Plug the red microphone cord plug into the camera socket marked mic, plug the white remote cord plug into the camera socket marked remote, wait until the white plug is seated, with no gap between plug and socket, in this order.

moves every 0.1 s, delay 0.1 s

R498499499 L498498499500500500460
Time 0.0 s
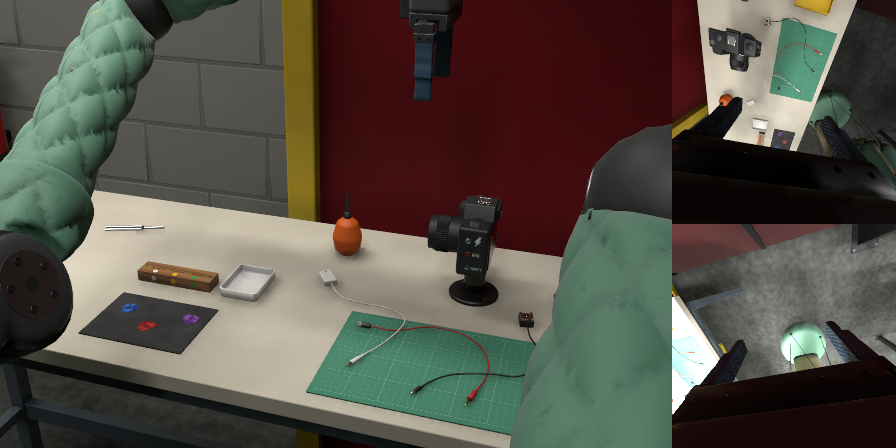C526 R539597336500600500469500405110e478595239 L528572496500600500469500405110e418553548

L500504495500503500460e507496497
R499498499 L503512488500509499460e506491495
L508525479500516499460e515499497
L512538471500524499466e528516503
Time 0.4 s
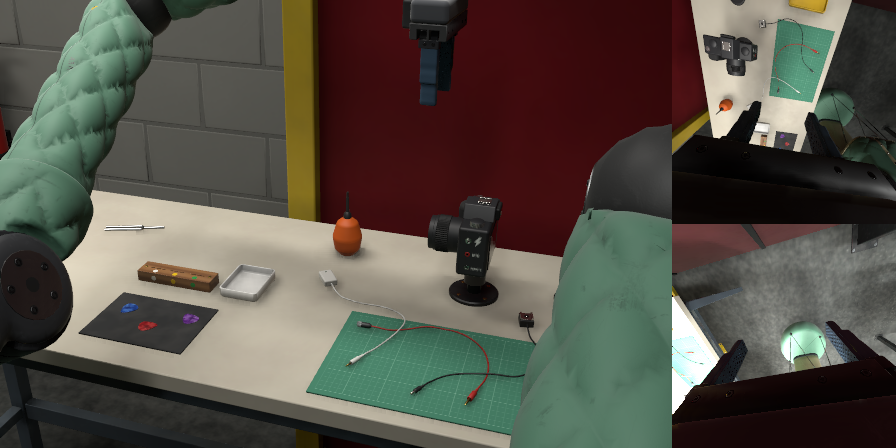C526 R539597336500600500469500405110e478595239 L530577492500600500457500410041e419551547

L514548467499529499500e537531507
L514550467499531499500
L512552469498532498500
L511552470498533498500
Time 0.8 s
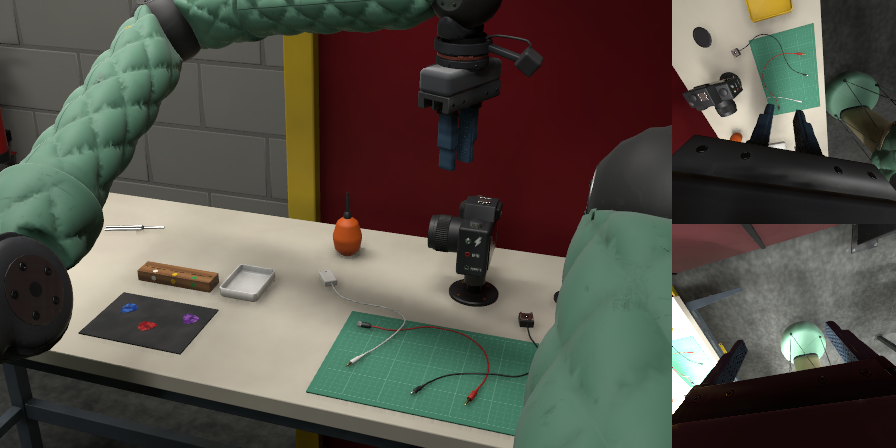C526 R539597336500600500469500405110e478595239 L537599479501600498422500437028e433565550

R497498499 L509552472498533499500
L509554475499534499500e533540501
L508557478499535499500e529539500
L506557481498535499500e525537499
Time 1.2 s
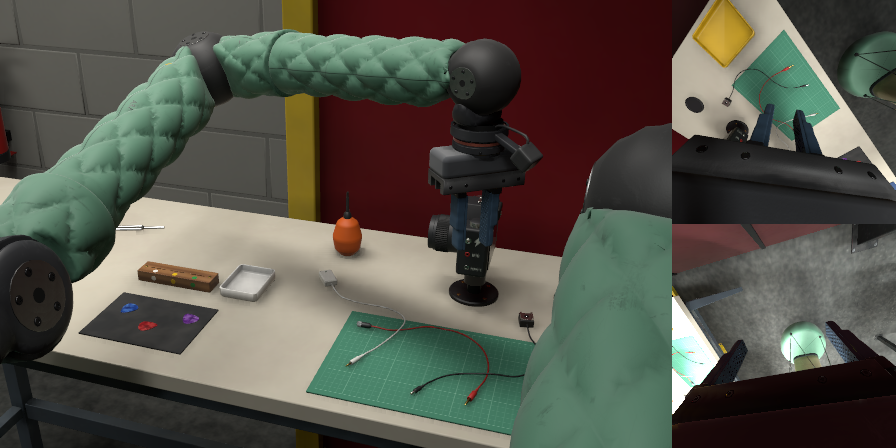C526 R539597336500600500469500405110e478595239 L542623468501600496402500482028e445582551

L504558484498536500500
L502557488498536500500e517522497
L500553492498532500500e513510496
L499542496499526500500e509502497
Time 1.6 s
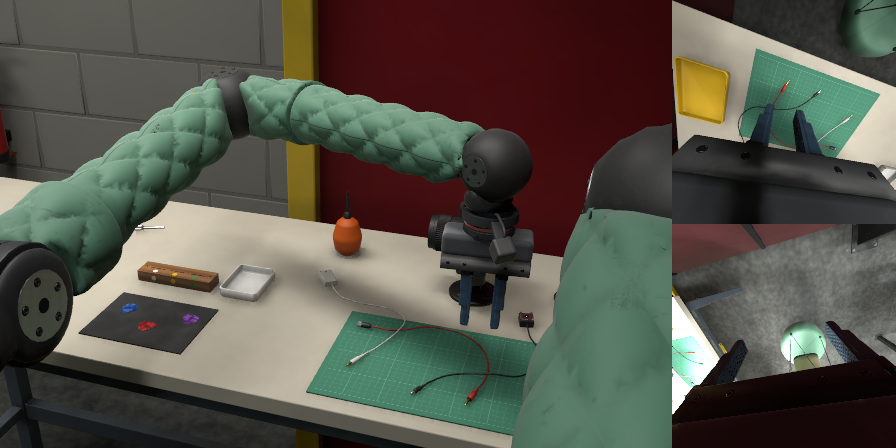C526 R539597336500600500469500405110e478595239 L544647462497600493405499533028e451593551

L498531498499520500500e508500497
L497521499499514500500e507500497
L498511501499508499500e503494498
L497505501500505499500e504492497
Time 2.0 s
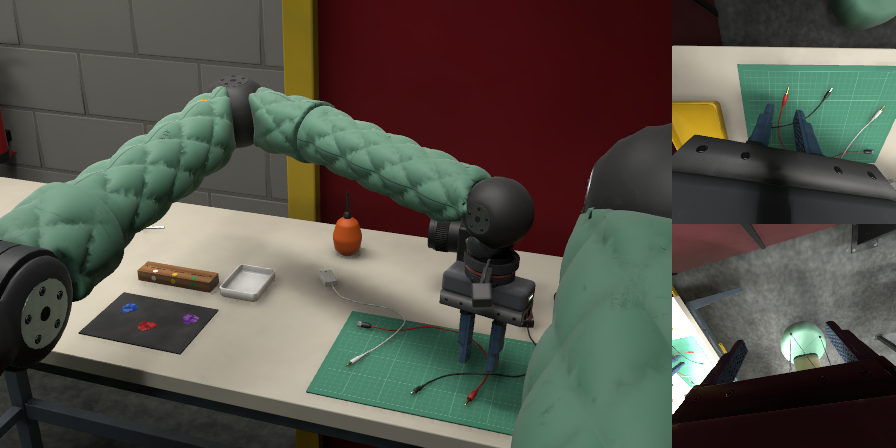C526 R539597336500600500469500405110e478595239 L544658461495600492415500553028e453596551

L497500501e503492498
hold
hold
L497498502
hold
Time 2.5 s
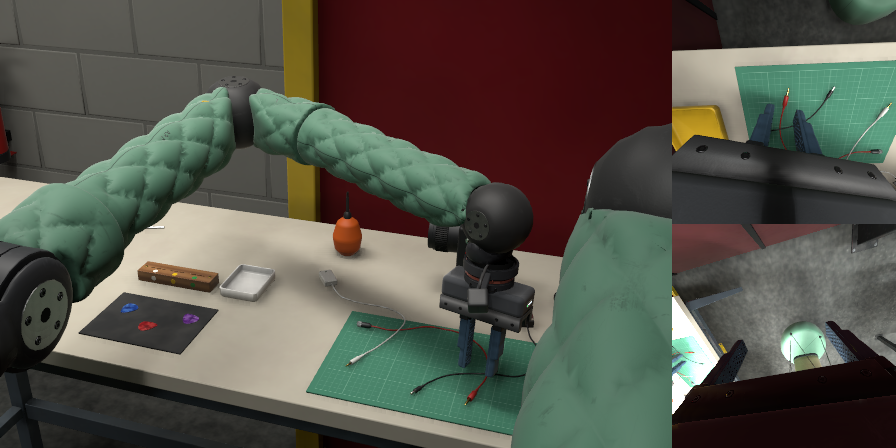C526 R539597336500600500469500405110e478595239 L544659461496600493416500555028e453596551

hold
hold
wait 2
L495497502
L494496502
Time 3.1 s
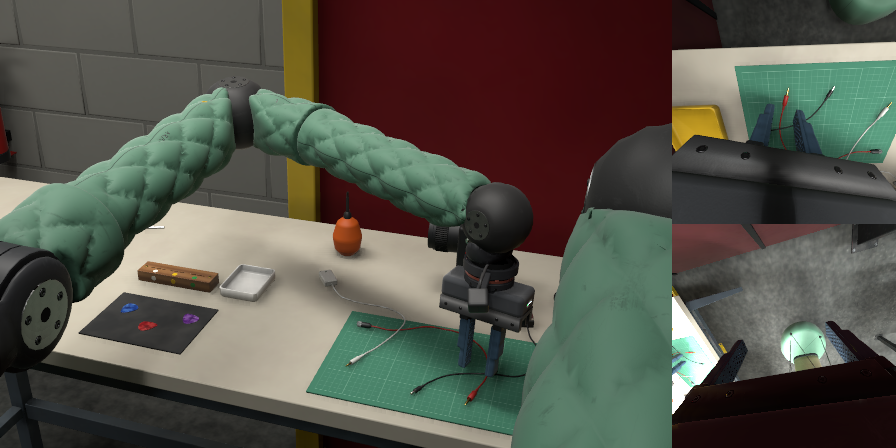C526 R539597336500600500469500405110e478595239 L544659461496600493416500555028e453597551

hold
L496498502500500500500
hold
hold
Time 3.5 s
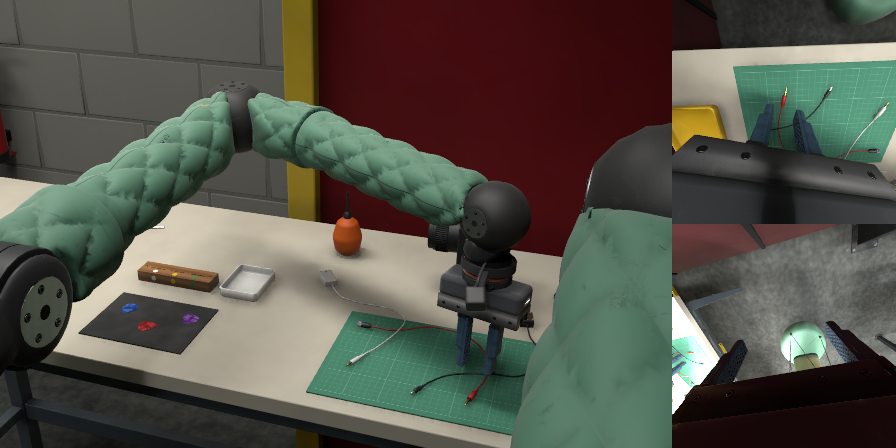C526 R539597336500600500469500405110e478595239 L543659461495600493416500555028e453598551

L498505502500500500491
L498513503e503491498
L498521503
L498523503
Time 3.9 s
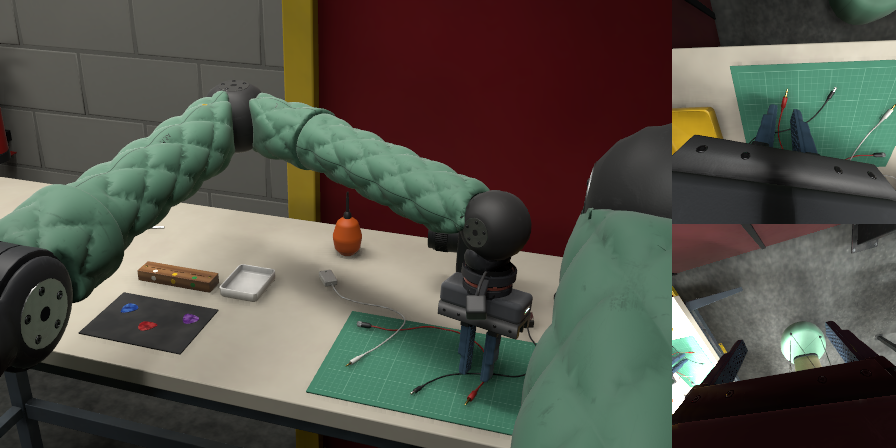C526 R539597336500600500469500405110e478595239 L544664462495600493416500555019e453597551

L497519502
L496511502
L496503501
hold
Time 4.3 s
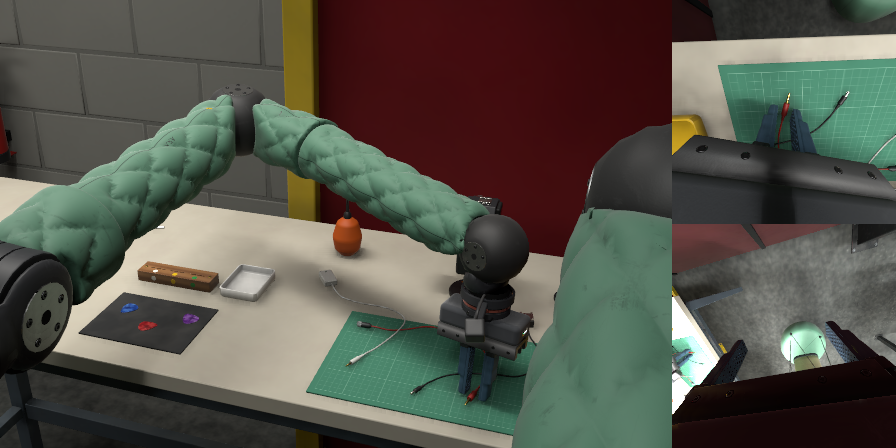C526 R539597336500600500469500405110e478595239 L544671462495600493416500555019e454599551

hold
L497498502
L497498502500500500481
hold
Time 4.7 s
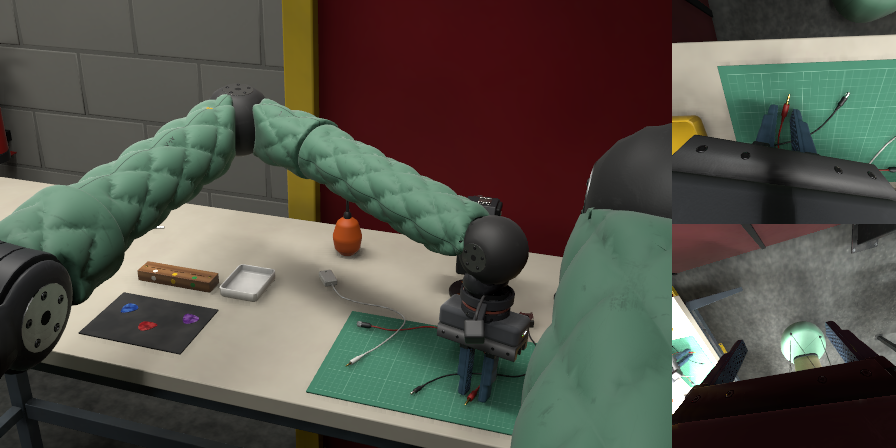C526 R539597336500600500469500405110e478595239 L544671462495600493416500555019e454599551

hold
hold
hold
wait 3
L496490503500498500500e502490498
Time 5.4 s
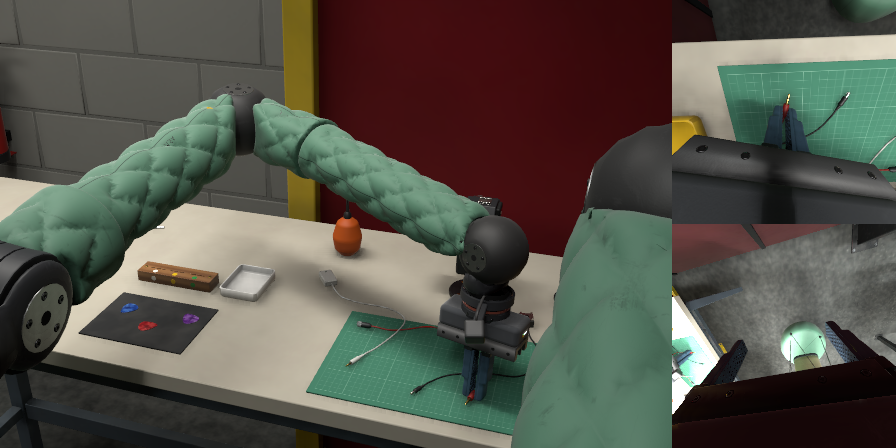C526 R539597336500600500469500405110e478595239 L544671462495600493417500555006e454599551

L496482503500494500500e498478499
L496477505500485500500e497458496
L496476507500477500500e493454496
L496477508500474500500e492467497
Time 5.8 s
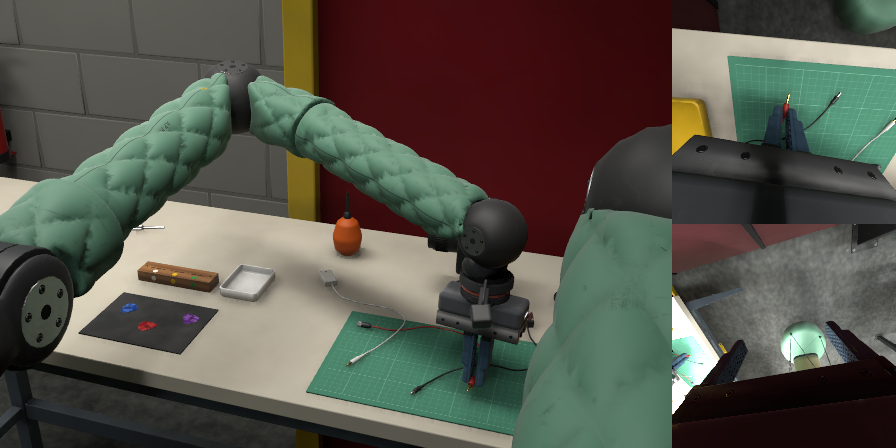C526 R539597336500600500469500405110e478595239 L544663464497600492407500537007e451584550

L495479510500468500500e489474498
L496479512499459500500e487471497
L496479515499451500500e484464495
L495481516499448500500
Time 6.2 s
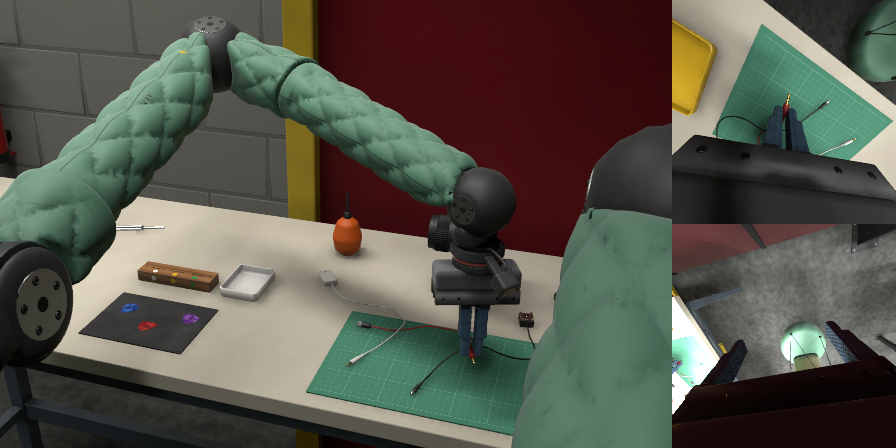C526 R539597336500600500469500405110e478595239 L542655469502600491402500480006e443567548

L495483516500448499500
L495485517500448499500
L495487518499449499500e490466487
L495488520499448499500e492464484
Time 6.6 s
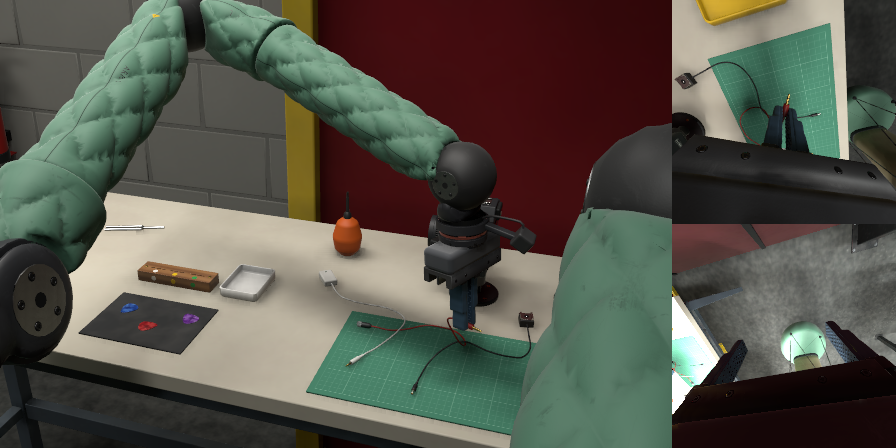C526 R539597336500600500469500405110e478595239 L541649476509599494444500417006e434550543

L495489520500449499500e495466483
L495490521500448499500e498467480
L495490522500448498500e500466478
L495490524500448498500e503466475
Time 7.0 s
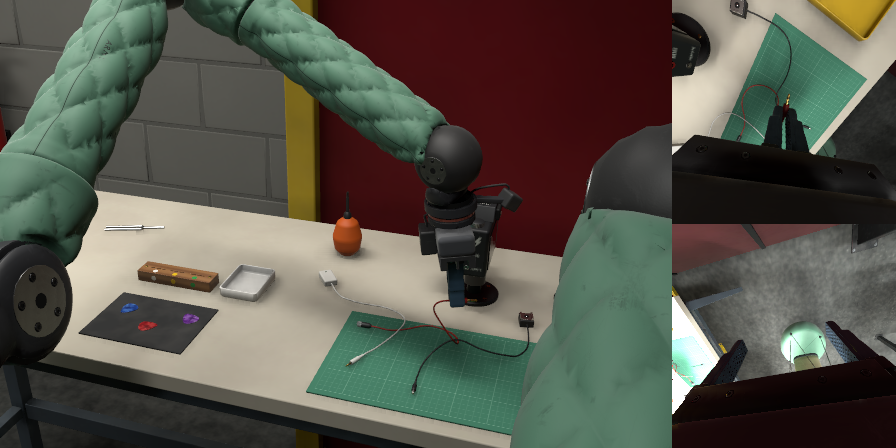C526 R539597336500600500469500405110e478595239 L539646486512599502518500402006e430534534

L495491525500449498500e506467473
L495492528501448499500e510469472
L495492529501452499500e509482482
L495494529501460499500e506499497
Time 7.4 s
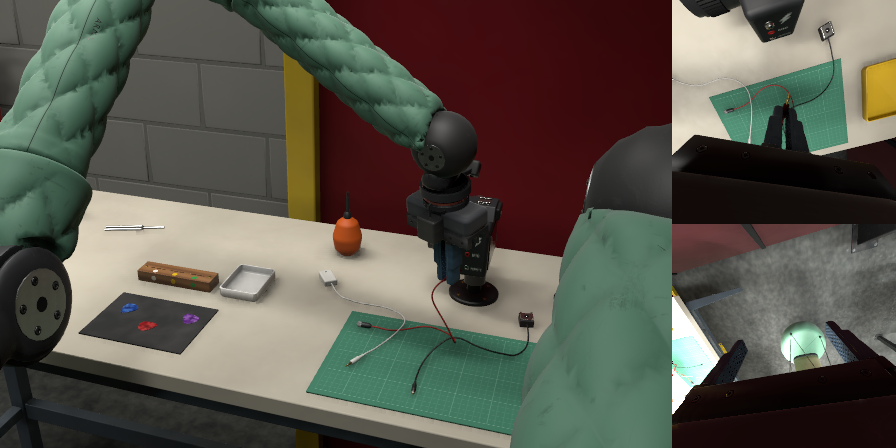C526 R539597336500600500469500405110e478595239 L537642497509599511580500440006e429520524

L497496527501470499500e506503501
L498496522501481500500
L499497514501490500500
L499497508
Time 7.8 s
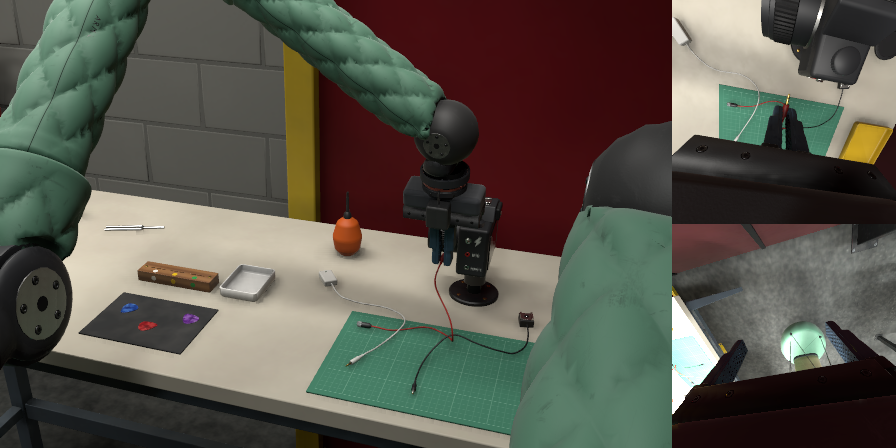C526 R539597336500600500469500405110e478595239 L537642507505599514595500468006e429520524

L499498504
hold
hold
hold
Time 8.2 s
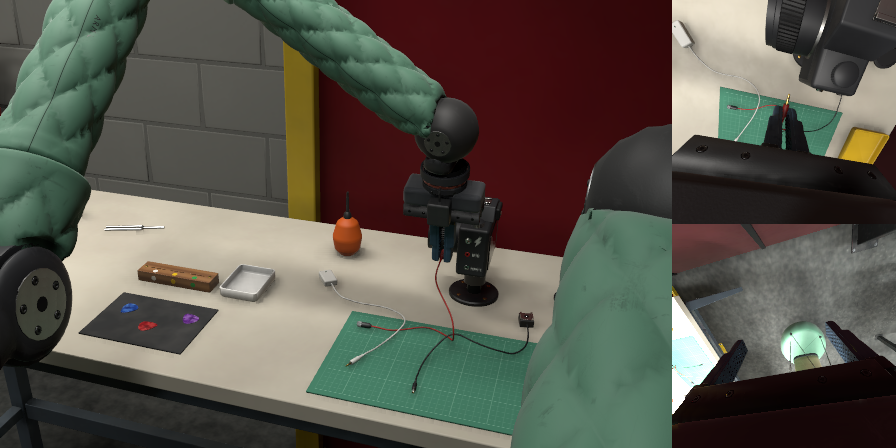C526 R539597336500600500469500405110e478595239 L537642508505599515595500468006e428520524

hold
hold
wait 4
L500498499
hold
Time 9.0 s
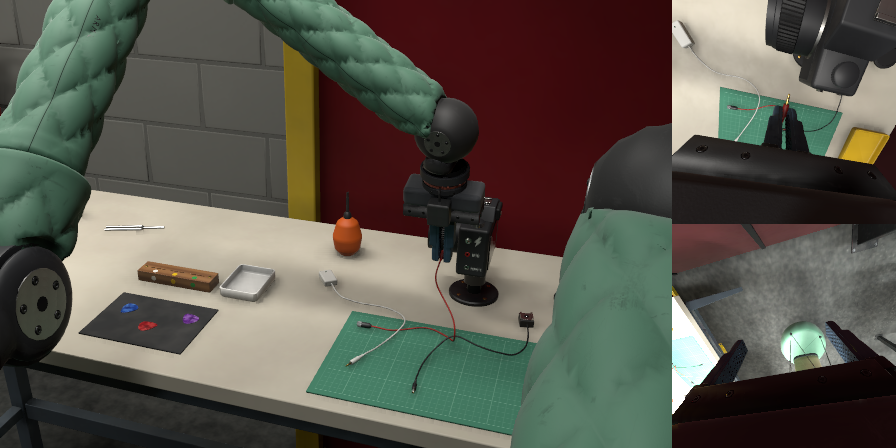C526 R539597336500600500469500405110e478595239 L537642508505599515595500468006e428520524

hold
L499498499
hold
L499498499
L503499498499499500500
L508502496498499501500
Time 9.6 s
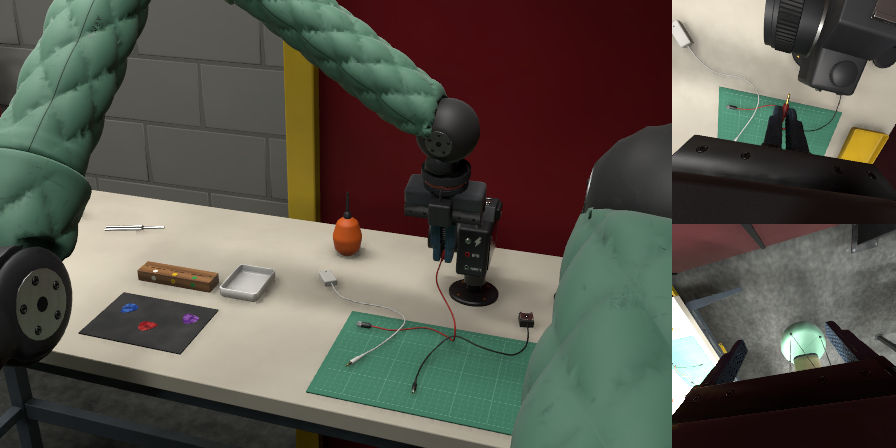C526 R539597336500600500469500405110e478595239 L538642508505599515595500468006e429520524

L513504496496500501500
L515505496496501501500
L512504498497500501500
L508501500498500500500
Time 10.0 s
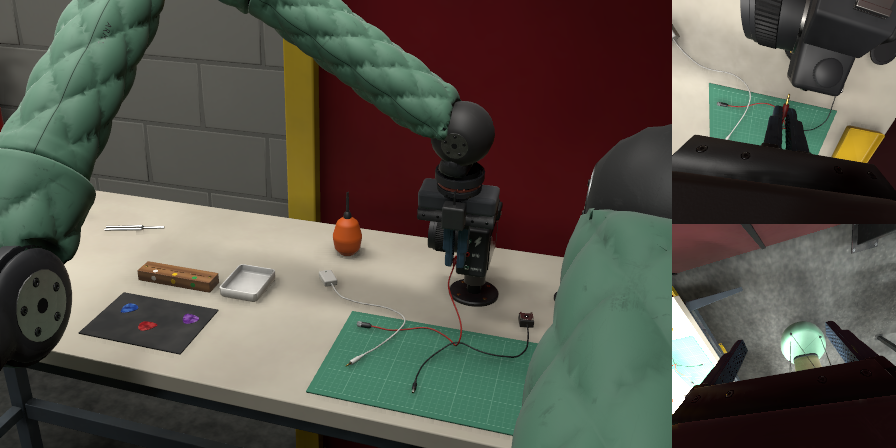C526 R539597336500600500469500405110e478595239 L544644506503599510595500469006e435526527

L504499502
L502498504
L500498503
L500498502
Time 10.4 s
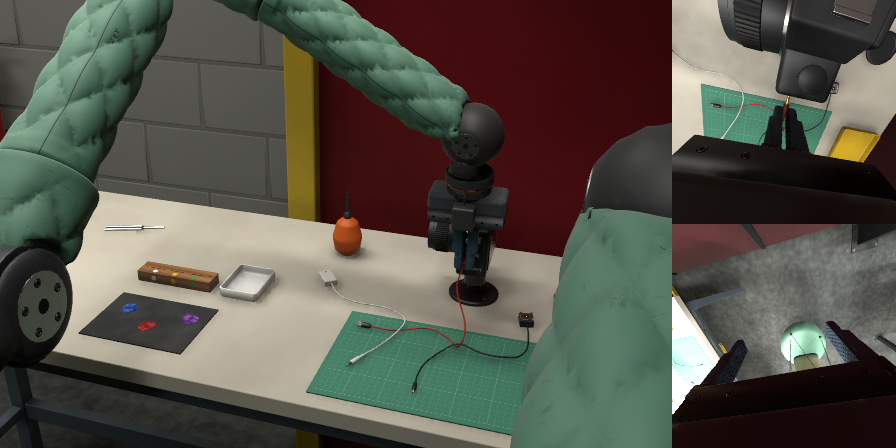C526 R539597336500600500469500405110e478595239 L546645508503600508595500469006e435528528

L499498501
hold
hold
L499498500
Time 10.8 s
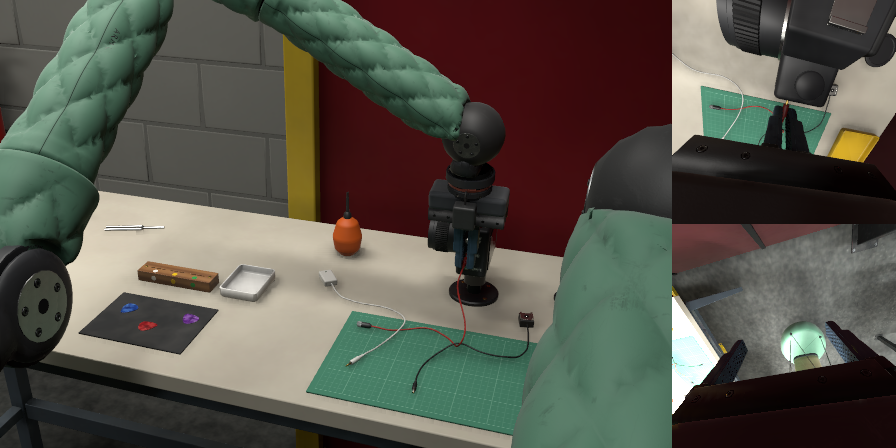C526 R539597336500600500469500405110e478595239 L546645508503600508595500469006e435528529

L499499502
L499499503
L500498503
L500498502
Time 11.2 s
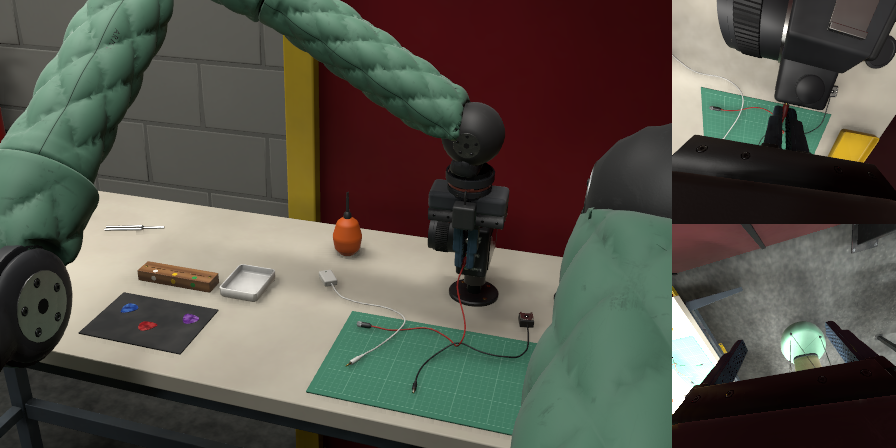C526 R539597336500600500469500405110e478595239 L546645509503600508595500469006e435528529

L500498502
L500498502
hold
hold
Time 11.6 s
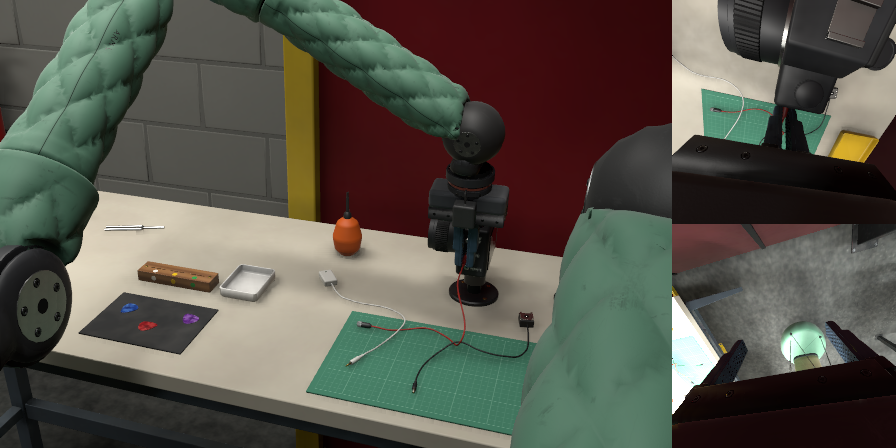C526 R539597336500600500469500405110e478595239 L546645510503600508595500469006e435529529

hold
L500498503
L501498506
L501498508
L501498508e509505500
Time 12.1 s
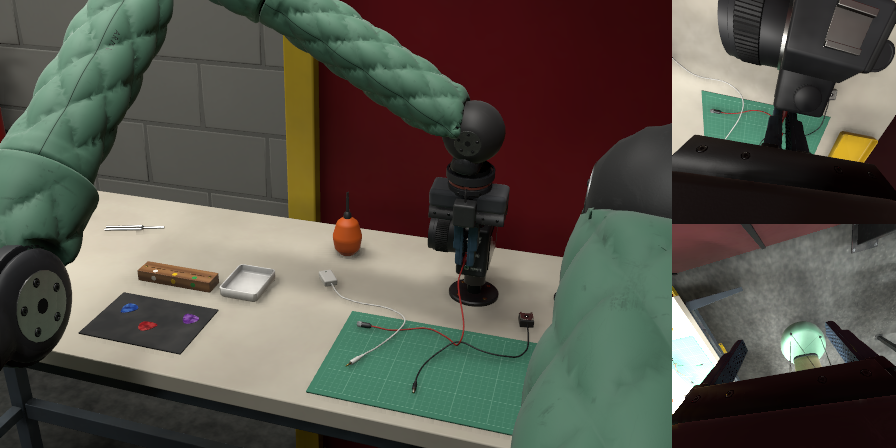C526 R539597336500600500469500405110e478595239 L547645511503600508595500469006e435529530

L501498507e510504499
L501498506e510504500
Le510504500
R499499500
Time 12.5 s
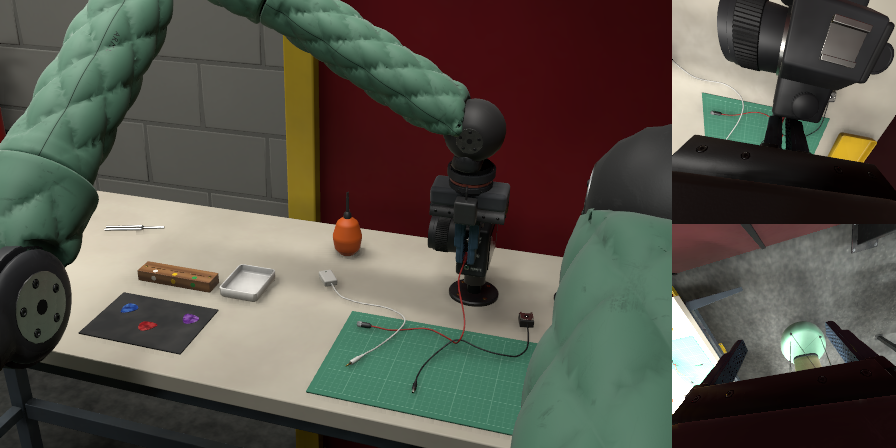C526 R539597336500600500469500405110e478595239 L547645512502600507595500469006e435530530

hold
hold
L500498502
L498498498
L498498497
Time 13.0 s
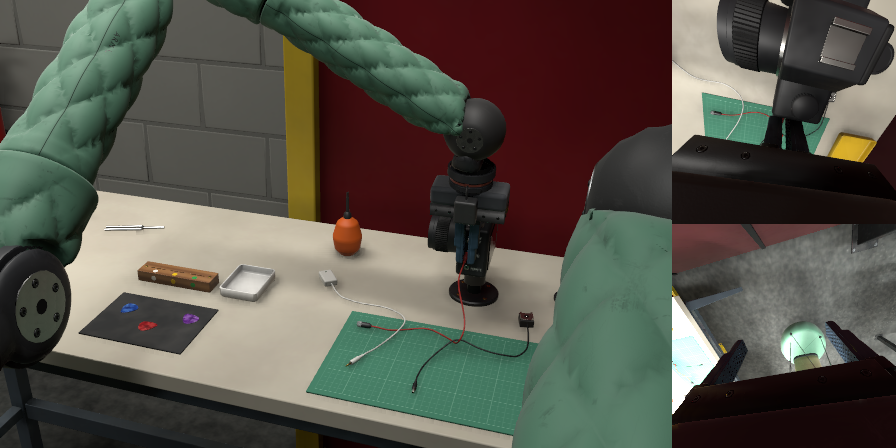C526 R539597336500600500469500405110e479595240 L547645512503600507595500469006e435529530

hold
L497498498
R498498498
hold
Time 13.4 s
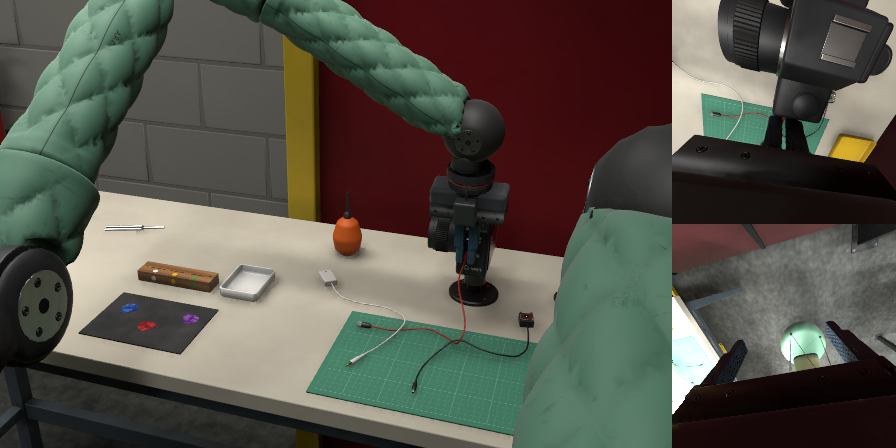C526 R539597336500600500469500405110e478595239 L547645512504600509595499469006e435529529

L498498499
L499498501500500501521
hold
L499498501500500500500
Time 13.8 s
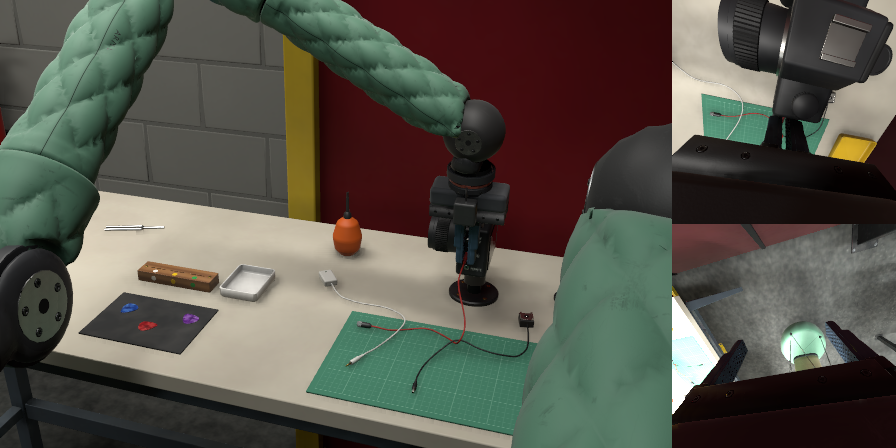C526 R539597336500600500469500405110e478595239 L547645512503600509595500468006e435529529

R498499500
L499497499500501500500
L497489495500505500500
L495480490500513500500
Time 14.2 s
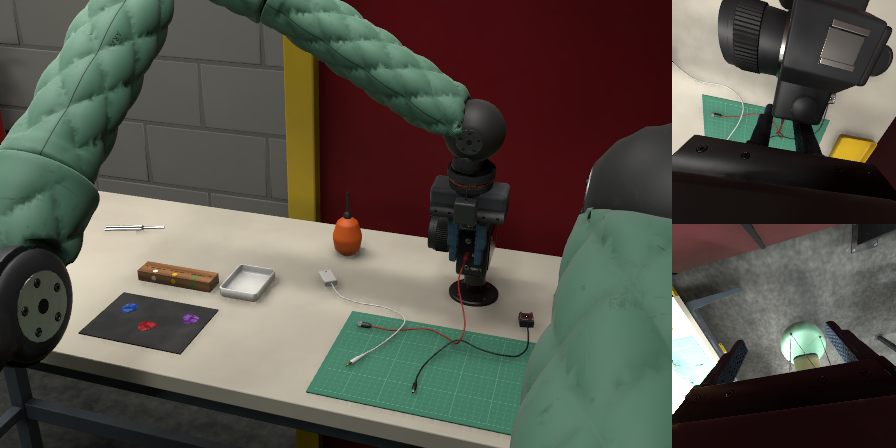C526 R539597336500600500469500405110e478595239 L547645512503600508594500467027e434529530

L492477485500530499500e489509510
L489479483500546500500e485519518
L486486483500553500500e485527522
L485492483500555500500e488530523
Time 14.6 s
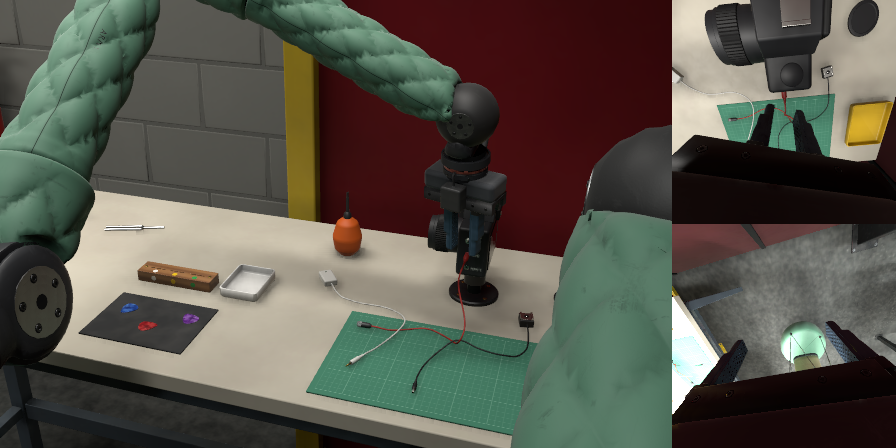C526 R539597336500600500469500405110e478595239 L544637506507600506567500426027e425534536

R500499500 L484496482500556500500e490531522
L482499482500556501500e492532521
L480502483501555500500e493532519
L479503484501554500500e493529517
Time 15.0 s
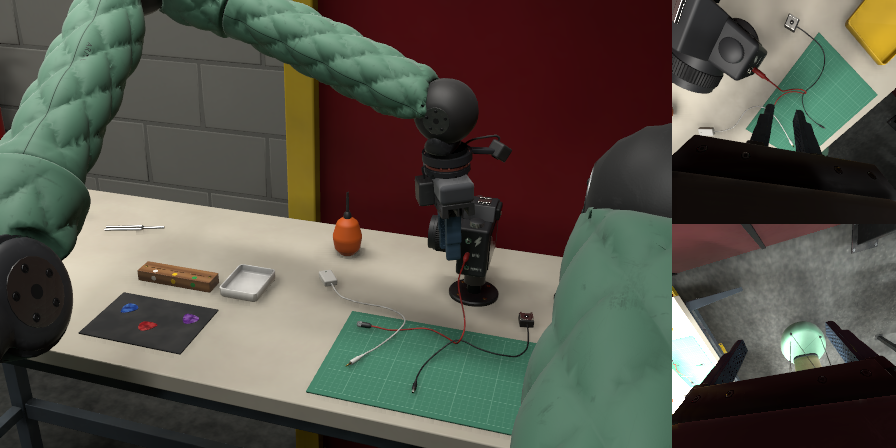C526 R539597336500600500469500405110e478595239 L537636499509600499492500400027e417545544

L477505483500555500500e495528515
L475507484500555501500e496526513
L474508485500555501500e497524512
L473510485500556500500
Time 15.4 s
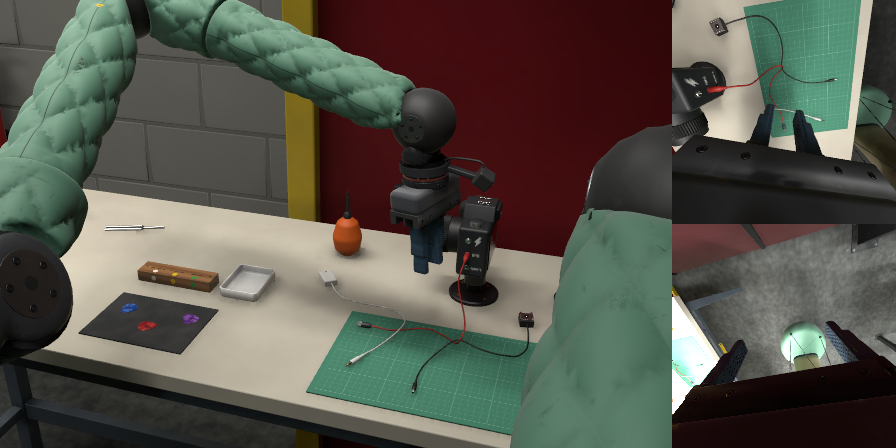C526 R539597336500600500469500405110e478595239 L527639493506600493422500437027e412555549

L472512485500555500500
L470515486501555500500
L468518486501555500500
L469520487500552500500
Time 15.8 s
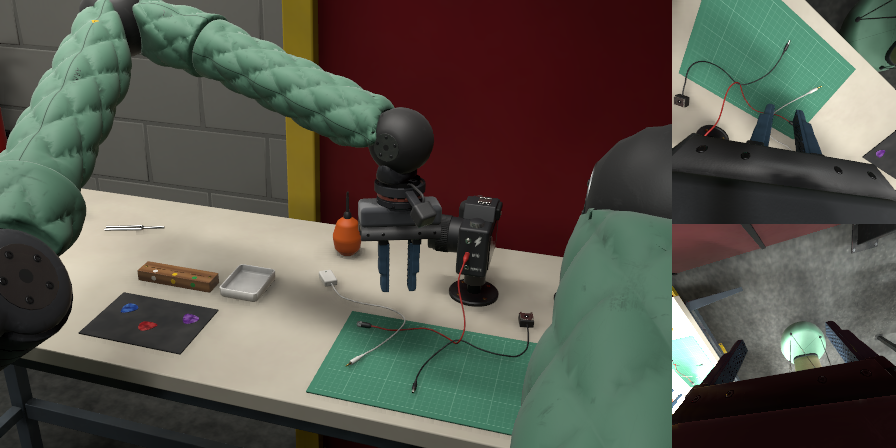C526 R539597336500600500469500405110e478595239 L516645487500600492401501513027e408561552

L471522489500545501500
L478520493500534501500
L486516495500521500500
L492512497500511500500
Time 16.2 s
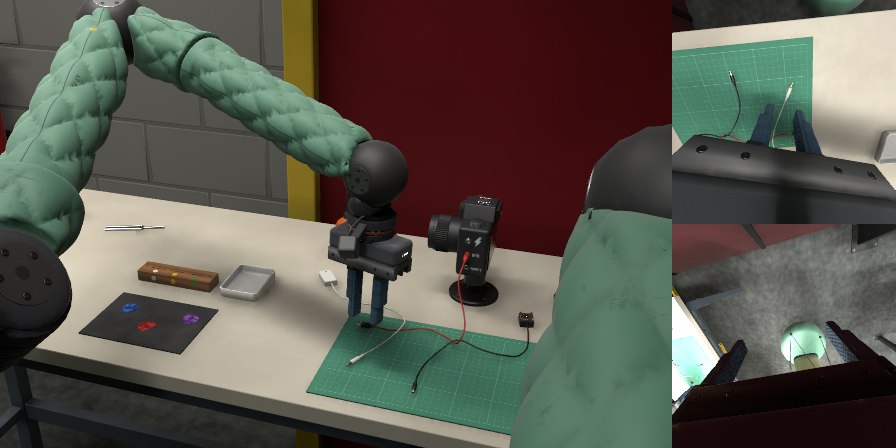C526 R539597336500600500469500405110e478595239 L505655483494600493426500567027e407564553

L496506499500504500500
L498503500
hold
hold
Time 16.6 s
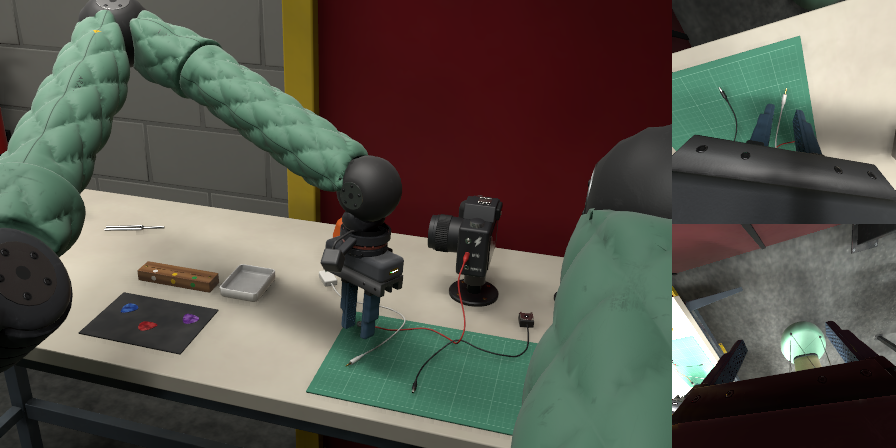C526 R539597336500600500469500405110e478595239 L504658482494600494430500571027e407564553

hold
L499505499500499500491
L499514499500498500500
L499522499500498500500
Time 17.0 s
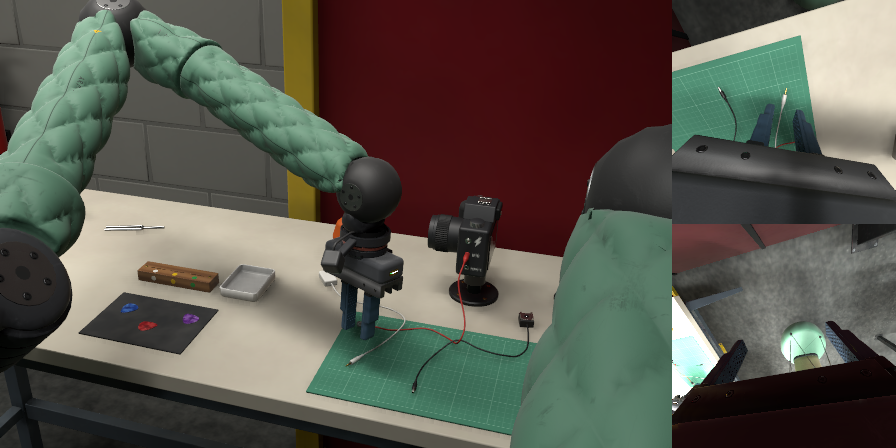C526 R539597336500600500469500405110e478595239 L504660482494600493429500570027e409565553

L499525499500498500500
L499520499
L498511499
L498504500
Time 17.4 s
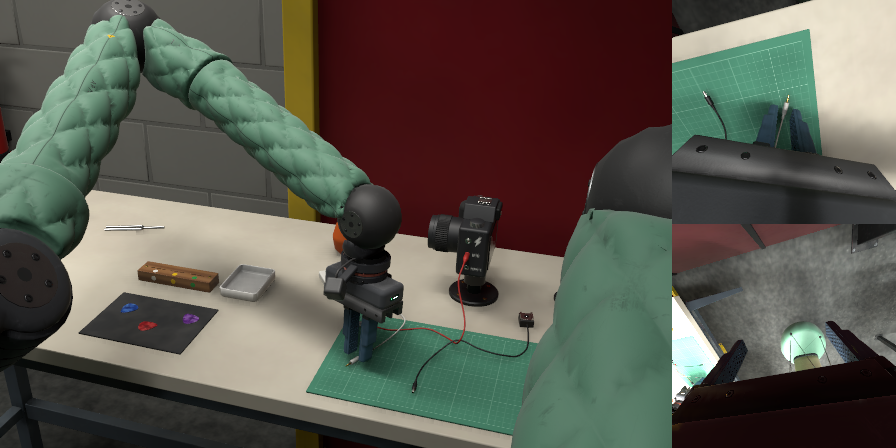C526 R539597336500600500469500405110e478595239 L504670482494600493427500569018e412567554

hold
hold
L499498499500500499481
hold
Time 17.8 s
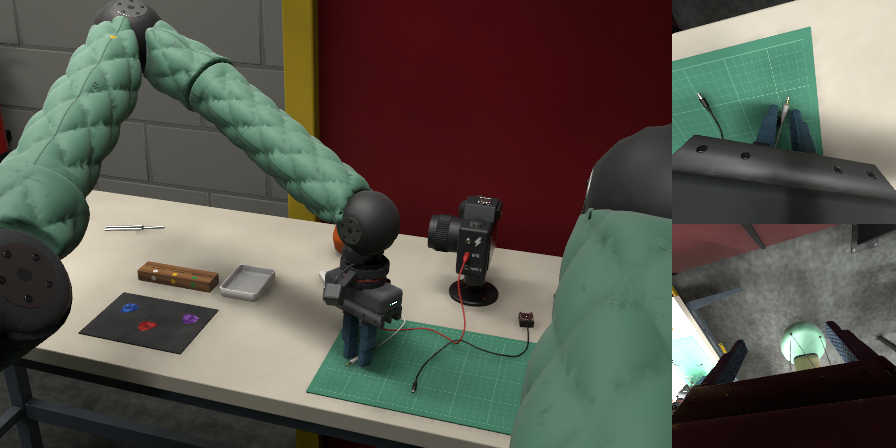C526 R539597336500600500469500405110e478595239 L504671482494600493427500569018e412566554

hold
hold
hold
hold
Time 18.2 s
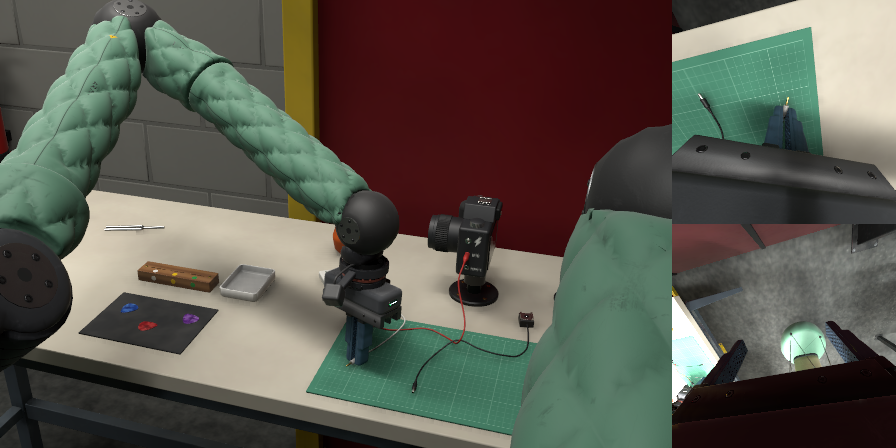C526 R539597336500600500469500405110e478595239 L504671482494600493427501569005e412566554

L500490500501497500500
L501481501501491500500
L503475503500475501500
L505473506500459502500
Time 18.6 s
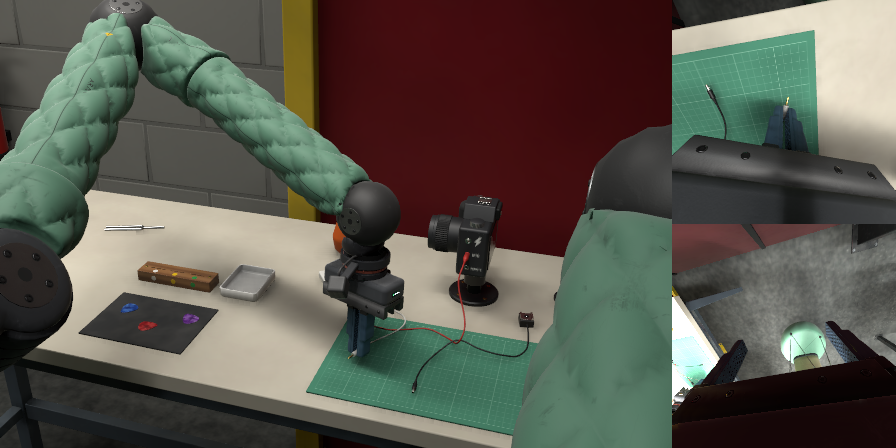C526 R539597336500600500469500405110e478595239 L505664483495600493416500555005e410564553

L507477507500451503500
L509483508500448504500
L509489508499448505500
L509492508498448506500
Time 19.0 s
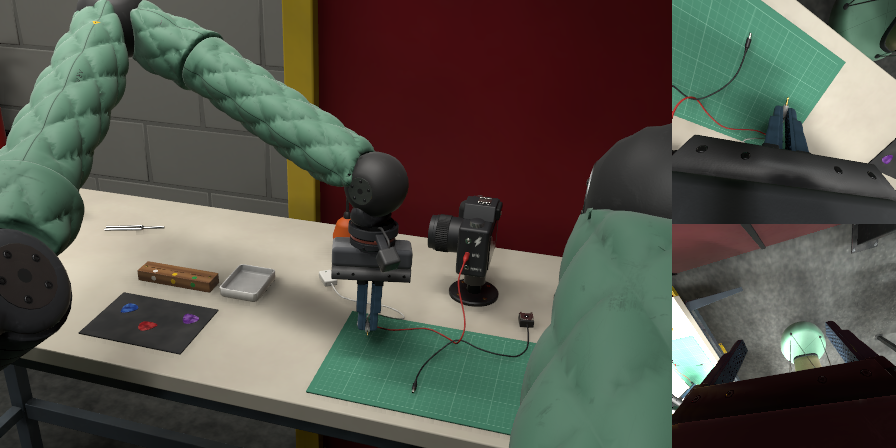C526 R539597336500600500469500405110e478595239 L509657486496599489402494484005e408558551

L509493507497449506500
L509494507496450506500
L510495507494449505500
L511496507492448505500
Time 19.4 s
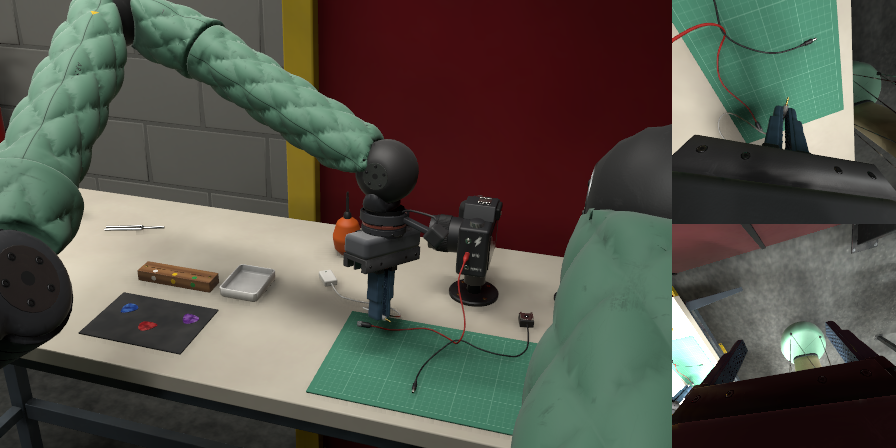C526 R539597336500600500469500405110e478595239 L513656489498598480440483422005e407553549

L513497508489449503500
L514498508488449501500
L515498509487450499500e494488494
L516498510485450497500e494485492
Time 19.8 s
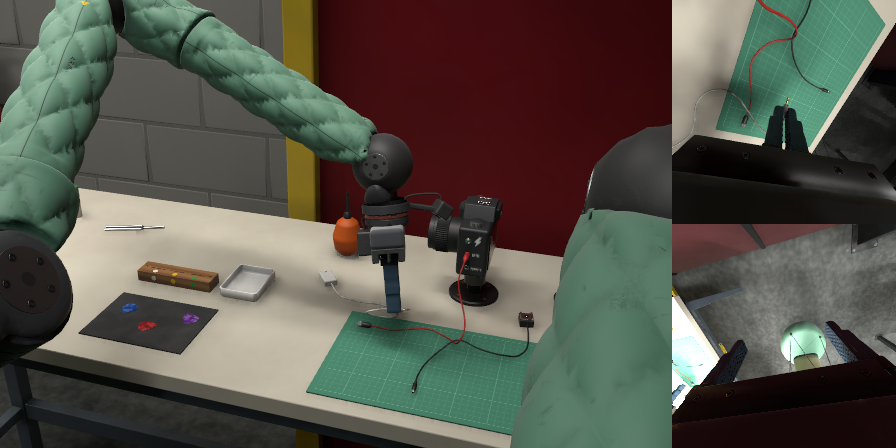C526 R539597336500600500469500405110e478595239 L520655493515594468509466406005e403548546

L518499511484452493500
L519500512484452490500
L516500512487462489500
L512499510490472489500
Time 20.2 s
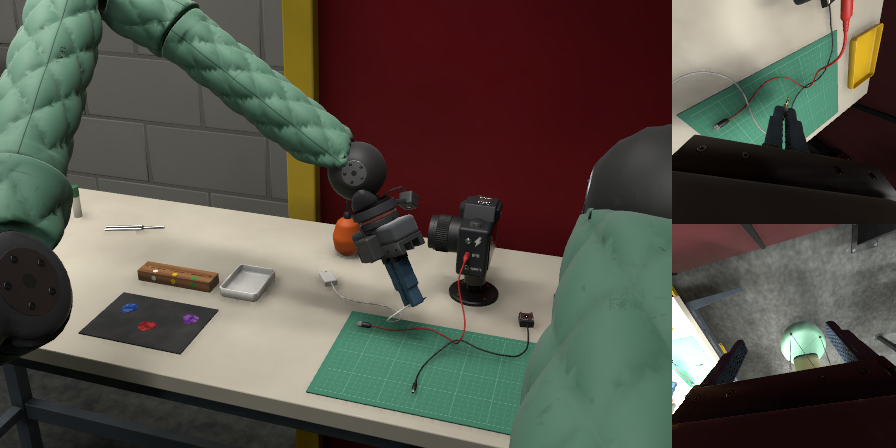C526 R539597336500600500469500405110e478595239 L528656498547582469557444439005e400539541

L511499509491477489500e516482488
L511500509492478488500e528474482
L514500510491478484500e541472478
L516499512490479480500e545480482
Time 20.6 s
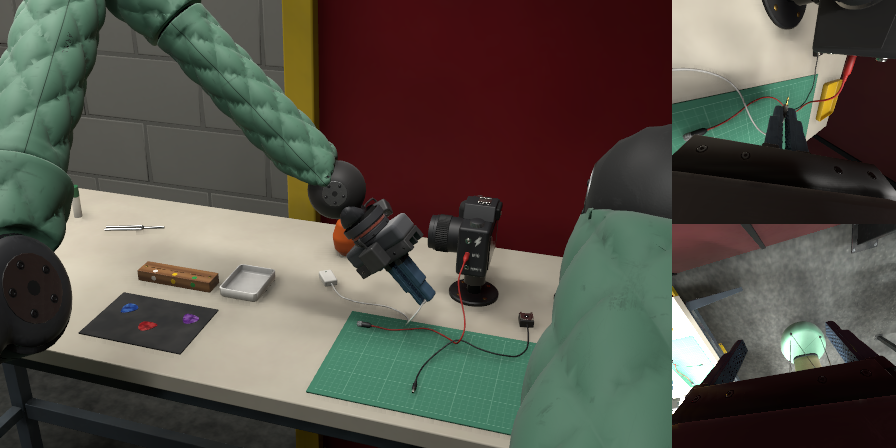C526 R539597336500600500469500405110e478595239 L534656503570568479561427468005e408528534

L514499512492485481500e531502499
L510499510494491484500e514519513
L506498507496495488500e506522516
R497498500 L502498503498498492500e505518512
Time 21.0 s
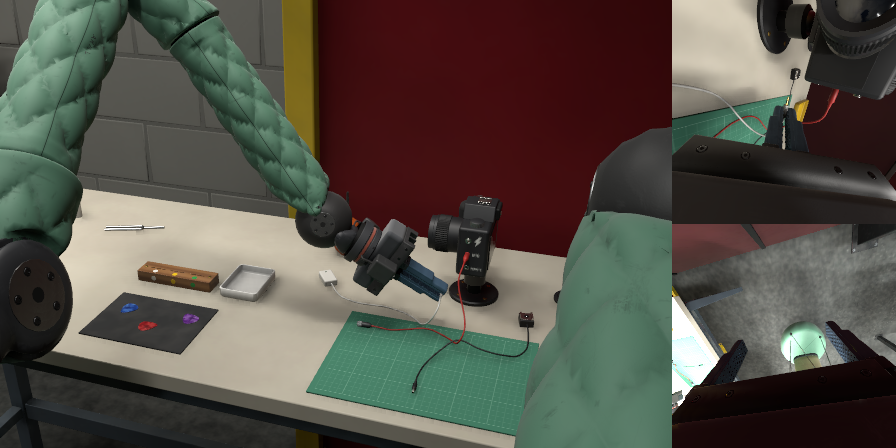C526 R539597336500600500469500405110e478595239 L539657507587548485546412485005e413532536

hold
L500498498
hold
hold
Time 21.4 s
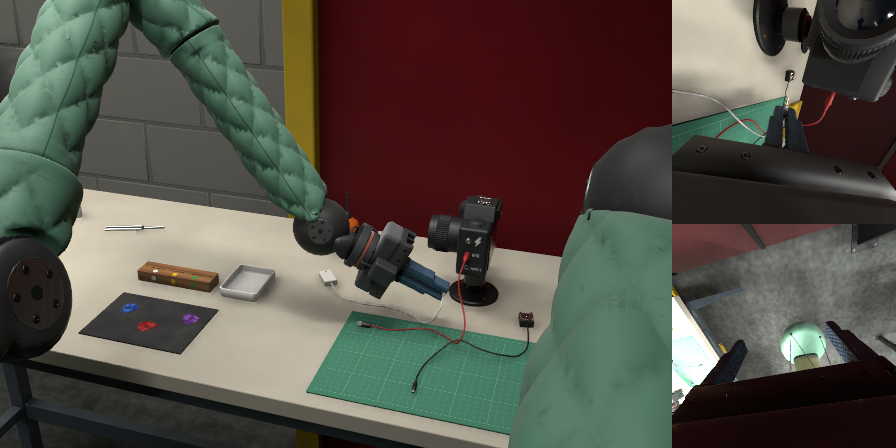C526 R539597336500600500469500405110e478595239 L539656507588545486543411486005e414533537

hold
hold
hold
hold
L503494499499501498500
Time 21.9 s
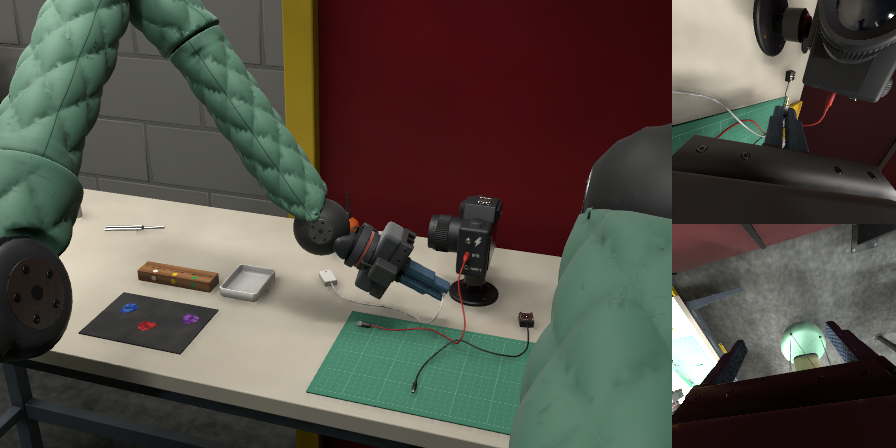C526 R539597336500600500469500405110e478595239 L539657507588545486543411486005e413533537

L508490499498502497500
L511487500497502496500
L513486500497503495500
L510488501498502496500
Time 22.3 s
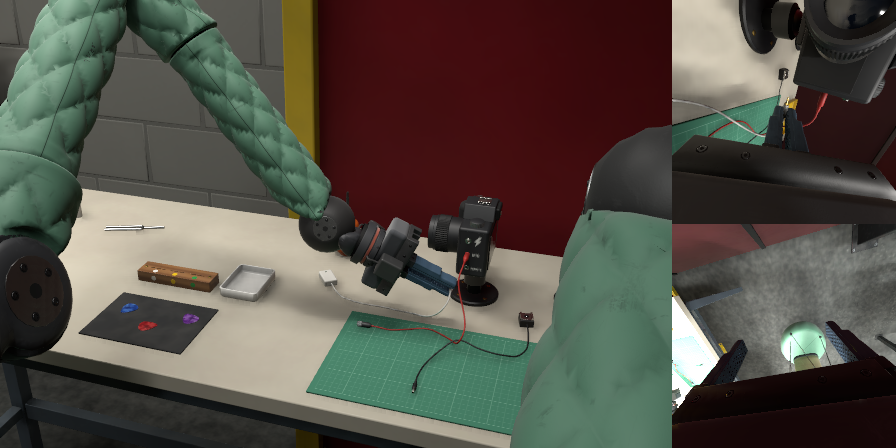C526 R539597336500600500469500405110e478595239 L543653507590540482539409488005e410539541

L507492503499502497500
L504494504
L502496504
hold
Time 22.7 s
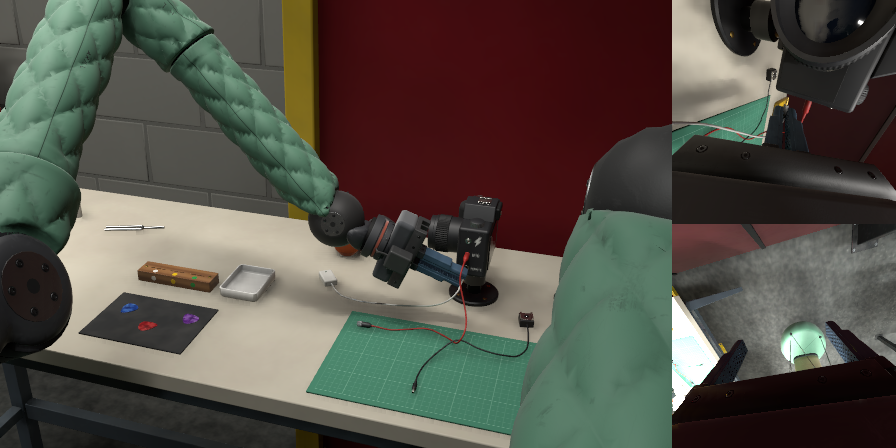C526 R539597336500600500469500405110e478595239 L547651509591537479535407488005e407542543

L499498502
hold
hold
hold
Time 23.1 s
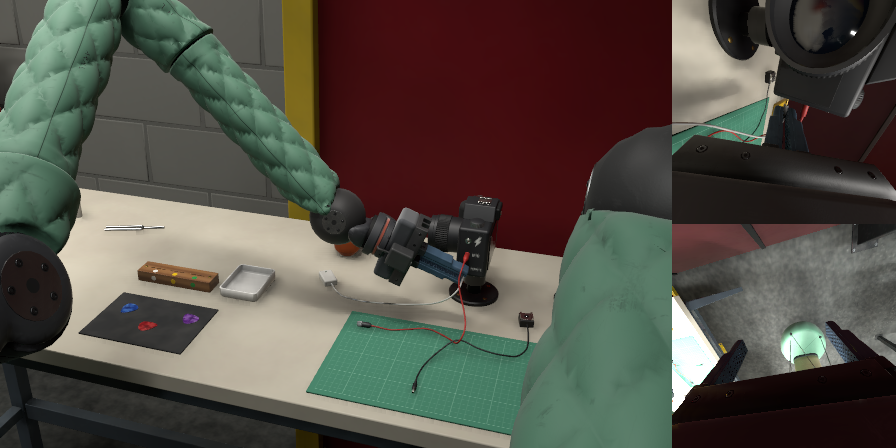C526 R539597336500600500469500405110e478595239 L547651510591537479535407488005e407543543

L499498500
hold
L500499502
L500499503
L501499504
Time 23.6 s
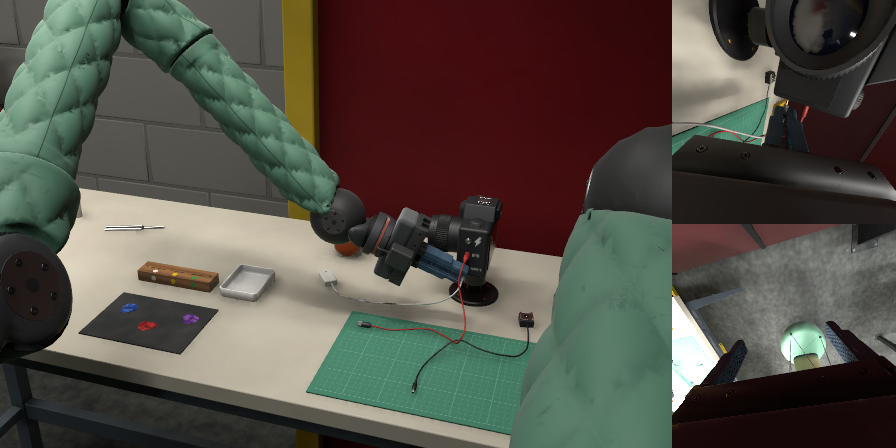C526 R539597336500600500469500405110e478595239 L547650510591537479535407488005e407543544

L501499503
hold
L500499501
hold
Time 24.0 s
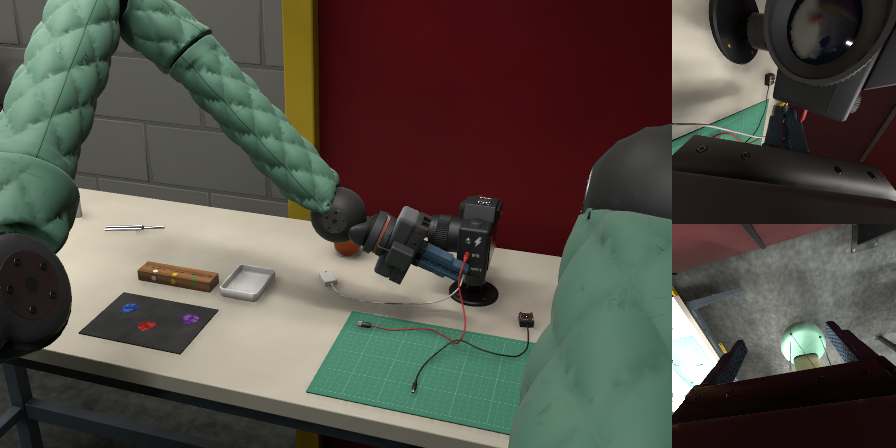C526 R539597336500600500469500405110e478595239 L547651511591537479535407488005e407544544

hold
L500499502
L501498504
L501498506
L502498508500499500500
L502498507
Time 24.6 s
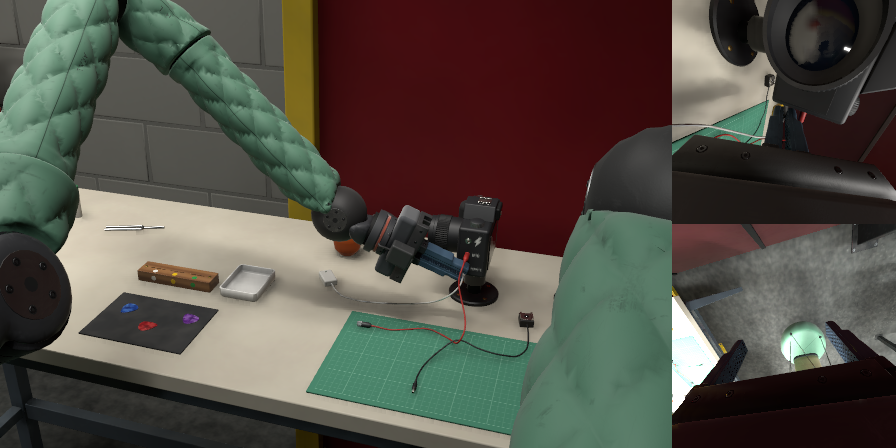C526 R539597336500600500469500405110e478595239 L547650512590537479535407488005e405545545

L502499507
hold
hold
R499498500 L500499502
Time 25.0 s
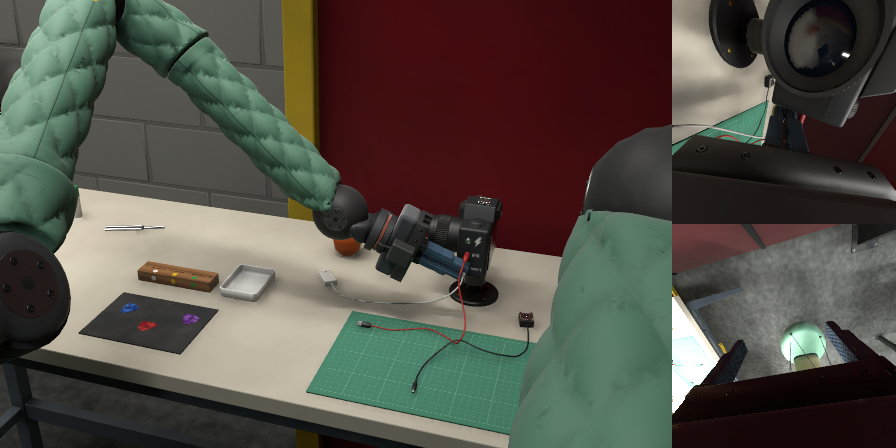C526 R539597336500600500469500405110e478595240 L548650512590537478535407488005e405547546

L499499498
L498499497
R498499498
hold
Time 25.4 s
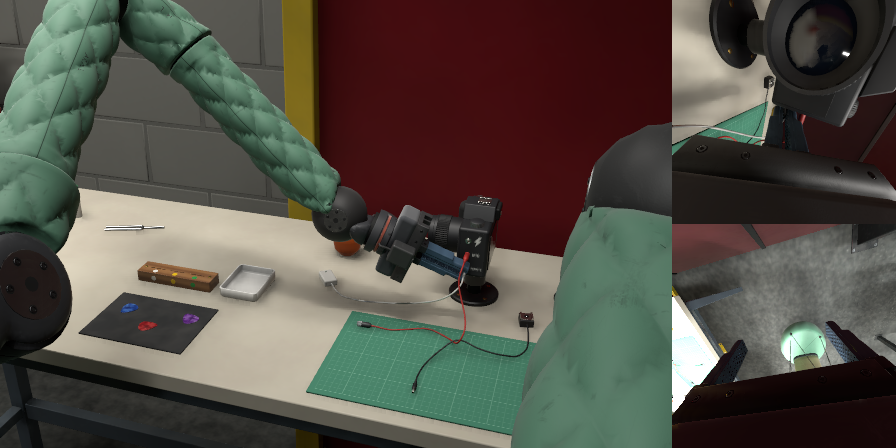C526 R539597336500600500469500405110e479595239 L548651512591537480535407488005e406544544

R498498499 L497499498
hold
L498498500
L499498501500500501514
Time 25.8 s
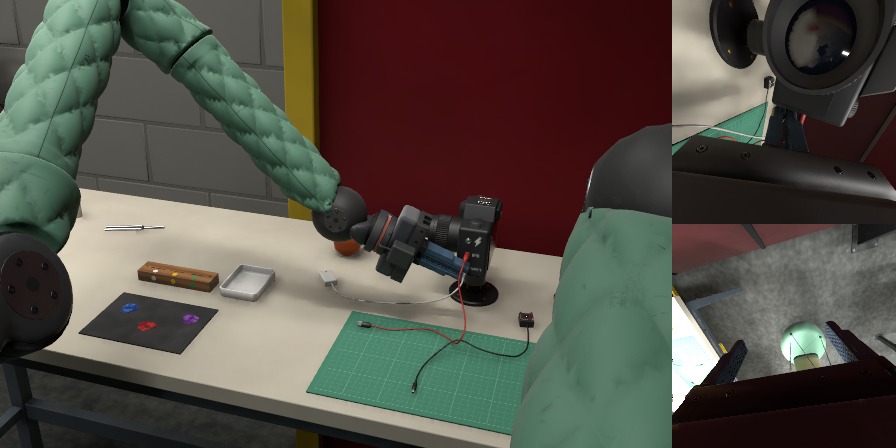C526 R539597336500600500469500405110e478595239 L548651512591537480535407488005e406544544

R498499499 L499498501500500500507
hold
R499499499 L499499500500500500500
L498498500
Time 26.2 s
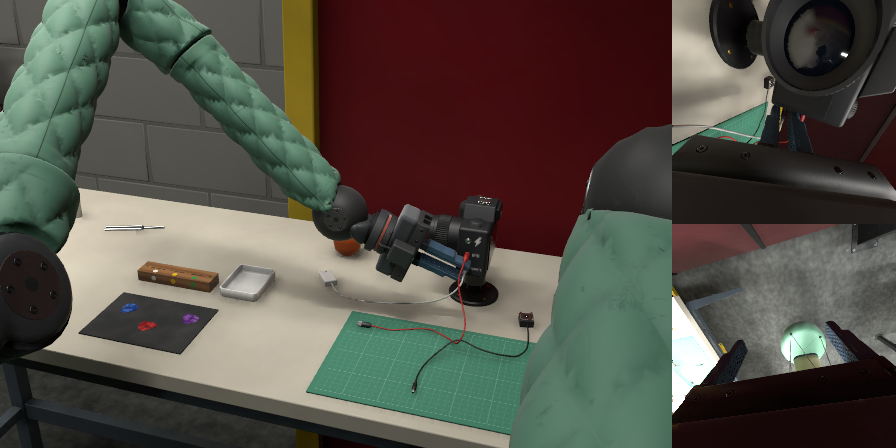C526 R539597336500600500469500405110e478595239 L548650513591537480535407488012e406544544

L492496499
L484494499
L478490499501500501500
L474488498501500504540
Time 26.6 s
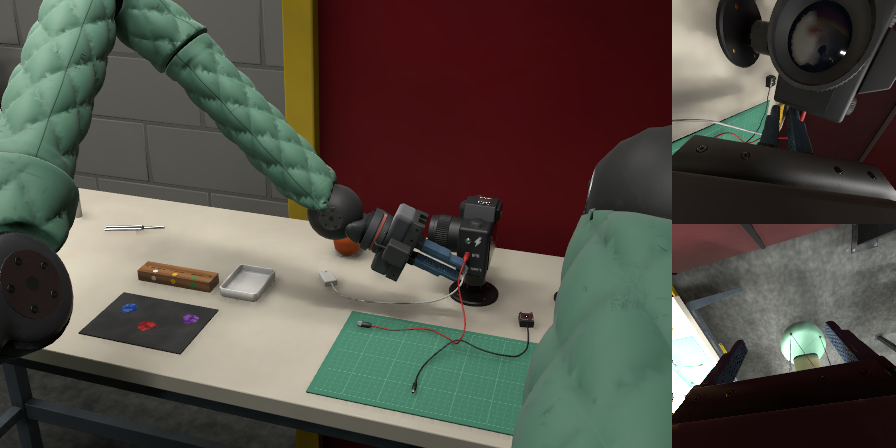C526 R539597336500600500469500405110e478595239 L544649513590537480536407488012e401541543

L468486497503500509540
L465485496505500514540
L464484494506500519540
L465485493507500523540
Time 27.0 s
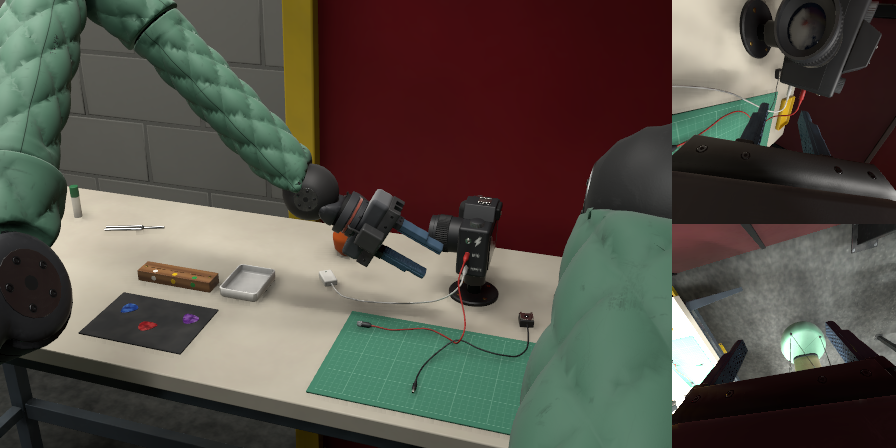C526 R539597336500600500469500405110e478595239 L530644511583552482550415484062e391527532

L470487494507500522539
L477490496506501518500
L488494498503501510500
hold
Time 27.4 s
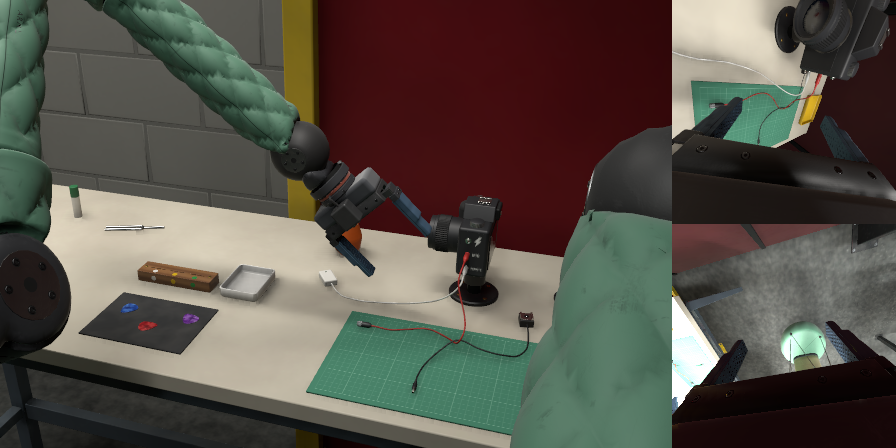C526 R539597336500600500469500405110e478595239 L519640509566575488571434477110e384519525

hold
hold
hold
R498498499
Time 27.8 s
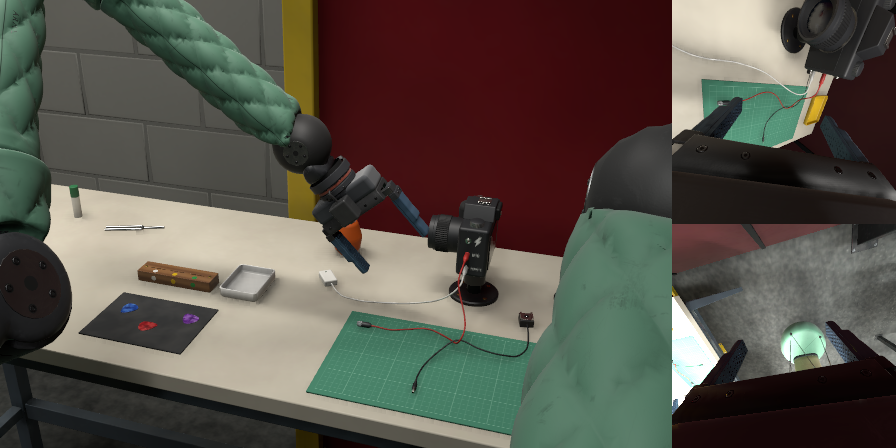C526 R539597336500600500469500405110e478595239 L519640509564575488572435476110e384519525

hold
hold
hold
hold
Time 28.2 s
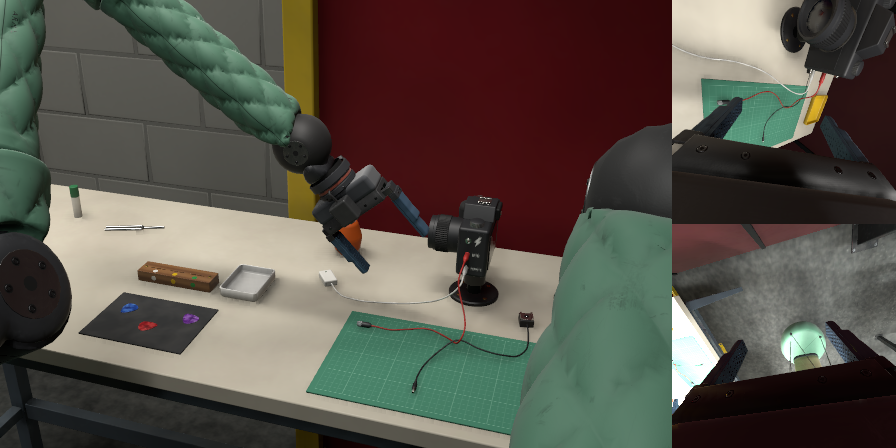C526 R539597336500600500469500405110e478595239 L519640509564575488572435476110e384520525

hold
hold
hold
hold
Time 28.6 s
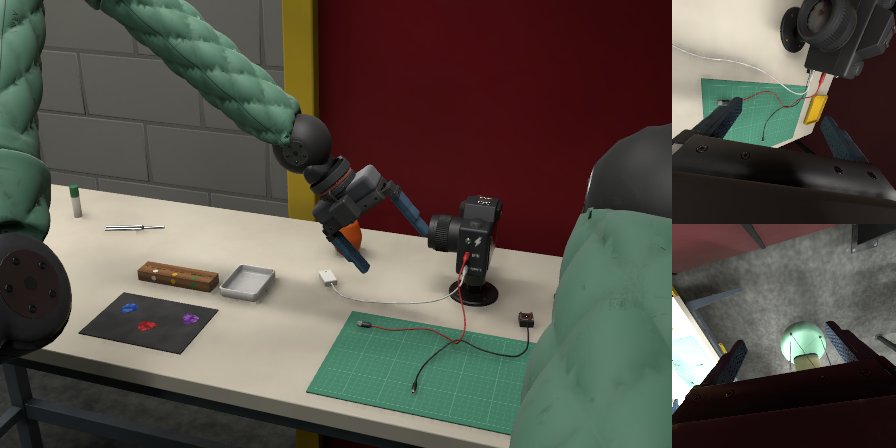C526 R539597336500600500469500405110e478595239 L519640509564575488572435476110e384519525

hold
hold
hold
hold
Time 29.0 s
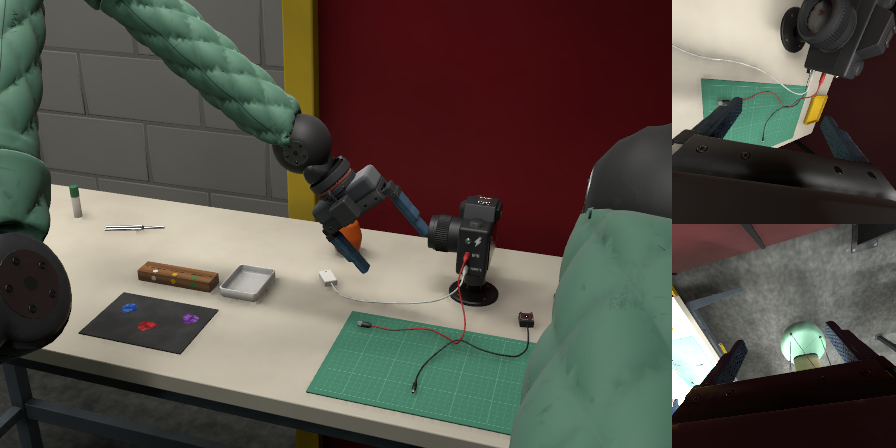C526 R539597336500600500469500405110e478595239 L519640509564575488572435476110e384519525

done
